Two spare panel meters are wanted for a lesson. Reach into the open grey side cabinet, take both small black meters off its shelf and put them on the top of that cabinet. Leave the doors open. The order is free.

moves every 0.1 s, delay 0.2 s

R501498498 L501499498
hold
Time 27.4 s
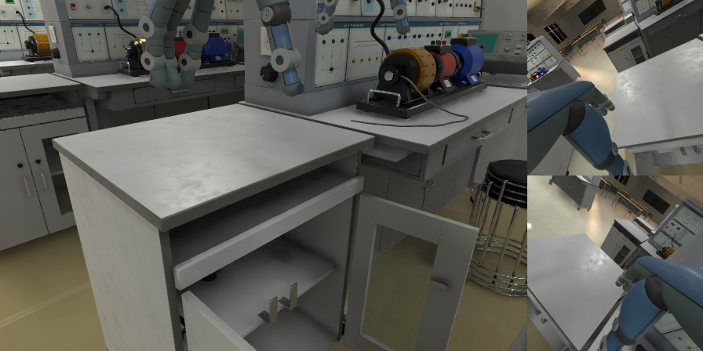C523 R554501472500600500412500547154t526483696i537667699m507668700r478668694e603338415 L487517379500600500588500453153t526517696i537333698m507332700r478331694e523356306

Ri501500500m501500500r500484502
Ri503500500m502500500r500434490
Ri504500500m503500500r502408454 L500498499
Rm503500500r504425417
R500498499r504468429
hold
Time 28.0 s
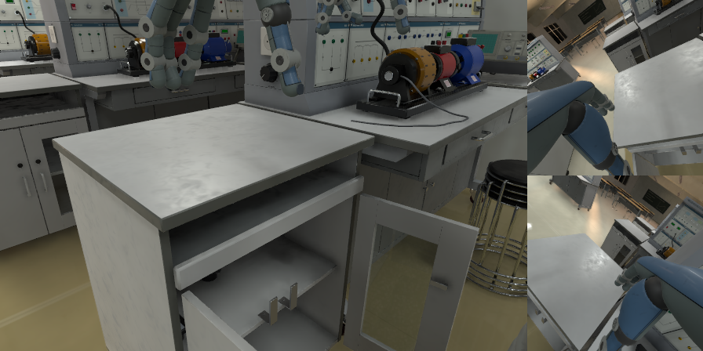C523 R555501472500600500412500547154t526483696i541667699m510668700r480570643e603338415 L487517379500600500588500453153t526517696i537333698m507332700r478331694e523356306

Rr500500491
Rt500501500i501498501m500499500r500500498
R501504496501498501500t500509502i500487501m500491500
R502511493502494502500t500515502i500485501m500488500
R503523489503490503500t500513501i500489499m500488500
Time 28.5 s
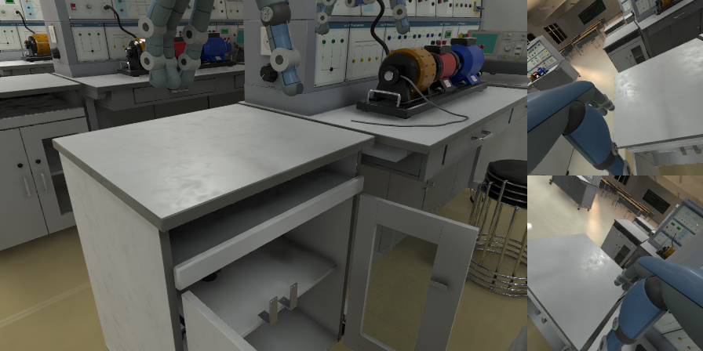C523 R554501472500600500412500547153t526485697i542661700m511665700r482565607e603339415 L487517380500600500588500453153t526517696i537333698m507332700r478331694e523356306

R503533485505486503500i500490499m500488500
R504543481506482504500i500488500m500488500
R504550477507480505500t500500498i500487500m500488500
R506554474508479506500t500504498i500494500m500488500
R507557472509479506500t500510500i500496500m500495500 L501499498
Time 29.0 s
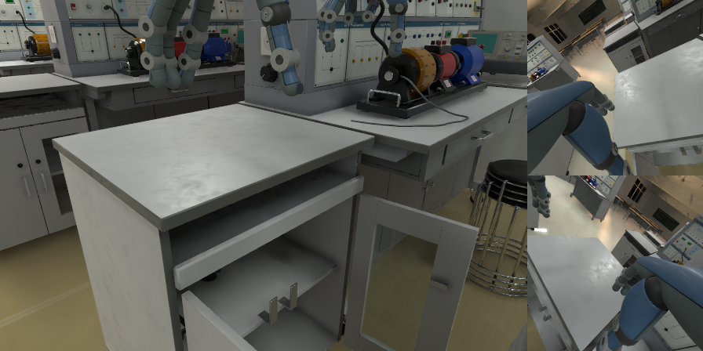C523 R555516466494600506404492527117t527499698i541639699m511644700r482565607e589351422 L487517379500600500588500453153t526517696i537333698m507332700r478331694e523356306

R508558470510479506500t500511500m500496500e456574537
R509559467510480507500t500501500m500499500e457581534
R511559463511481507500t500506500i500495500m500494499r500500498e461586530
R513558460512482507500t500503500i501500500m500499500r500500499
R514556455513483506500t500504500r500500501
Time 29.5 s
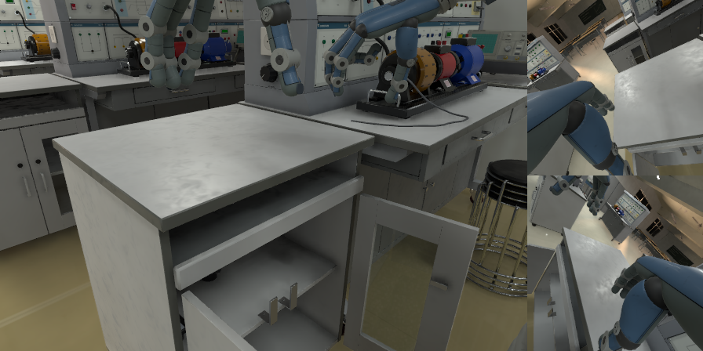C523 R557540455481597518402482495101t527508698i541634699m511635699r482565606e571381437 L487517379500600500588500453153t526517696i537333698m507332700r478331694e523356306

R514554453514484505500t500503500i500500501m500499500r500500501
R512554452515486504500t500512500i499494500m500494499r500500497
R509555454517488503500t500502500i500501500m500501500r500499500
R502558459518490502500i500503500r500500501
R495562466519492502500
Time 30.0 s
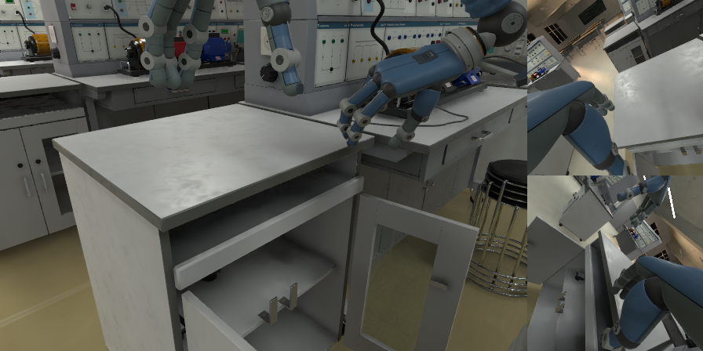C523 R561564437469589533407479469087t527519698i541632700m511632699r482564605e558420440 L487517379500600500588500453153t526517696i537333698m507332700r478331694e523356306

R486564473520494502500m500501500
R481565479520495502500
R476565485520496502500
R472565489519496503500
R470562493518497503500
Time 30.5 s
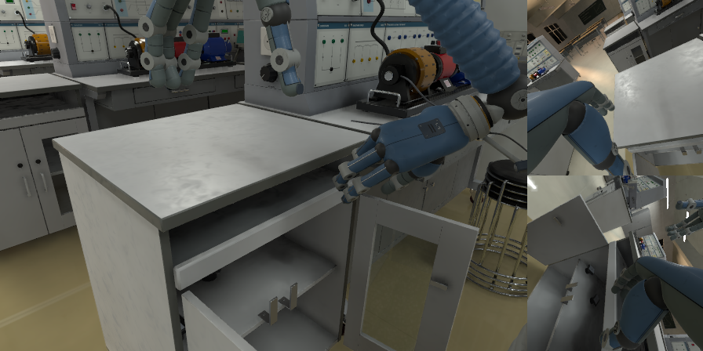C523 R555590428463575555411488457095t526515698i542635700m511636699r482565607e552455426 L487517379500600500588500453153t526517696i537333698m507332700r478331694e524356306

R471558496516498503500
R474549498512498503500
R479540500508498502500
R485526502504499501500
hold
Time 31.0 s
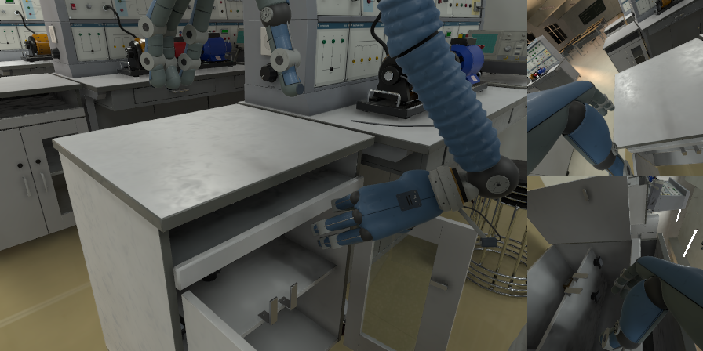C523 R544614427458558570412494452095t527515698i542635700m511636699r482565607e555479414 L487517379500600500588500453153t526517696i537333698m507332700r478331694e524356306

R496503501500499500500
R499499500
hold
hold
hold
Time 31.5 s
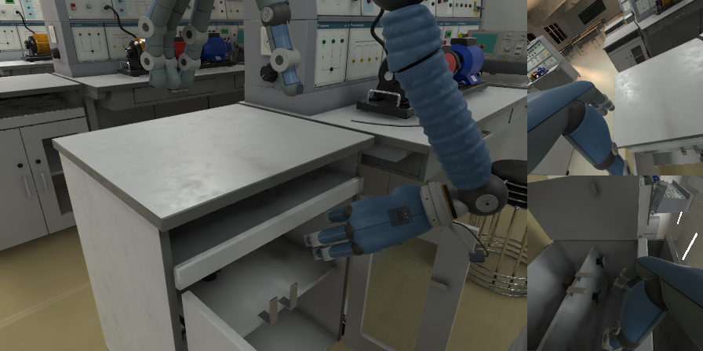C523 R542617428457557570413495451095t526515698i542635700m511636699r482565607e556482413 L487517379500600500588500453153t526517696i537333698m507332700r478331694e524356306

hold
R500497499
hold
hold
hold
hold
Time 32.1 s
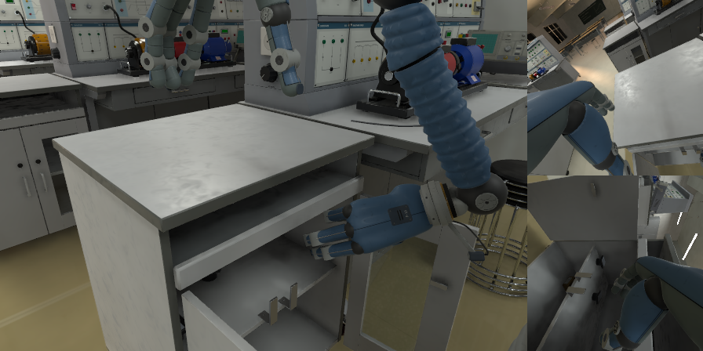C523 R541617428457557570413495451095t526515698i542635700m511636699r482565607e556481413 L487517379500600500588500453153t526517696i537333698m507332700r478331694e524356306

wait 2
Re499499503 Le500504500
R500497499e497500503 L501498498e503505499
Re496500503 Le506505498
R500497500e495501502 Le508506498
Re494502501 Le510507498
Re494503501 L500498499e512508497
Re493503502 Le513508496
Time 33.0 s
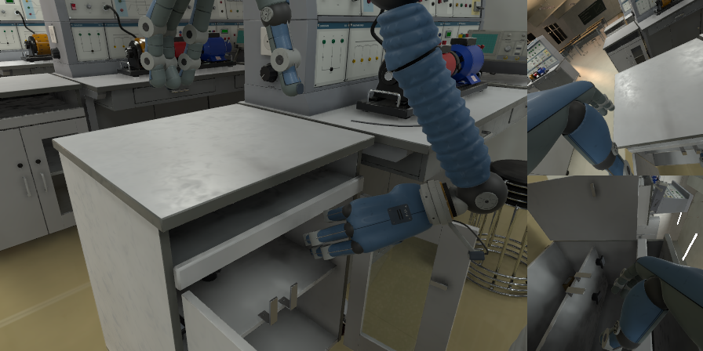C523 R541617428458557570413495451095t526515698i542635700m511636699r482565607e554482414 L487517379500600500588500453153t526517696i537333698m507332700r478331694e527357305

Re493503502 Le515509495
Re493504502 Le517510495
Re493504502 L501498498e518512495
Re493504502 Le518513494
Re493504501 Le517514493
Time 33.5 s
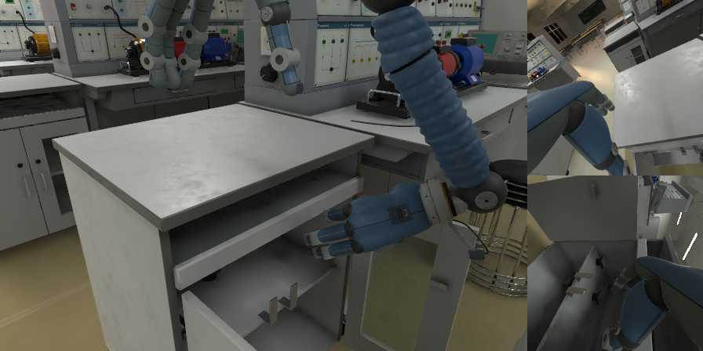C523 R542617428458558570413495451095t526515698i542635700m511636699r482565607e551483414 L487517379500600500588500453153t526517696i537333698m507332700r478331694e534360302

Re493504501 Le515515492
Re494504501 Le512516491
Re494503501 Le508517489
Re495503501 Le504518487
Re495503500 Le501519485
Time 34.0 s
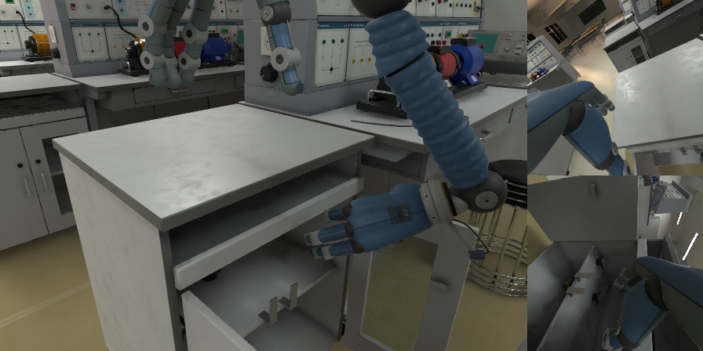C523 R542616428458558570413495451095t526515698i542635700m511636699r482565607e548485415 L487517379500600500588500453153t526517696i537333698m507332700r478331694e541365297

Re495503500 Le497520482
Re496503500 Le494521480
Re496503500 Le491522480
Re497503500 L500499499e491522480
Re497502500 Le490523480
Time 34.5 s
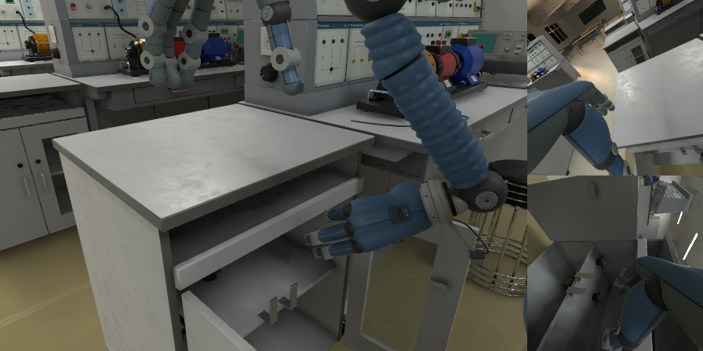C523 R541616428458558570413495451095t526515698i542635700m511636699r482565607e546486415 L487517379500600500588500453153t526517696i537333698m507332700r478331694e543372289

Re497502500 Le490524480
Re498502500 Le490522482
Re499502500 Le491519486
R500499500e499501500 Le491516490
hold
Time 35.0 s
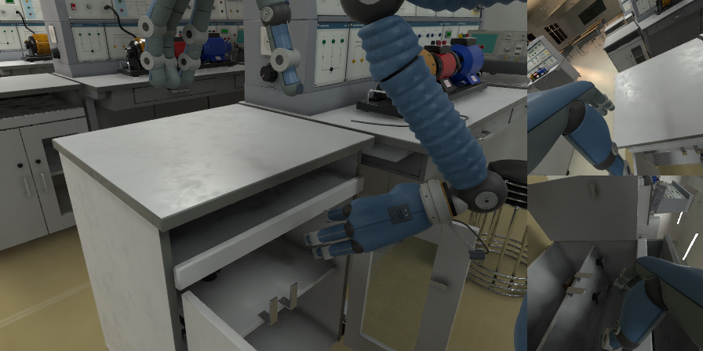C523 R541616428458558570413495451095t526515698i542635700m511636699r482565607e545487415 L487517379500600500588500453153t526517696i537333698m507332700r478331694e542380281

Re500501500 L501500499e492511496
Le493509498
R501500499
hold
hold
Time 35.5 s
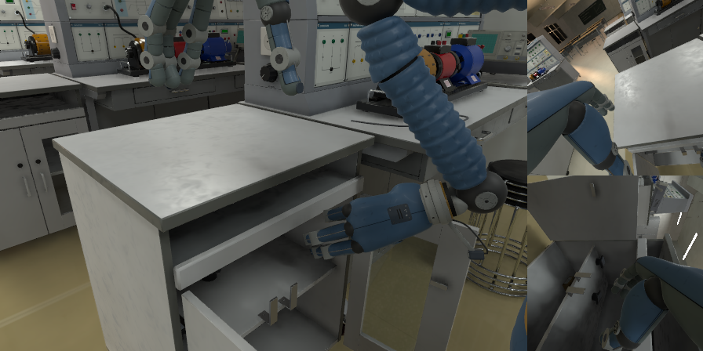C523 R541617428458557570413495451095t526515698i542635700m511636699r482565607e545487415 L487517379500600500588500453153t526517696i537333698m507332700r478331694e541383278

hold
R495508503499501500500
R490517507499502500500
R483529512499503501500
R480537514499503502500
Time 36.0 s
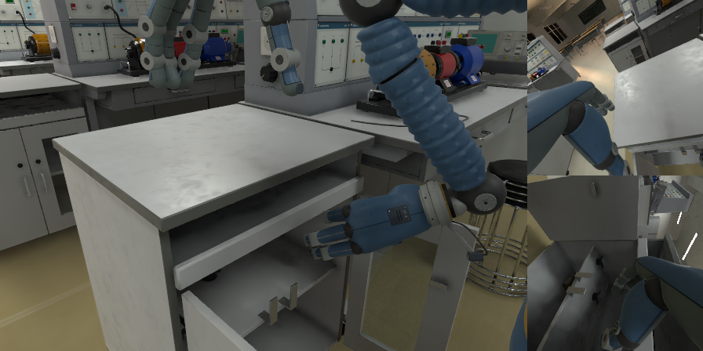C523 R540619429458558570412494452095t526515698i542635700m511636699r482565607e545488416 L487517379500600500588500453153t526517696i537333698m507332700r478331694e541383278

R474543514500503506500
R469546514502505508500
R461543513506508511500
R455537512508512511500
R452527510510516510500
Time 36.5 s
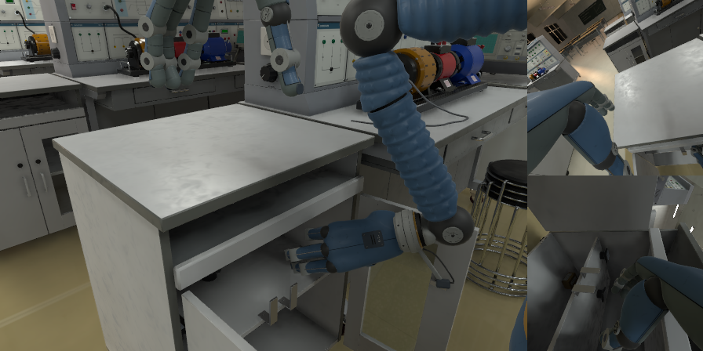C523 R528637436458552575410488458095t526514698i542635700m511636699r482565607e548505417 L487517379500600500588500453153t526517696i537333698m507332700r478331694e541383278

R451517509510518508500e505531488
R446507511508516505500e502517490
R440500514506512502500e499505492
R436497517503507501500e498497495
R435498517500504500500e498496497
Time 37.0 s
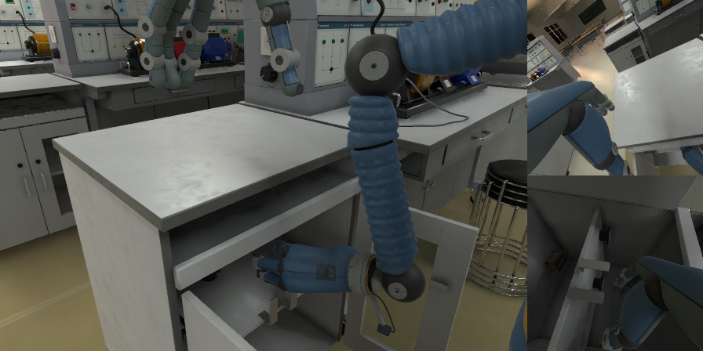C523 R508644442474536590404483479095t526514698i542635700m511636699r482565607e550518412 L487517379500600500588500453153t526517696i537333698m507332700r478331694e541383278

R435502516500501499500e500502497
R434506514500499498500
R437511512501498497500
R441514510501498497500
R452514509501498497500
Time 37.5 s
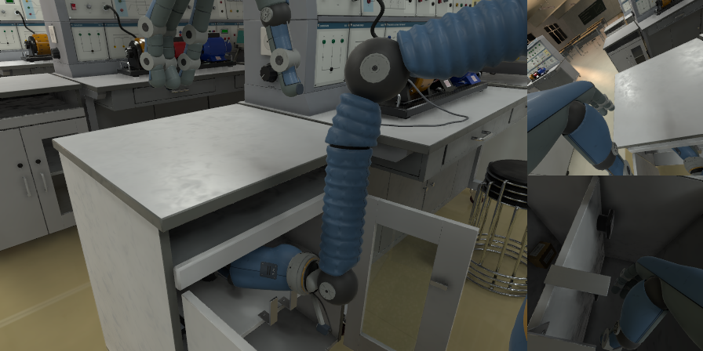C523 R481647450480533592402486484095t526514698i542635700m511636699r482565607e550520408 L487517379500600500588500453153t526517696i537333698m507332700r478331694e541383278

R463513506500497498500
R478507504
R489502502499497500500
hold
hold
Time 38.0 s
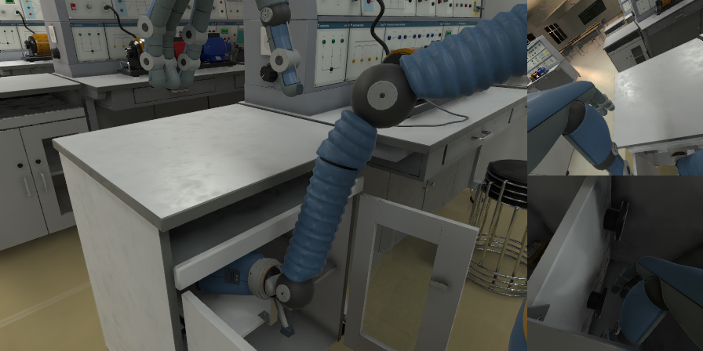C523 R466652453481532593402491484095t526514698i542635700m511636699r482565607e552529404 L487517379500600500588500453153t526517696i537333698m507332700r478331694e541383278

hold
hold
R495503503500499499500
R488507506500499498500
R483511510500499496500
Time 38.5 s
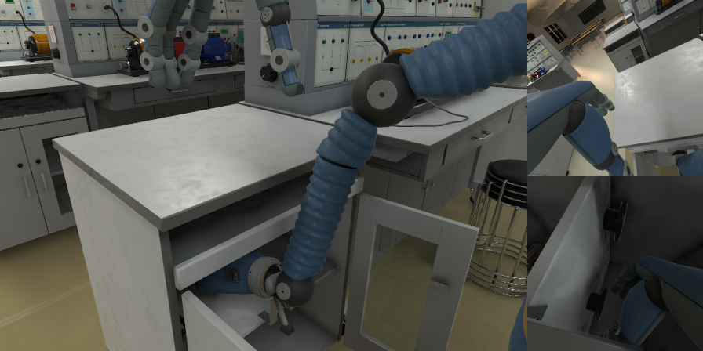C523 R465652453480533592402490482095t526514698i542635700m511636699r482565607e552529405 L487517379500600500588500453153t526517696i537333698m507332700r478331694e541383278

R481514512500499496500
R483515512499499495500
R486514511499499496500
R489512508499499497500
R493510506499498497500
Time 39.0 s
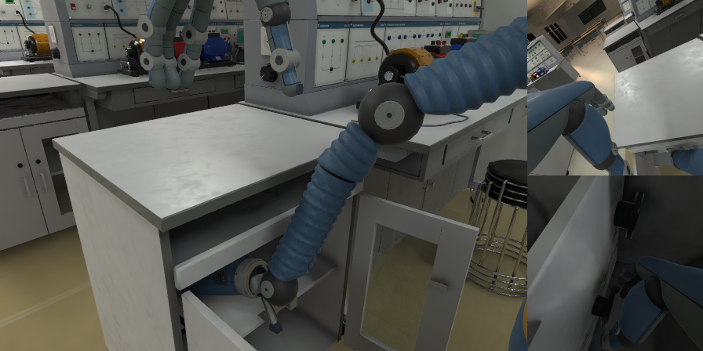C523 R458659458483534593402497483095t526514698i542635700m511636699r482565607e557538403 L487517379500600500588500453153t526517696i537333698m507332700r478331694e541383278

R496506503
hold
hold
R501498500
hold
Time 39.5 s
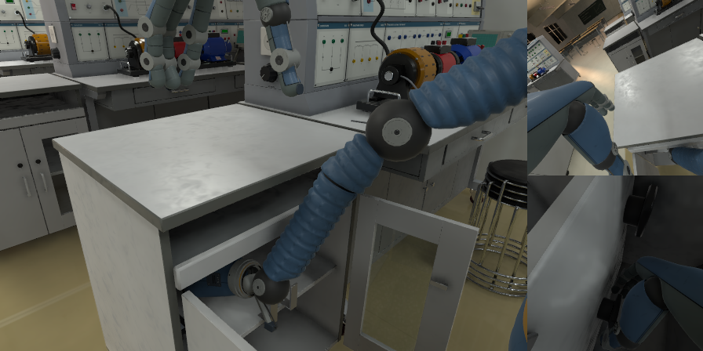C523 R456662460483535592402500482095t526514698i542635700m511636699r482565607e559543402 L487517379500600500588500453153t526517696i537333698m507332700r478331694e541383278

hold
hold
hold
R502497499
hold
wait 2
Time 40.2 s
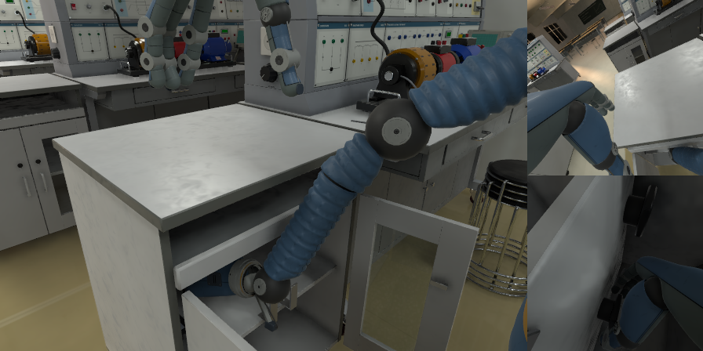C523 R456662460482535592402500481095t526514698i542635700m511636699r482565607e559543402 L487517379500600500588500453153t526517696i537333698m507332700r478331694e541383278

Rt500504500i500497500m500496500
Rt500512500i500489500m500488500
Ri500489500m500488500
Rt500510500i500488500m500488500
Rt500495500i500487500m500488500
Ri500487500m500488500
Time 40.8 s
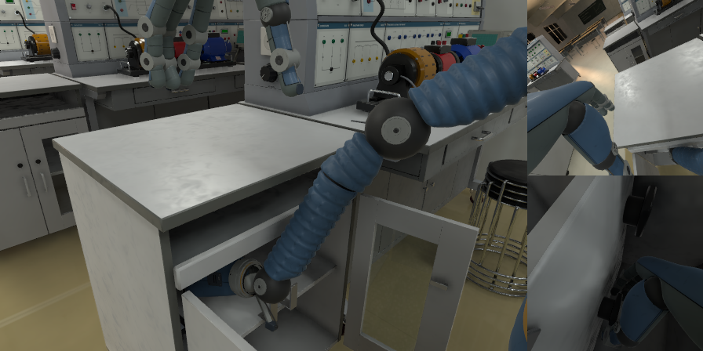C523 R456662460482535592402500481073t527525698i542625700m511624699r482565607e559543402 L487517379500600500588500453153t526517696i537333698m507332700r478331694e541383278

Ri500487500m500502500
Rt501516498i500498499m500500499r500500498
Rt502530496i499494497m500491497r500500495
Rt502537493i498490496m500483495
R504497499t501530495i498487497m500482495r500500495
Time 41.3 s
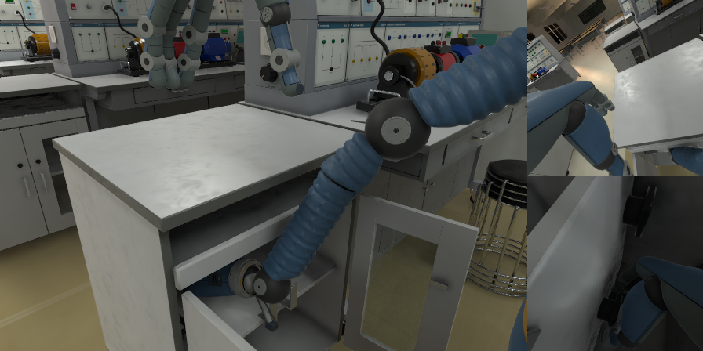C523 R456662460482535592402500481061t527526698i542610700m511618699r482565605e559543402 L487517379500600500588500453153t526517696i537333698m507332700r478331694e541383278

R515496495t501531494i499486497m500480494r500500495
R528494492500500501500r500501495
R539491490499499501500r500501496
R542489490499499500500i498488497r500501496
R531490494r500501496
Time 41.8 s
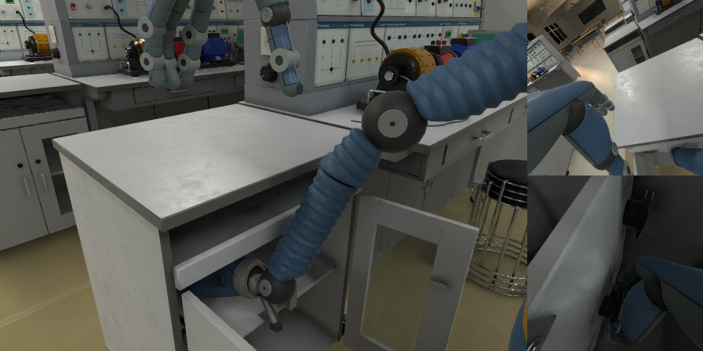C523 R462661458481535592402499480059t527528698i542608699m511617700r482565597e555535405 L487517379500600500588500453153t526517696i537333698m507332700r478331694e541383278

R517493498
R506496500501502499500r500502497
hold
hold
hold
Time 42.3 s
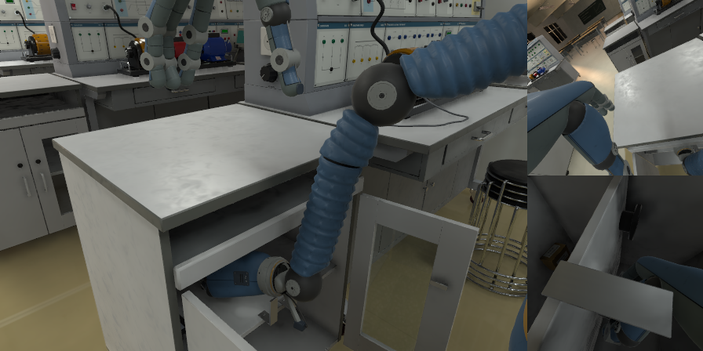C523 R471659456480537591402499479059t527528698i542609699m511618700r482568591e553529407 L487517379500600500588500453153t526517696i537333698m507332700r478331694e541383278

hold
hold
R500498501
hold
hold
R500498500
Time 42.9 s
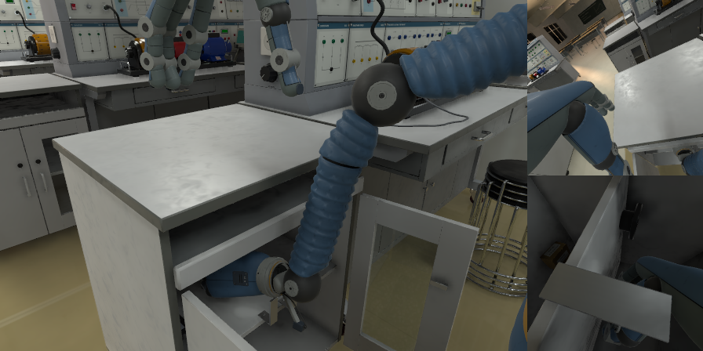C523 R471659456481536591402499479059t527528698i542609699m511618700r482568591e553529407 L487517379500600500588500453153t526517696i537333698m507332700r478331694e541383278

hold
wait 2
R509496497499499500500
R518493494498497499500
R530488491496495497500e493473516
R539485488495493496500
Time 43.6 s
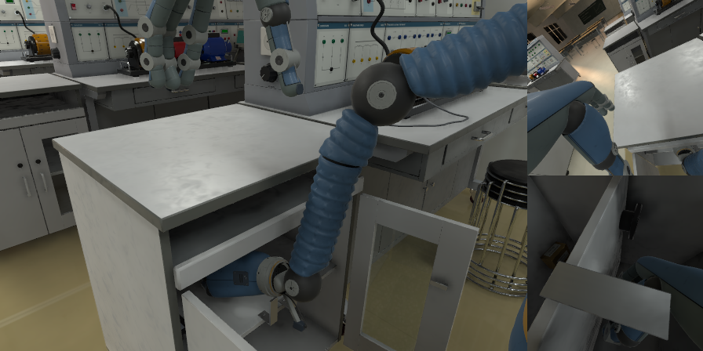C523 R473658455479537590402499478059t527528698i542609699m511618700r482568591e552527408 L487517379500600500588500453153t526517696i537333698m507332700r478331694e541383278

R546481485494491494500
R550480481494489493500
R552478478495487492500
R551478476495486492500
R548477474496485493500e496465509
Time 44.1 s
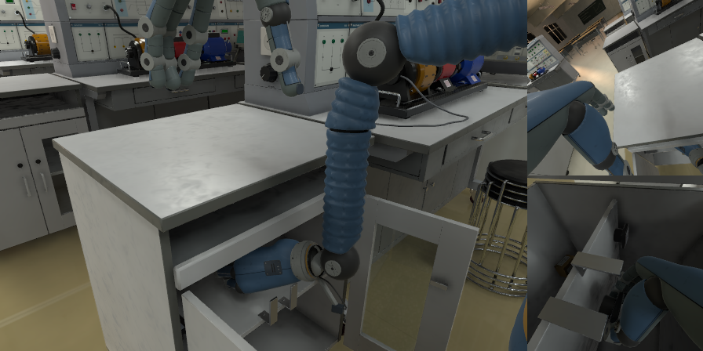C523 R490652447468547582407503463059t527528698i542609699m511617700r482568591e548508416 L487517379500600500588500453153t526517696i537333698m507332700r478331694e541383278

R543476472496485493500e497468507
R540474471497485494500e497469504
R536472470497485495500
R534469470496484495500
R533466469495483496500
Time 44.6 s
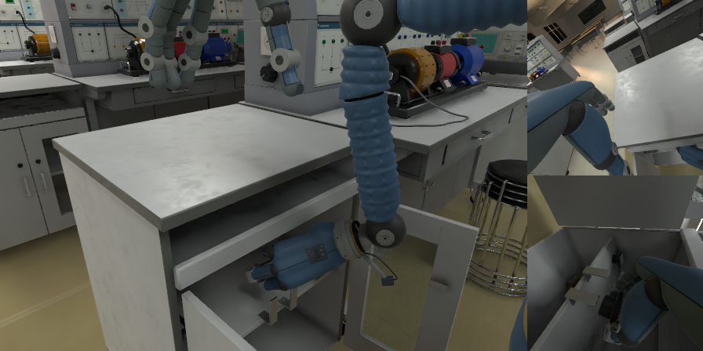C523 R508643435454556569419507441059t527528698i542609699m511617700r482568591e547494419 L487517379500600500588500453153t526517696i537333698m507332700r478331694e541383278

R531461469495483497500
R529458469495483498500
R527455471495484500500
R525451472494483501500e503462503
R524447473495483503500e504462503
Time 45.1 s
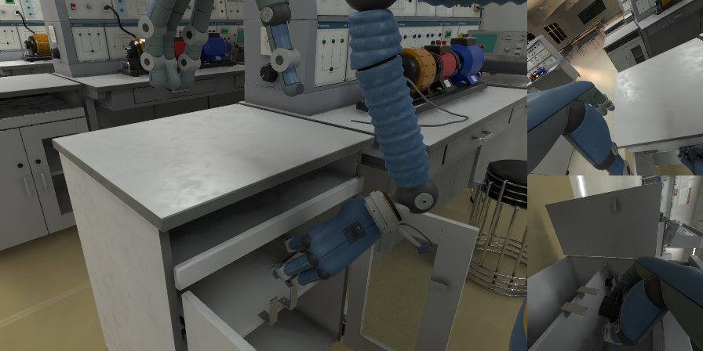C523 R519627421441562551437504422059t527528698i542609699m511618700r482568591e546479418 L487517379500600500588500453153t526517696i537333698m507332700r478331694e541383278

R522442474495483504500
R520441477496483506500
R517440480497484507500
R515438482497484509500
R513435484497484510500
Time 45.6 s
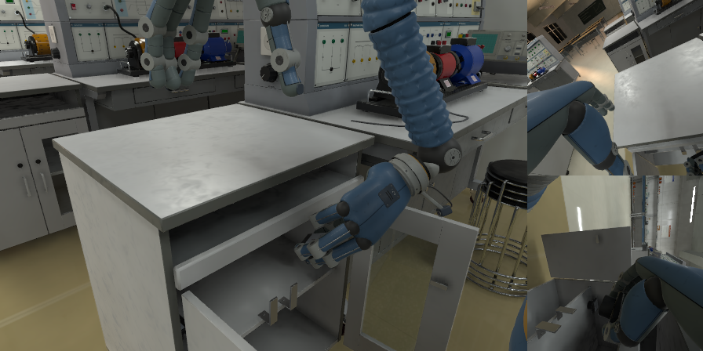C523 R527604410427561530458496409059t527528698i542609699m511617700r482568591e548463419 L487517379500600500588500453153t526517696i537333698m507332700r478331694e541383278

R511433486497484511500i499489498m499479494r499501499e512460503
R508432489498484511500e522453515
R504431495498486511500e527448517
R499430502498489511500
R493433511499493509500
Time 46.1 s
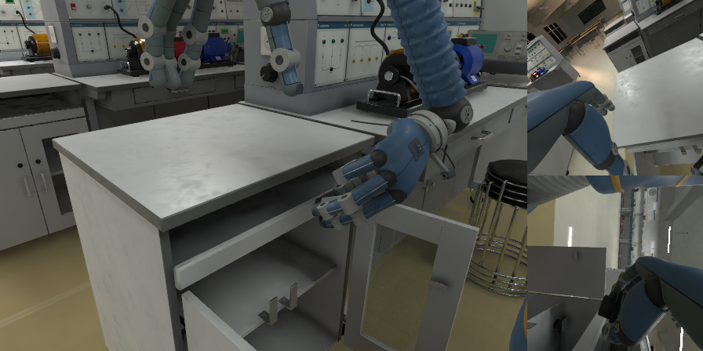C523 R531576403414551510481488403059t527528698i542609699m511617700r481569590e555444421 L487517379500600500588500453153t526517696i537333698m507332700r478331694e541383278

R486438519501497508500
R477449530504501507500
R468460539505504506500
R461476546507506506500
R458489547507507505500
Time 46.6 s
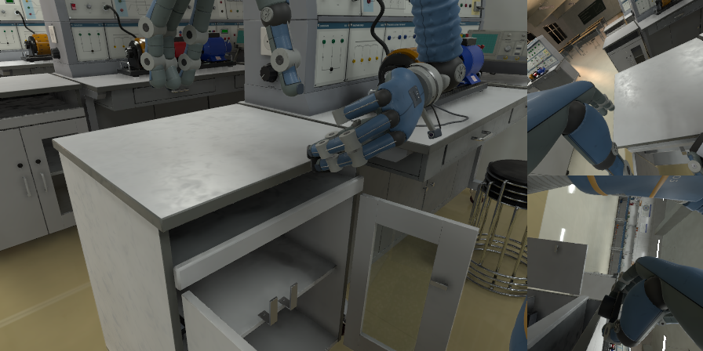C523 R524553412410542507487489402059t527528698i542609699m511617700r481569590e565423419 L487517379500600500588500453153t526517696i537333698m507332700r478331694e541383278

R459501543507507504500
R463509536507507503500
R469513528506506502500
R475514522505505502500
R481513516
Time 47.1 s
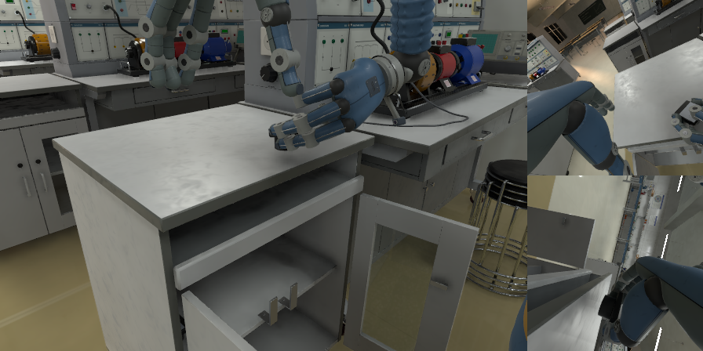C523 R508553431409537518479497402059t527528698i542609699m511617700r481569590e566424420 L487517379500600500588500453153t526517696i537333698m507332700r478331694e541383278

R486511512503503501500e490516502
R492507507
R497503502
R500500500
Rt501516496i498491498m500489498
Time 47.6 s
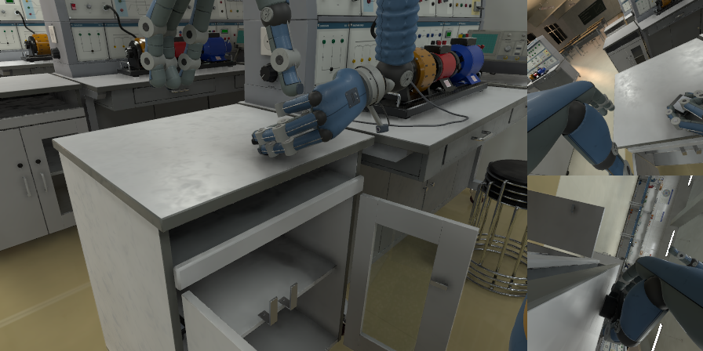C523 R502557436409535522476500403024t528551694i542599697m510604696r481569590e563428421 L487517379500600500588500453153t526517696i537333698m507332700r478331694e541383278

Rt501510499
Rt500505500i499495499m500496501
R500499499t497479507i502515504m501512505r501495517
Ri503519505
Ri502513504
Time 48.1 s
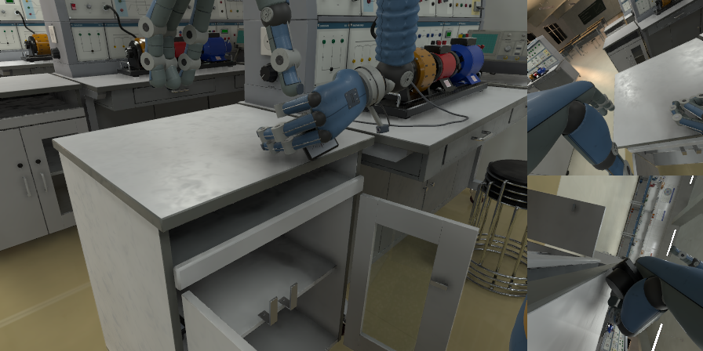C523 R502557436409535523476500403009t528561693i540595697m510596696r481567594e563428421 L487517379500600500588500453153t526517696i537333698m507332700r478331694e541383278

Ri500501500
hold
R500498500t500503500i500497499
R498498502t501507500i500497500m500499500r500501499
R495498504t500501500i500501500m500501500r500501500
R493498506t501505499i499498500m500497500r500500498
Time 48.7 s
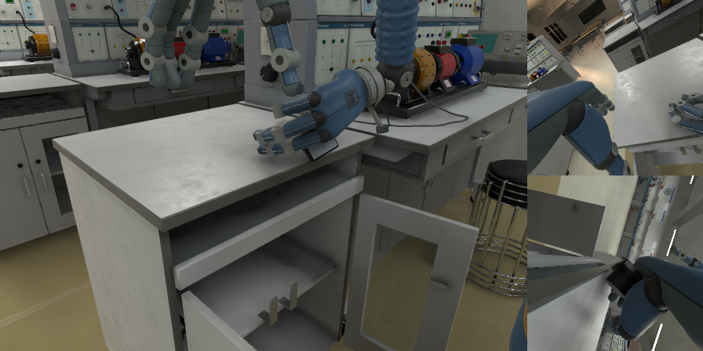C523 R502557436409535523476500403033t526546698i542605699m511605699r482564606e563428421 L487517379500600500588500453153t526517696i537333698m507332700r478331694e541383278

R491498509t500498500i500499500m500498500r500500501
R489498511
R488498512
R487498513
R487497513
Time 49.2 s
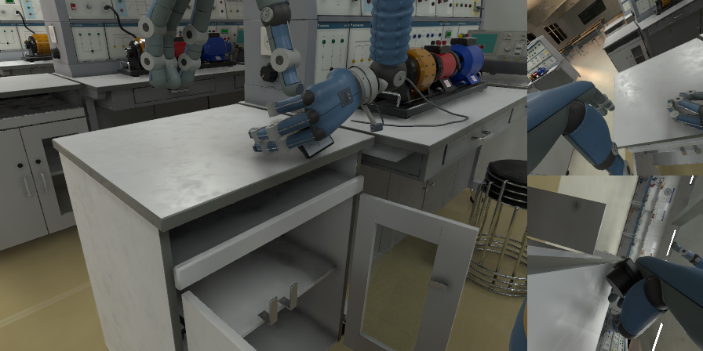C523 R498557440409535522476500403030t527547698i542603699m511603699r482565607e563429422 L487517379500600500588500453153t526517696i537333698m507332700r478331694e541383278

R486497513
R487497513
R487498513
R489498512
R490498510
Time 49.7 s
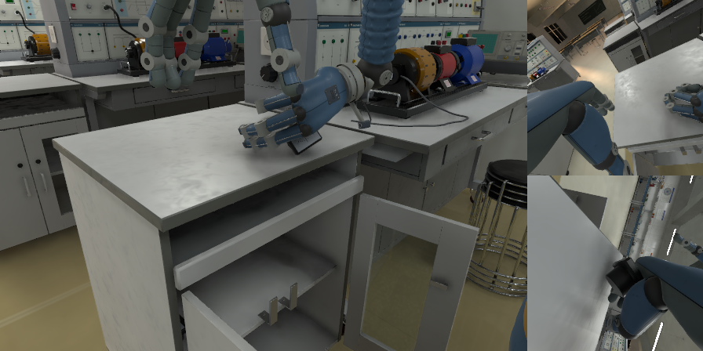C523 R492557446409535522476500403030t527547698i542603699m511603699r482565607e563431424 L487517379500600500588500453153t526517696i537333698m507332700r478331694e541383278

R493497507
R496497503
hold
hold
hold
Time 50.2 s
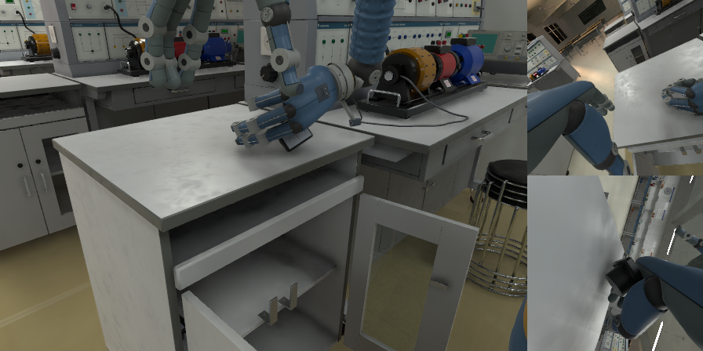C523 R489557450409535522476500403030t527547698i542603699m511603699r482565607e563431424 L487517379500600500588500453153t526517696i537333698m507332700r478331694e541383278

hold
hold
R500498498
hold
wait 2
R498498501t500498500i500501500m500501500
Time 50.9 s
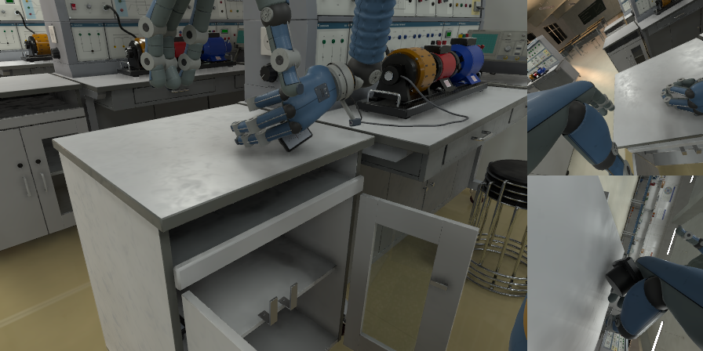C523 R489557450409535523476500403030t527547698i542603699m511603699r482565607e563431424 L487517379500600500588500453153t526517696i537333698m507332700r478331694e541383278

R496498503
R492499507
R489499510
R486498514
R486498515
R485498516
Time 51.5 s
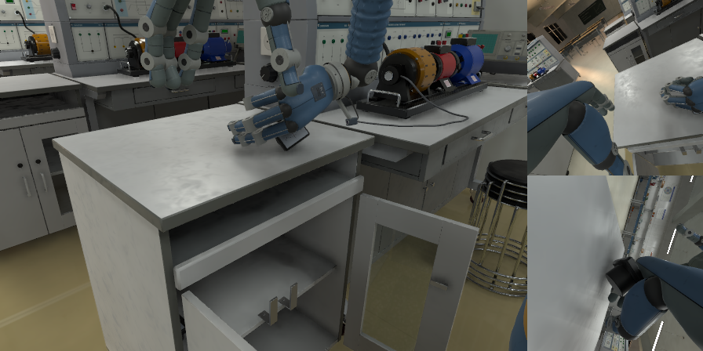C523 R486557453409535522476500403033t526545698i542604699m511604699r482565607e562433425 L487517379500600500588500453153t526517696i537333698m507332700r478331694e541383278

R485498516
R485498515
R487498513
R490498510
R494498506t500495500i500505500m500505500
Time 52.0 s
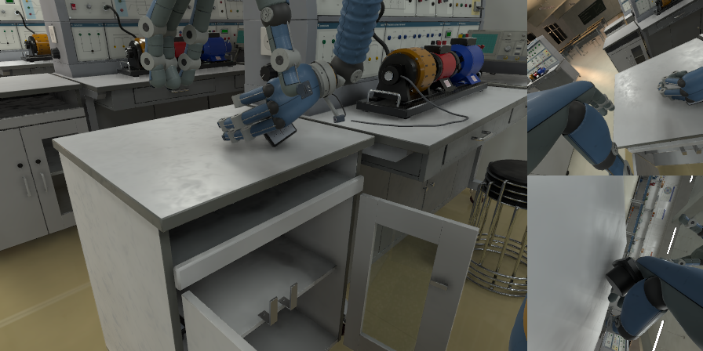C523 R479557460409535522476500403033t526545698i542604699m511604699r482565607e562436428 L487517379500600500588500453153t526517696i537333698m507332700r478331694e541383278

R499498501t500487500i500513500m500514500
R504498497t500480500i500520500m500521500
R509496493t500476500i500524500m500524500
R512494490t500479500i500520500m500520500
R514489488
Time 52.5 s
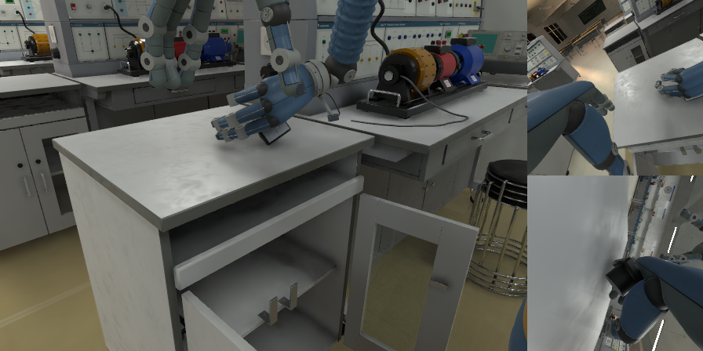C523 R478557462409535523476500403068t526529698i542622700m511622699r482565607e562436428 L487517379500600500588500453153t526517696i537333698m507332700r478331694e541383278

R515483488
R516472489
R518463489500501501500
R520462489501506504500
R522469488502512507500
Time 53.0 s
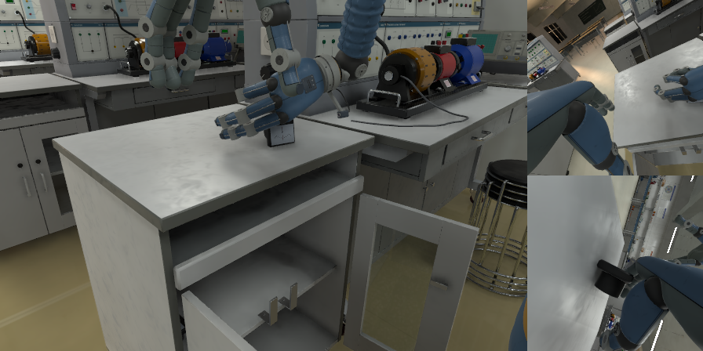C523 R484551458409535523475500403100t526511698i542638700m511638699r482565607e565427424 L487517379500600500588500453153t526517696i537333698m507332700r478331694e541383278

R521480487503517509500
R520489488503520509500
R518494488503521509500
R516496489503521508500
R515497489502521506500
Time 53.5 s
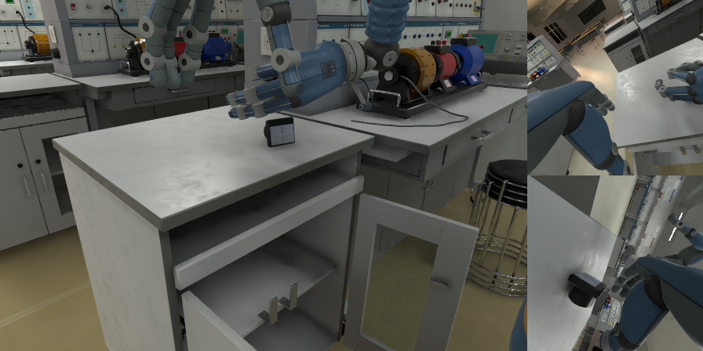C523 R492540454413524543455500411101t526511698i542638700m511638699r482565607e569419419 L487517379500600500588500453153t526517696i537333698m507332700r478331694e541383278

R513498489502521505500
R511499489501522503500
R510499489500522502500
R509500490499522500500
R510501490498522498500
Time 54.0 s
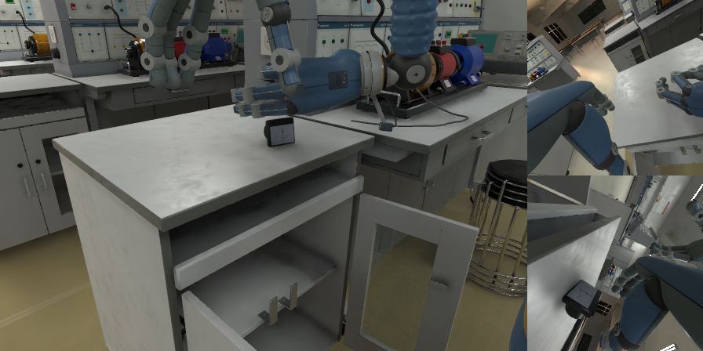C523 R498539452431516570429497430101t526511698i542638700m511638699r482565607e566419414 L487517379500600500588500453153t526517696i537333698m507332700r478331694e541383278

R511503489497520496500
R513503489496518495500
R514503490495514495500
R514502491496510496500
R511501494497506497500
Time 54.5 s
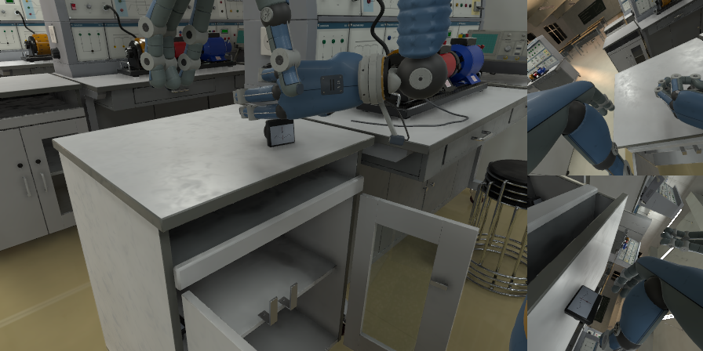C523 R504541449456521587410499456101t526511698i542638700m511638699r482565607e566415405 L487517379500600500588500453153t526517696i537333698m507332700r478331694e541383278

hold
hold
hold
hold
R501505500500497500500t500506500i500495500m500495500
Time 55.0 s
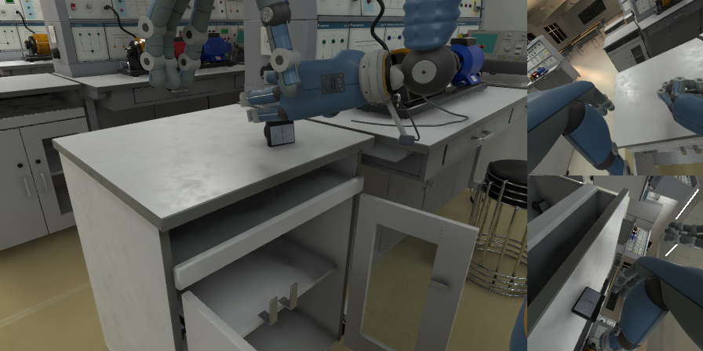C523 R508542447464526590407500463101t526511698i542638700m511638699r482565607e567413403 L487517379500600500588500453153t526517696i537333698m507332700r478331694e541383278

R502512502500494500500
R503520503500492500500t500502500i500499500m500500501e488524520
R503524504500491501500t500506500i500498500m500498500r500500498e485529522
R503526504500492501500t500500501i500499500m501500500r500499500
R502525502500494500500t500503500i500497500m500497500r500500499
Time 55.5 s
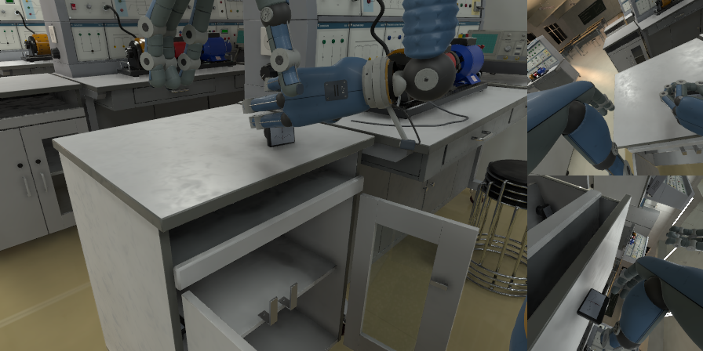C523 R508548448457526586411500455092t526517698i542634700m511635700r482565606e564419408 L487517379500600500588500453153t526517696i537333698m507332700r478331694e541383278

R501520501t500498500i499500500m500499500r500500501
R501515499i500501500
R501510499i500501500
R501507499
hold
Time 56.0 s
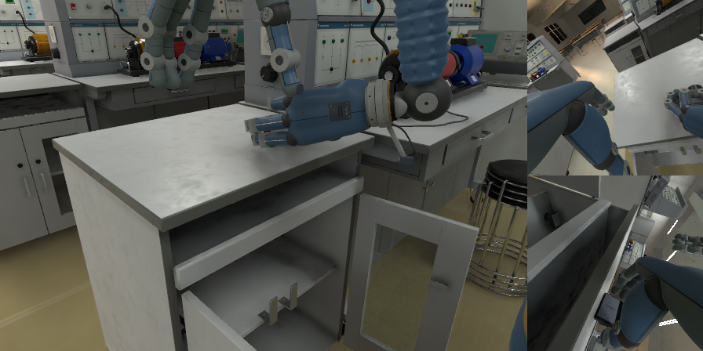C523 R508557449452526584413500450090t526517698i542633700m511633699r482565607e559429412 L487517379500600500588500453153t526517696i537333698m507332700r478331694e541383278

hold
hold
hold
Rt500508500i500492500m500492500
Rt500512500i500488500m500488500
Rt500512500i500488500m500488500
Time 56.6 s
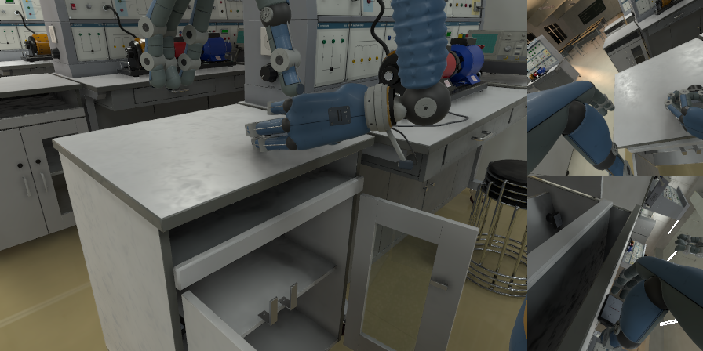C523 R508558449452526584413500451086t526518698i542631700m511631699r482565607e558430412 L487517379500600500588500453153t526517696i537333698m507332700r478331694e541383278

Rt500510500i500488500m500488500
Rt500497500i500498500m500498500
Rt501509498i500497499m500497498r500500498
Rt502524496i499492498m499493497r500500495
Rt502533494i499487498m499487497
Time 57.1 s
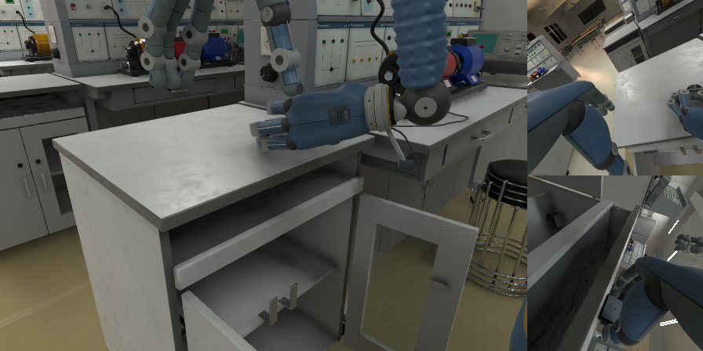C523 R508558449452526584413500451067t526526698i542619700m511619699r482565606e558430412 L487517379500600500588500453153t526517696i537333698m507332700r478331694e541383278

R500496499m499487497r500500495
R500491499t502532494i498483497m500483496r500500495
R500484500i498482497r500501495
R499478501r500501496
R498478501r500501496
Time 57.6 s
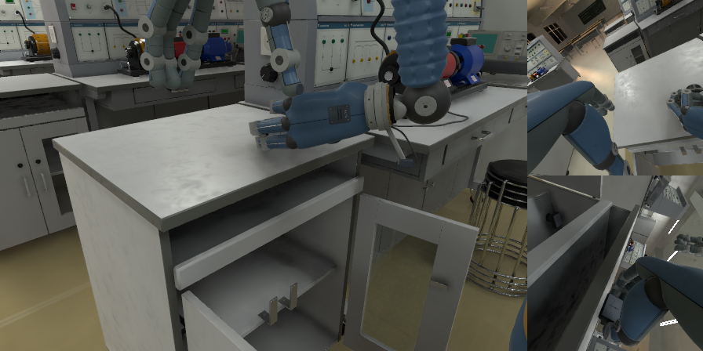C523 R508556449452526584413500451064t526529698i542619700m511619699r482565597e559428411 L487517379500600500588500453153t526517696i537333698m507332700r478331694e541383278

Rm499484496r500501496
hold
Rr500502497
hold
hold
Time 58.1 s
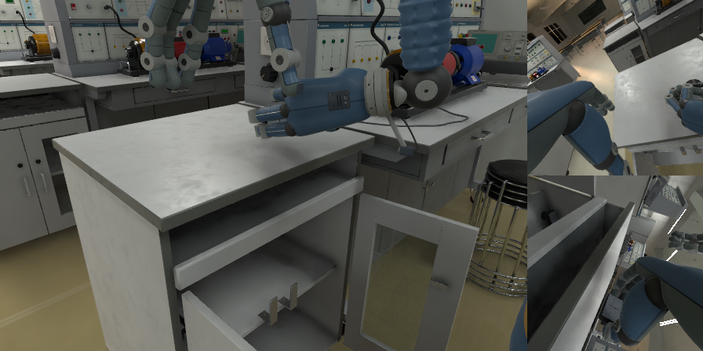C523 R507551449452526584413500451064t526529698i541619700m511619699r482568591e562422410 L487517379500600500588500453153t526517696i537333698m507332700r478331694e541383278

R500496499497501500500
R500495499493502499500e513487510
R499493500489503497500e523476514
R499493500485503496500
R498492499482503495500
R499491499479504495500
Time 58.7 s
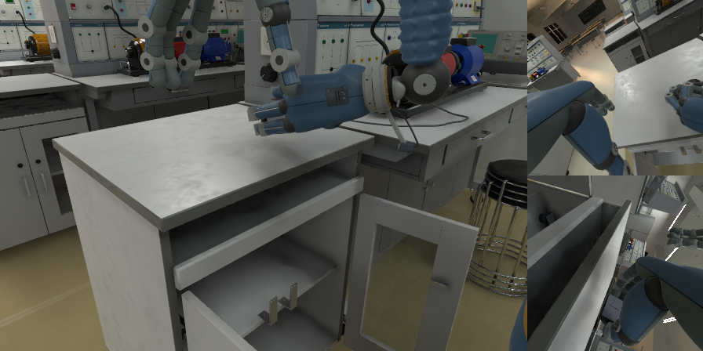C523 R507550450455533583412498453064t526529698i541619700m511619699r482568591e568416413 L487517379500600500588500453153t526517696i537333698m507332700r478331694e541383278

R499491500478504494500
R499491501477504494500
R499491502477504494500
R498491502477504495500
R499491502477504495500
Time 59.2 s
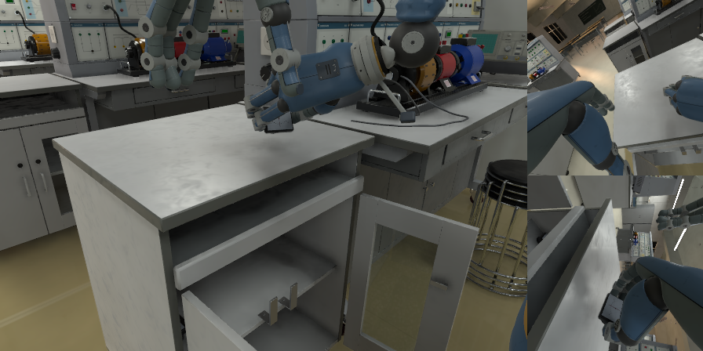C523 R507550450464560571409492460064t526529698i541619700m511619699r482568591e587402422 L487517379500600500588500453153t526517696i537333698m507332700r478331694e541383278

R499491503477504495500
R499491503478504495500
R499491504478503494500
R499492505478503494500
R499493506478503494500
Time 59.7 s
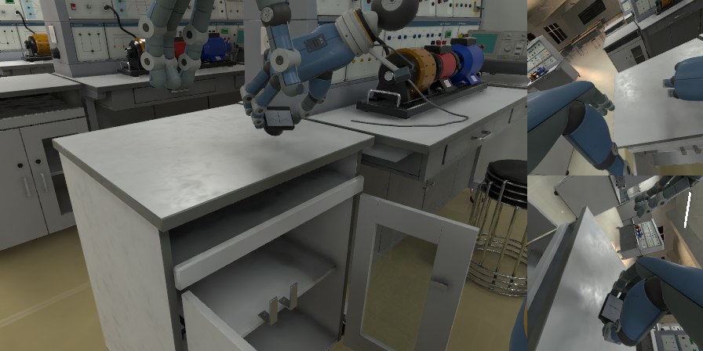C523 R507548450474583550405489469064t526529698i541619700m511619699r482568591e606398436 L487517379500600500588500453153t526517696i537333698m507332700r478331694e541383278

R498493507478504495500
R498493508478503495500
R498493510477503495500
R499494512478502496500
R498496517479502496500
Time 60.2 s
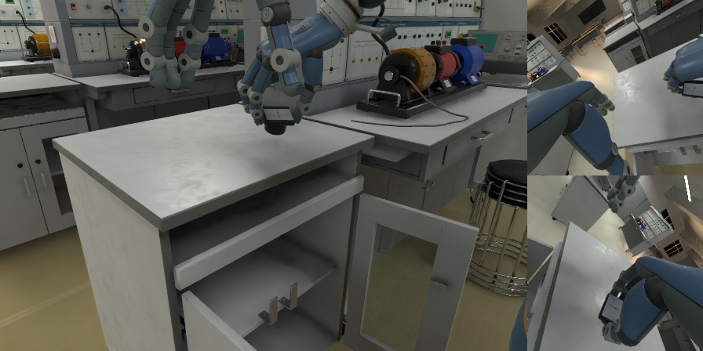C523 R506547451485597521403490477064t526529698i541619700m511619699r482568591e621404453 L487517379500600500588500453153t526517696i537333698m507332700r478331694e541383278

R498499520482501497500
R497508520486501498500
R497515516491501499500
R498520510495501500500
R499519504
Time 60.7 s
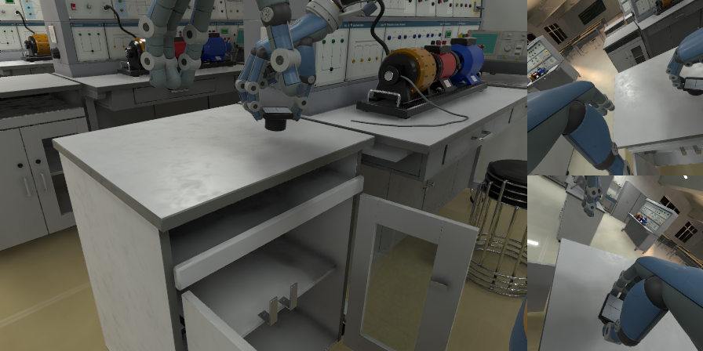C523 R506548458491599494402490481064t526529698i541619700m511619699r482568591e628420468 L487517379500600500588500453153t526517696i537333698m507332700r478331694e541383278

R500512500
R500505499
hold
hold
Rt501525496i499488498m500488497
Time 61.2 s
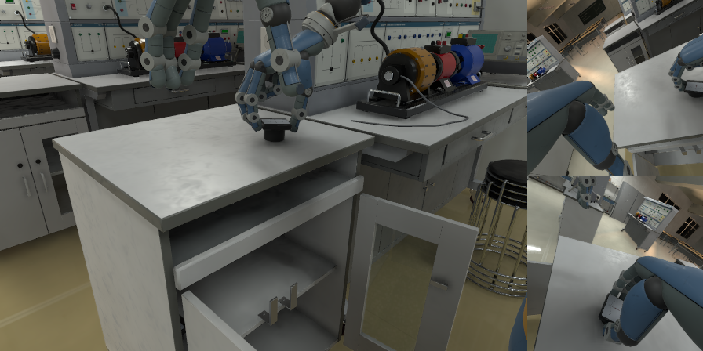C523 R505555459491599491402490482064t526529698i541619700m511619699r482568591e628425472 L487517379500600500588500453153t526517696i537333698m507332700r478331694e541383278

Rt500508499i500496499m500496499
Rt500499500i500501500m500501500
Rt500498500i500502500m500502500
Rt500498500i500503500m500503500
Rt500497500i500504500m500504500
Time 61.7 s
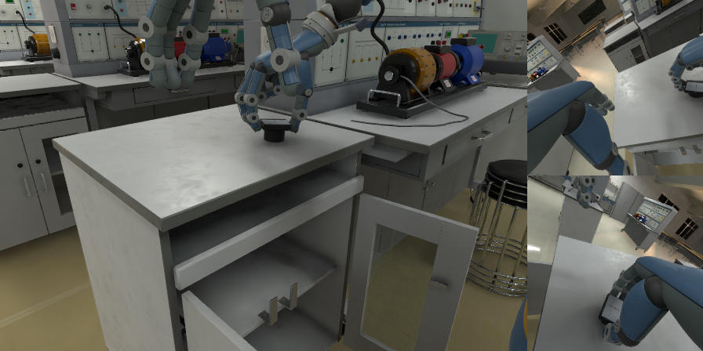C523 R505555460491599491402490482068t526526698i542621700m511620699r482568591e628425472 L487517379500600500588500453153t526517696i537333698m507332700r478331694e541383278

Rt500493500i500508500m500508500r500498507
Rt501494500r500498508
Rt501497500i500504500r500499509
Rr500499508
R501497498t500497500i500503500m500503500r500498507
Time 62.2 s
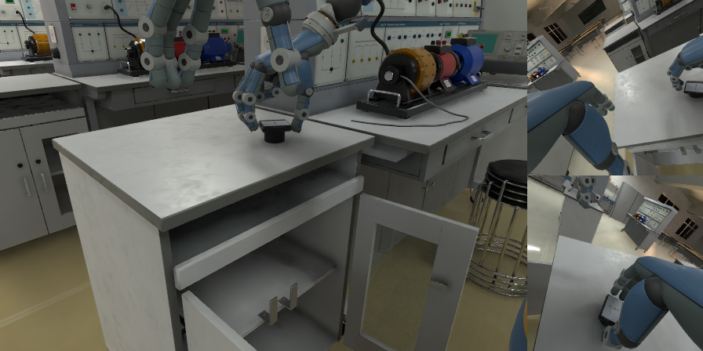C523 R505555460491599491402490482083t527520698i542629700m511629700r482566599e628425472 L487517379500600500588500453153t526517696i537333698m507332700r478331694e541383278

R502489493500501500500t500489500i500512500m500512500
R503480486500502499500t500488500i500512500m500512500
R505470474499504499500r500500501
R507465462498506498500
R509466449498508496500
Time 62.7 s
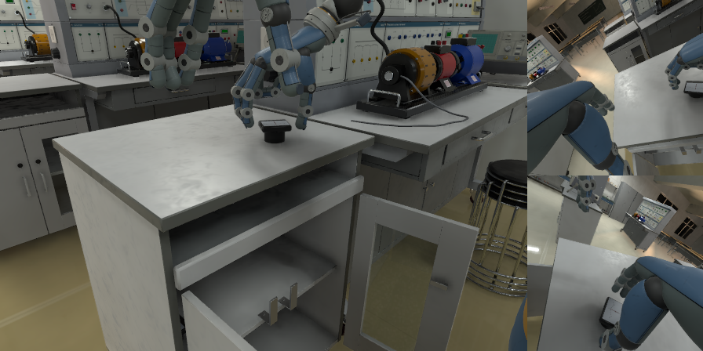C523 R506550456491599491402490485107t526508698i542641700m511641700r482564606e628420468 L487517379500600500588500453153t526517696i537333698m507332700r478331694e541383277

R510472440498510495500
R511482433497512494500
R512491431496514494500
R512500430495516494500
R512507430495517494500
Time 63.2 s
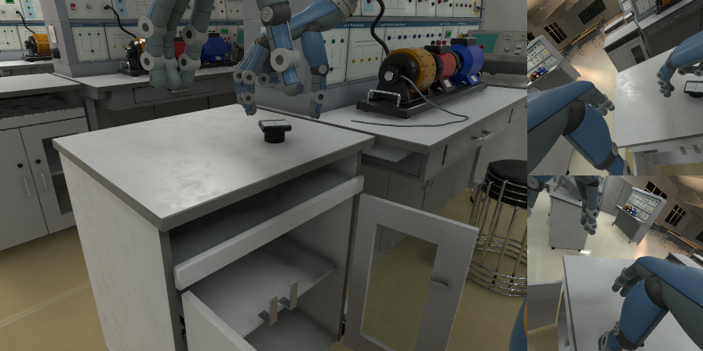C523 R509540432494599488400494501109t527507698i542642700m511642700r482564606e623399448 L487517379500600500588500453153t526517696i537333698m507332700r478331694e541383278

R512514431495517494500
R512519432495517495500e457488447
R511522433494517496500e457497455
R511526435494517497500e456504460
R510530439494518497500e453512467
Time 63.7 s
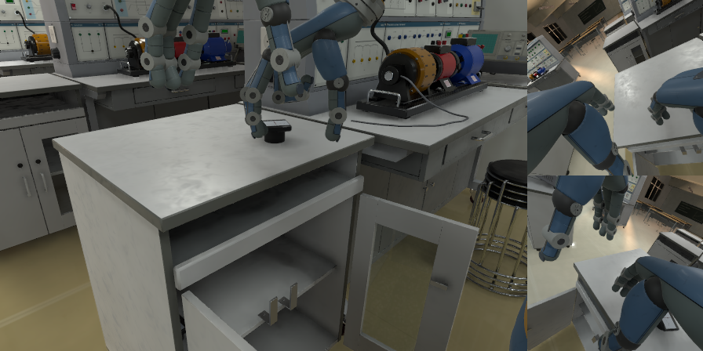C523 R514546403497598482404502528109t527507698i542642700m511642700r482564606e607390423 L487517379500600500588500453153t526517696i537333698m507332700r478331694e541383278

R509535442493518498500e449520474
R507540448493519499500e443531484
R505546452492519501500e438542492
R503550461492520503500e436554502
R502552468492521505500e436564508
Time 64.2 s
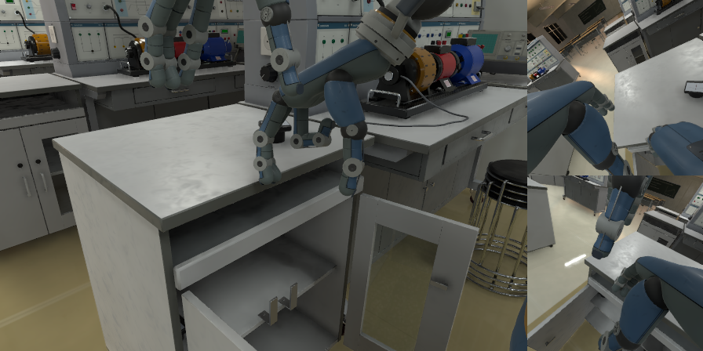C523 R516561379492596475416507554109t527507698i542642700m511642700r482564606e586397410 L487517379500600500588500453153t526517696i537333698m507332700r478331694e541383278

R503550479492521507500e441572514
R503547486492520510500
R503544494492519512500
R503542498492518514500
R501541503492517516500
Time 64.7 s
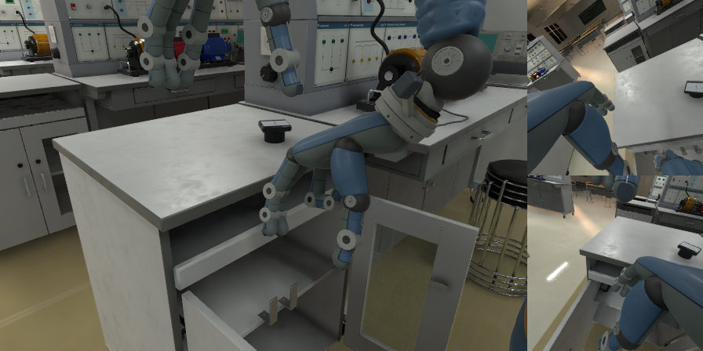C523 R516582370473592471435505576109t527507698i542642700m511642700r482564606e561426413 L487517379500600500588500453153t526517696i537333698m507332700r478331694e541383278

R500542506491516517500
R497546509491514519500
R495551512492513520500
R491557515493511520500
R486560517494508520500
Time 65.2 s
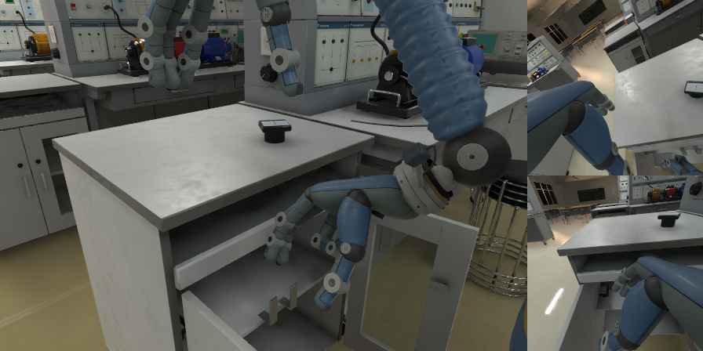C523 R513600372444577470453501588109t527507698i542642700m511642700r482564606e547465417 L487517379500600500588500453153t526517696i537333698m507332700r478331694e541383278

R481559519495505518500
R477554521496503516500
R472547523498501512500
R466542525499500509500
R459537527500499506500
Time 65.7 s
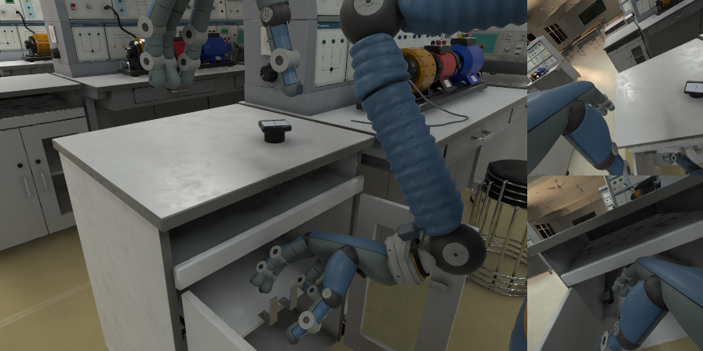C523 R504623380424557469460497592109t527507698i542642700m511642700r482564606e548501418 L487517379500600500588500453153t526517696i537333698m507332700r478331694e541383278

R453533528500499505500
R448528530
R444525532501500501500e503513499
R441523532502500500500
R440522531
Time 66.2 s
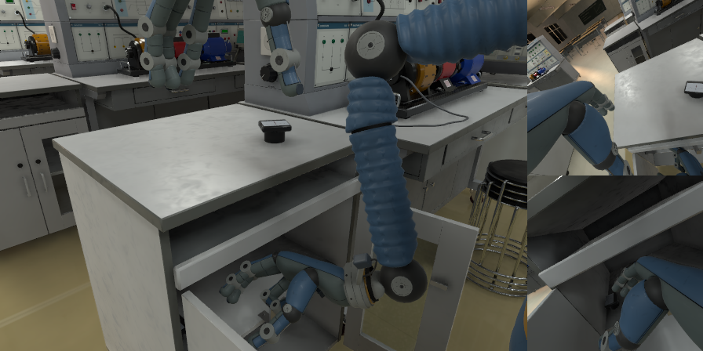C523 R484637391420549466459495591109t527507698i542642700m511642700r482564606e551513419 L487517379500600500588500453153t526517696i537333698m507332700r478331694e541383278

R442522529502500499500
R447521526
R455518521502500498500
R465514516
R478507511501501498500
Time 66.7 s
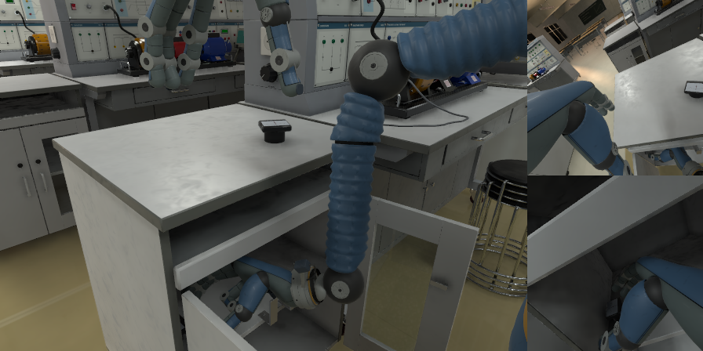C523 R461648401420548464457495590109t527507698i542642700m511642700r482564606e553522417 L487517379500600500588500453153t526517696i537333698m507332700r478331694e541383278

R489502506501501498500
hold
hold
hold
hold
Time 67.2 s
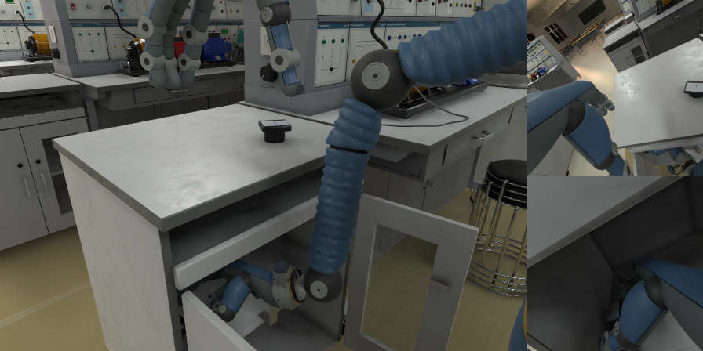C523 R456651404421550465457495590109t527507698i542642700m511642700r482564606e554523416 L487517379500600500588500453153t526517696i537333698m507332700r478331694e541383278

hold
hold
R500498501
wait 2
R495502502500499500500
R490507504500499499500
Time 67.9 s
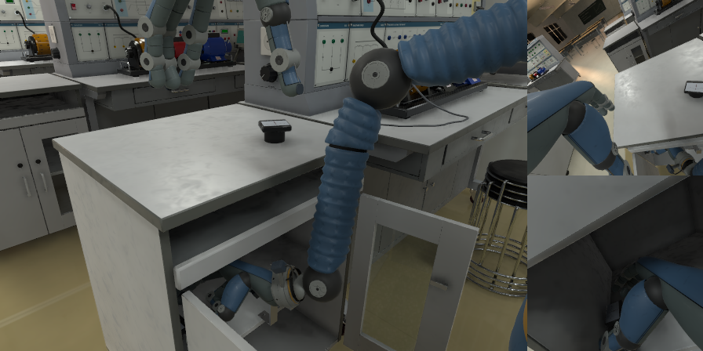C523 R456651404421550465457495590109t527507698i542642700m511642700r482564606e553523416 L487517379500600500588500453153t526517696i537333698m507332700r478331694e541383278

R485512506499498499500
R483514506499498498500
R484515505499498498500
R486513504499498497500
R489512503
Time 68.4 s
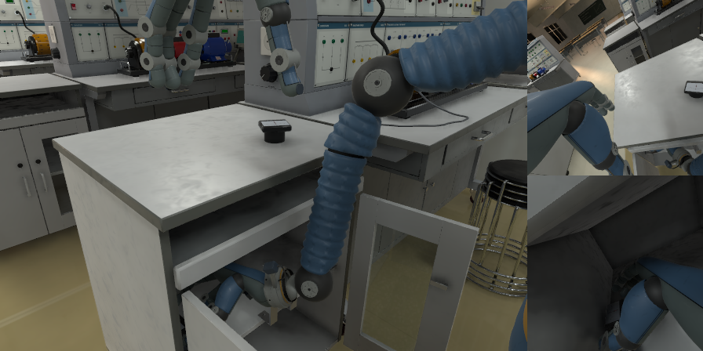C523 R450655406423551462455497589109t527507698i542642700m511642700r482564606e555529415 L487517379500600500588500453153t526517696i537333698m507332700r478331694e541383278

R491510502500499497500
R494506501
R498503500
hold
hold
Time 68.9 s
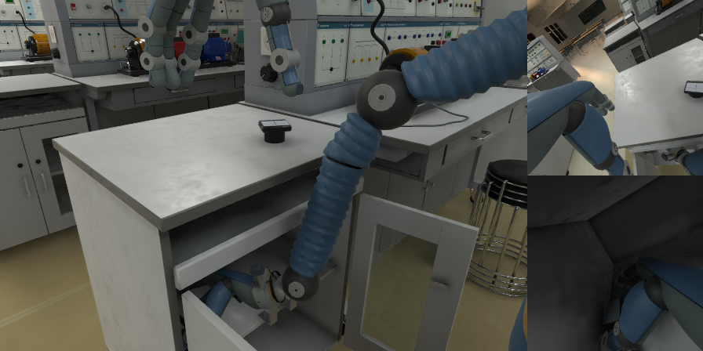C523 R446660407425553460452499588109t527507698i542642700m511642700r482564606e557533414 L487517379500600500588500453153t526517696i537333698m507332700r478331694e541383278

hold
Rt500504500i500495500m500496500
Rt500512500i500487500m500488500
Ri500487500m500488500
Rt500511500i500488500m500488500
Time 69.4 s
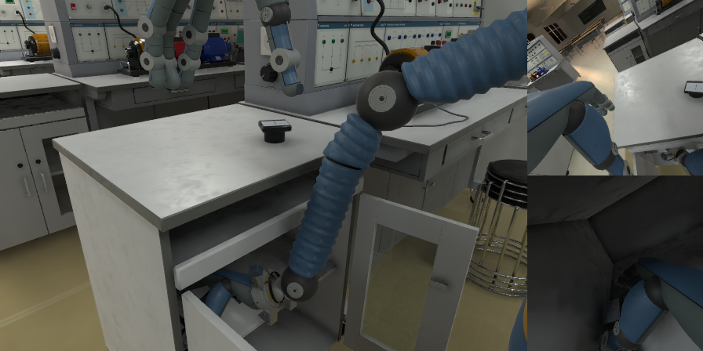C523 R446661407425553460453499588098t527512698i542635700m511637700r482564606e557533413 L487517379500600500588500453153t526517696i537333698m507332700r478331694e541383278

Rt500510500i500488500m500488500
Rt500509500i500488500m500488500
Rt500509500i500488500m500488500
Rt500497500i500488500m500501500
Rt500505499i500499500m500498499
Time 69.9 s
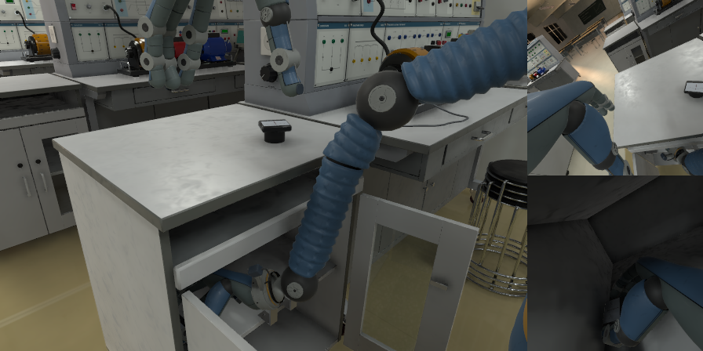C523 R446661407425553460453499588068t527524699i542616700m511619700r482564606e557533413 L487517379500600500588500453153t526517696i537333698m507332700r478331694e541383278

Rt501520497i499496498m500493497r500501496
Rt502533495i498492497m499486496r500500495
Rt502533494i498487497m499484496r500500495
R502497499t501534494i498484497m500482496r500500495
R509493494501501501500r500500495
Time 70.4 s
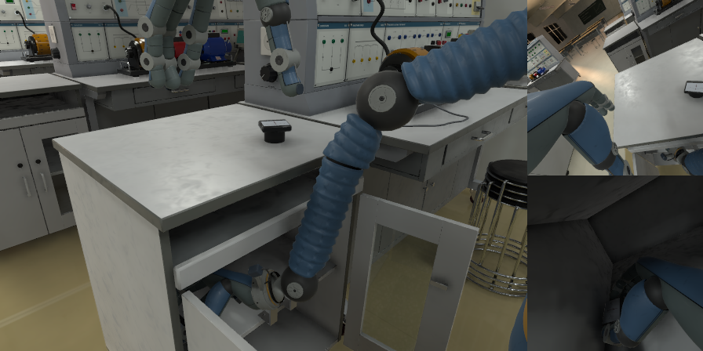C523 R446661407425553460453499588065t527526698i542615699m510619699r482565602e557533413 L487517379500600500588500453153t526517696i537333698m507332700r478331694e541383278

R517488488501502502500r500501496
R526483483501503502500r500501496
R529481481501504501500r500501496
R522484486r500501496
hold
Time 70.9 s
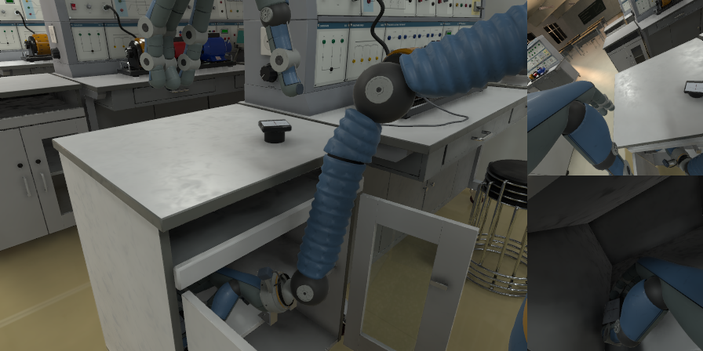C523 R453656403423553464456497590064t527526698i542614699m511618700r482566594e554527414 L487517379500600500588500453153t526517696i537333698m507332700r478331694e541383278

R503496497r500502498
hold
hold
hold
hold
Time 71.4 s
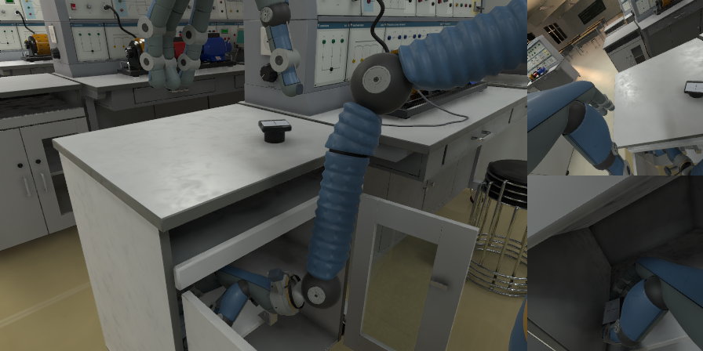C523 R456655401423553465457497590064t527526698i542614699m511618700r482568591e554525414 L487517379500600500588500453153t526517696i537333698m507332700r478331694e541383278

R501498500
hold
R501498499
R501498499
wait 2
R509493496
R519487491500500501500
R531479485e494483502
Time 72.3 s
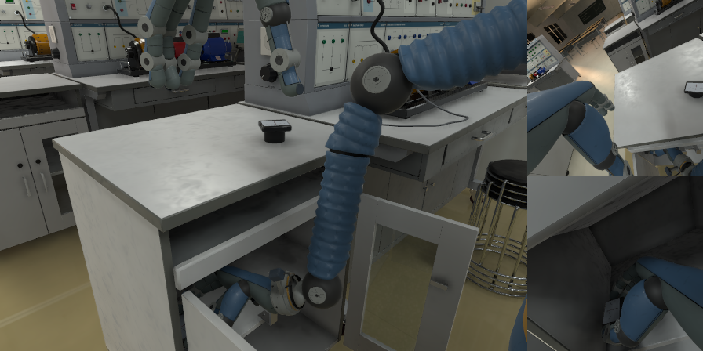C523 R457654400423553465457497590064t527526698i542614699m511618700r482568591e553525415 L487517379500600500588500453153t526517696i537333698m507332700r478331694e541383278

R540474480
R546470475500501501500
R551468471
R552466467
R550464464498500501500
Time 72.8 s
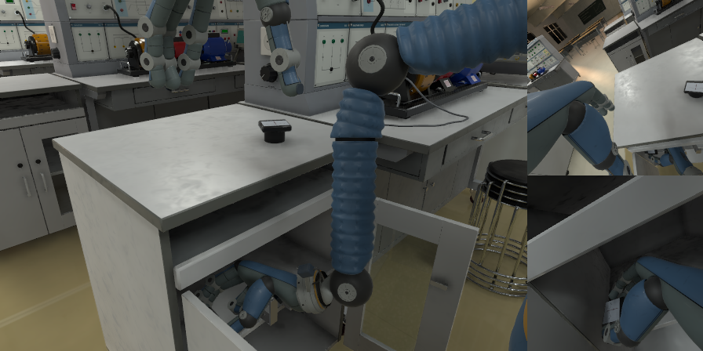C523 R473644392422553467459496591064t527526698i542614699m511618700r482568591e550515416 L487517379500600500588500453153t526517696i537333698m507332700r478331694e541383278

R547461462
R543456463498500502500
R537450466
R530444469
R522438474e492462495
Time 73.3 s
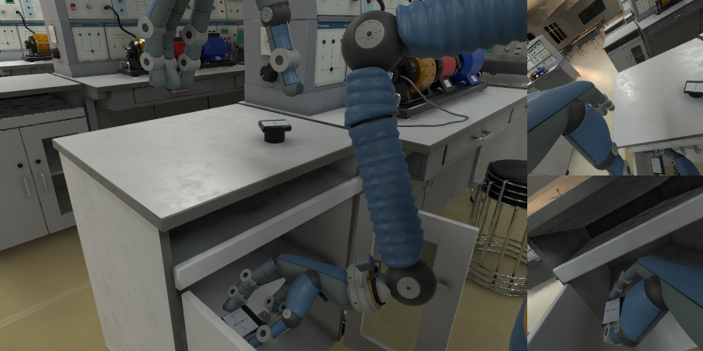C523 R493628378422553468460497592064t527526698i542614699m511618700r482568591e548506415 L487517379500600500588500453153t526517696i537333698m507332700r478331694e541383278

R517434478e493454499
R512431481e495451499
R509430482
R506429484
R504428487
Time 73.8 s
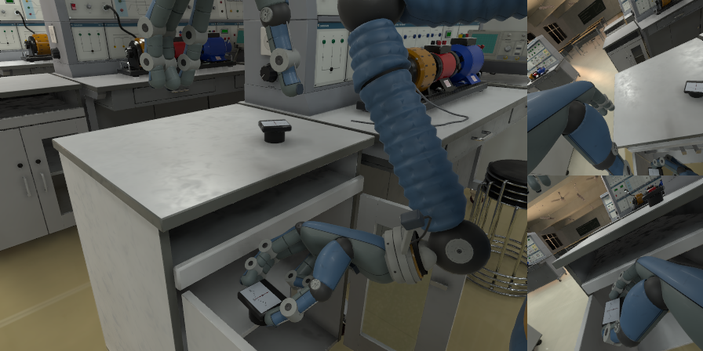C523 R500601369422553467460497592064t527526698i542614699m511618700r482568591e545487414 L487517379500600500588500453153t526517696i537333698m507332700r478331694e541383278

R501427491500500502500
R498427495
R493428502
R488431510
R482438523
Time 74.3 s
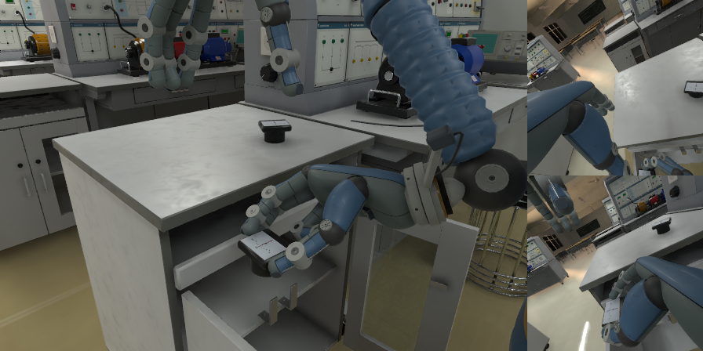C523 R500572366421553468461497592064t527526698i542614699m511618700r482568591e548462418 L487517379500600500588500453153t526517696i537333698m507332700r478331694e541383278

R478446533
R476458541
R476469545
R474480548
R471488551
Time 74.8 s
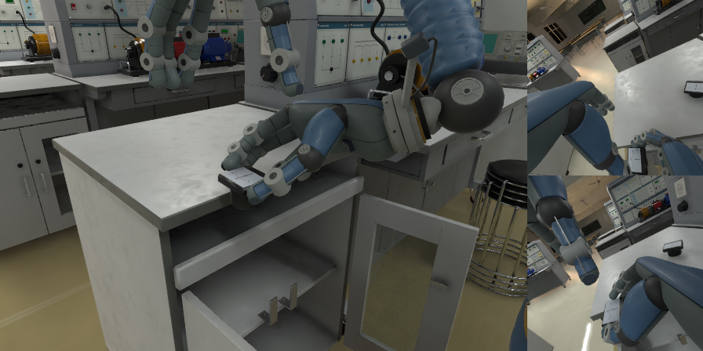C523 R491551379421552467460497592064t527526698i542614699m511618700r482568591e563438431 L487517379500600500588500453153t526517696i537333698m507332700r478331694e541383278

R467496553500501500500
R465503553500501499500
R466507549500501499500
R469510543500501499500
R474511535
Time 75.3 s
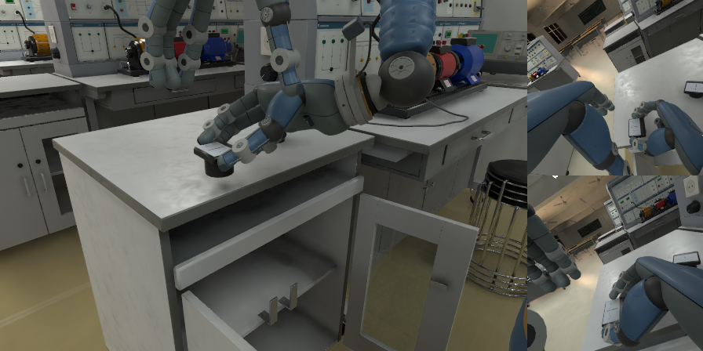C523 R477551400422552466459498591064t527526698i542614699m511618700r482568591e574433444 L487517379500600500588500453153t526517696i537333698m507332700r478331694e541383278

R478510528
R483508521501502499500
R487506516
R492503510
hold
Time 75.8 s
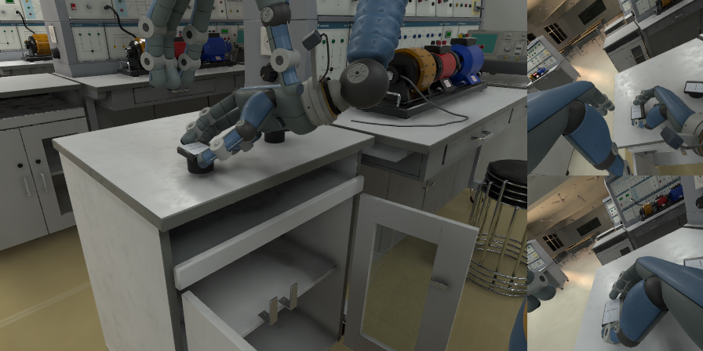C523 R468555412422553466459499591064t527526698i542614699m511618700r482568591e576437448 L487517379500600500588500453153t526517696i537333698m507332700r478331694e541383278

hold
hold
hold
hold
hold
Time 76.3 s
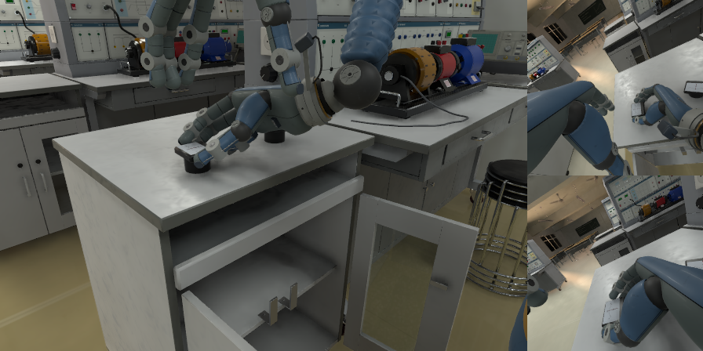C523 R467556414422553467460499592064t527526698i542614699m511618700r482568591e576437448 L487517379500600500588500453153t526517696i537333698m507332700r478331694e541383278

R500499498
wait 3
R501499498t500526496i499489498m500487497r500501499
Rt500509499i500496499m500495499r500500499
Rt500499500i500501500m500501500r500499500
Rt500498500i499502500m500502500r500499501
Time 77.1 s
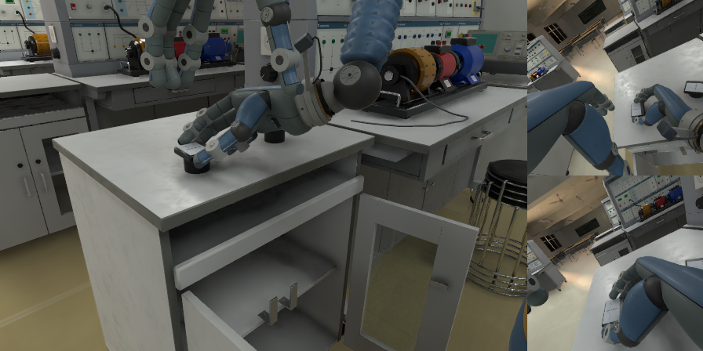C523 R467556414422553467461499592065t527525698i542614699m511619700r482569590e576437448 L487517379500600500588500453153t526517696i537333698m507332700r478331694e541383278

Rt500497500i499503500m500503500
R500499499t500497500i500504500m500504500
Rt500490500i500517500m500512500r500498507
Rt500492500i500517500m500512500r500498508
Rt499497500i500511500r500499509
Rr500499508
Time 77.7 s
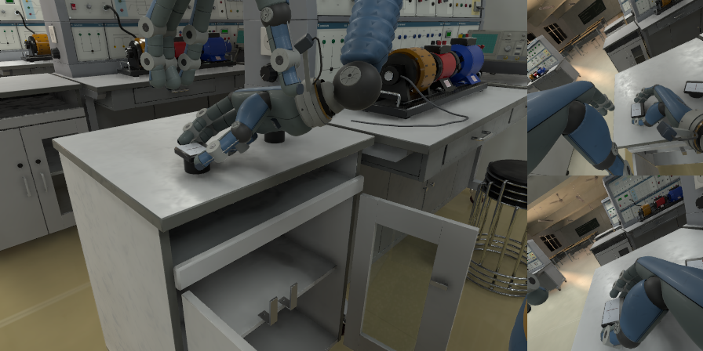C523 R467556414422553467460499592086t527516698i542628700m511629700r482566595e576437448 L487517379500600500588500453153t526517696i537333698m507332700r478331694e541383278

R502497499t500498500i500503500m500503500r500499506
R507491502t500492500i500508500m500508500r500499504
R514483505
R523473509r500500501e523478509
R530465512e533470511
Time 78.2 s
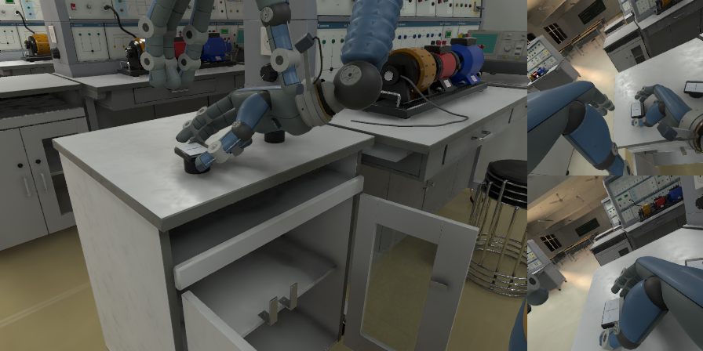C523 R468555414422553467461499592103t526510698i542639700m511639700r482564606e578436448 L487517379500600500588500453153t526517696i537333698m507332700r478331694e541383278

R533460514e540466512
R533458513e543466512
R528462512e540471510
R522469509e533477507
R513480505e521487504
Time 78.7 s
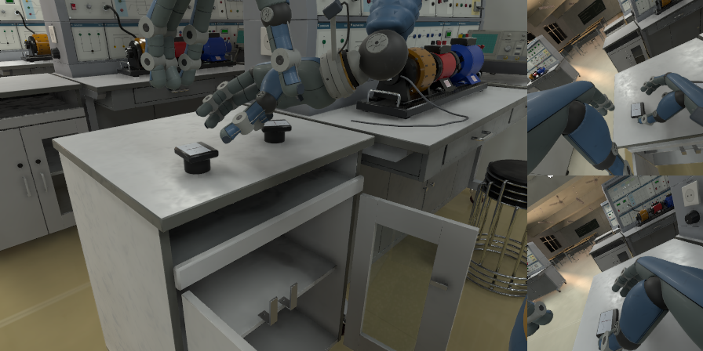C523 R481540420422553467461499592108t526507698i542641700m511642700r482565606e594421453 L488517379500600500588500453153t526517696i537333698m507332700r478331694e541383278

Re510495503
hold
R501498498
hold
hold
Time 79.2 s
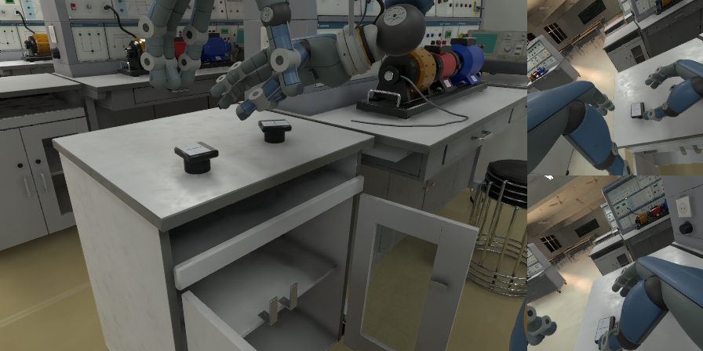C523 R485534422422553467460499592108t526507698i542641700m511642700r482565606e600418454 L487517379500600500588500453153t526517696i537333698m507332700r478331694e541383278

hold
hold
hold
hold
hold
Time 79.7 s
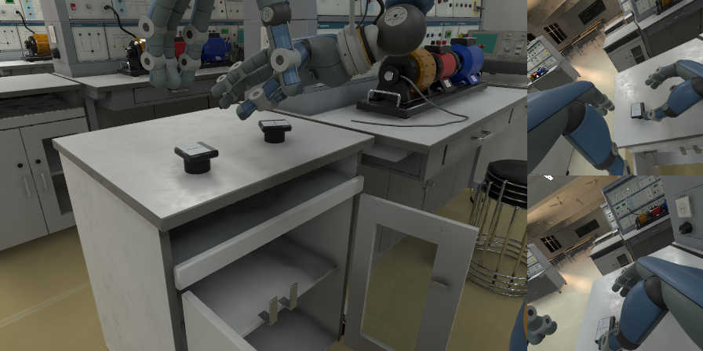C523 R485534421422553467461499592108t526507698i542641700m511642700r482565606e600418454 L487517379500600500588500453153t526517696i537333698m507332700r478331694e541383278

hold
hold
hold
hold
hold
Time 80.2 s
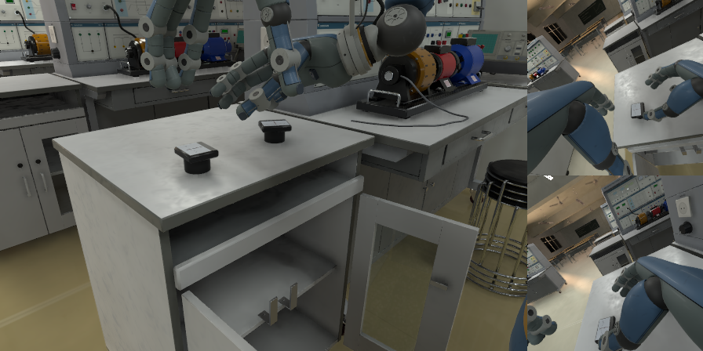C523 R485534421422553467461499592108t526507698i542641700m511642700r482565606e600418454 L487517379500600500588500453153t526517696i537333698m507332700r478331694e541383278

done
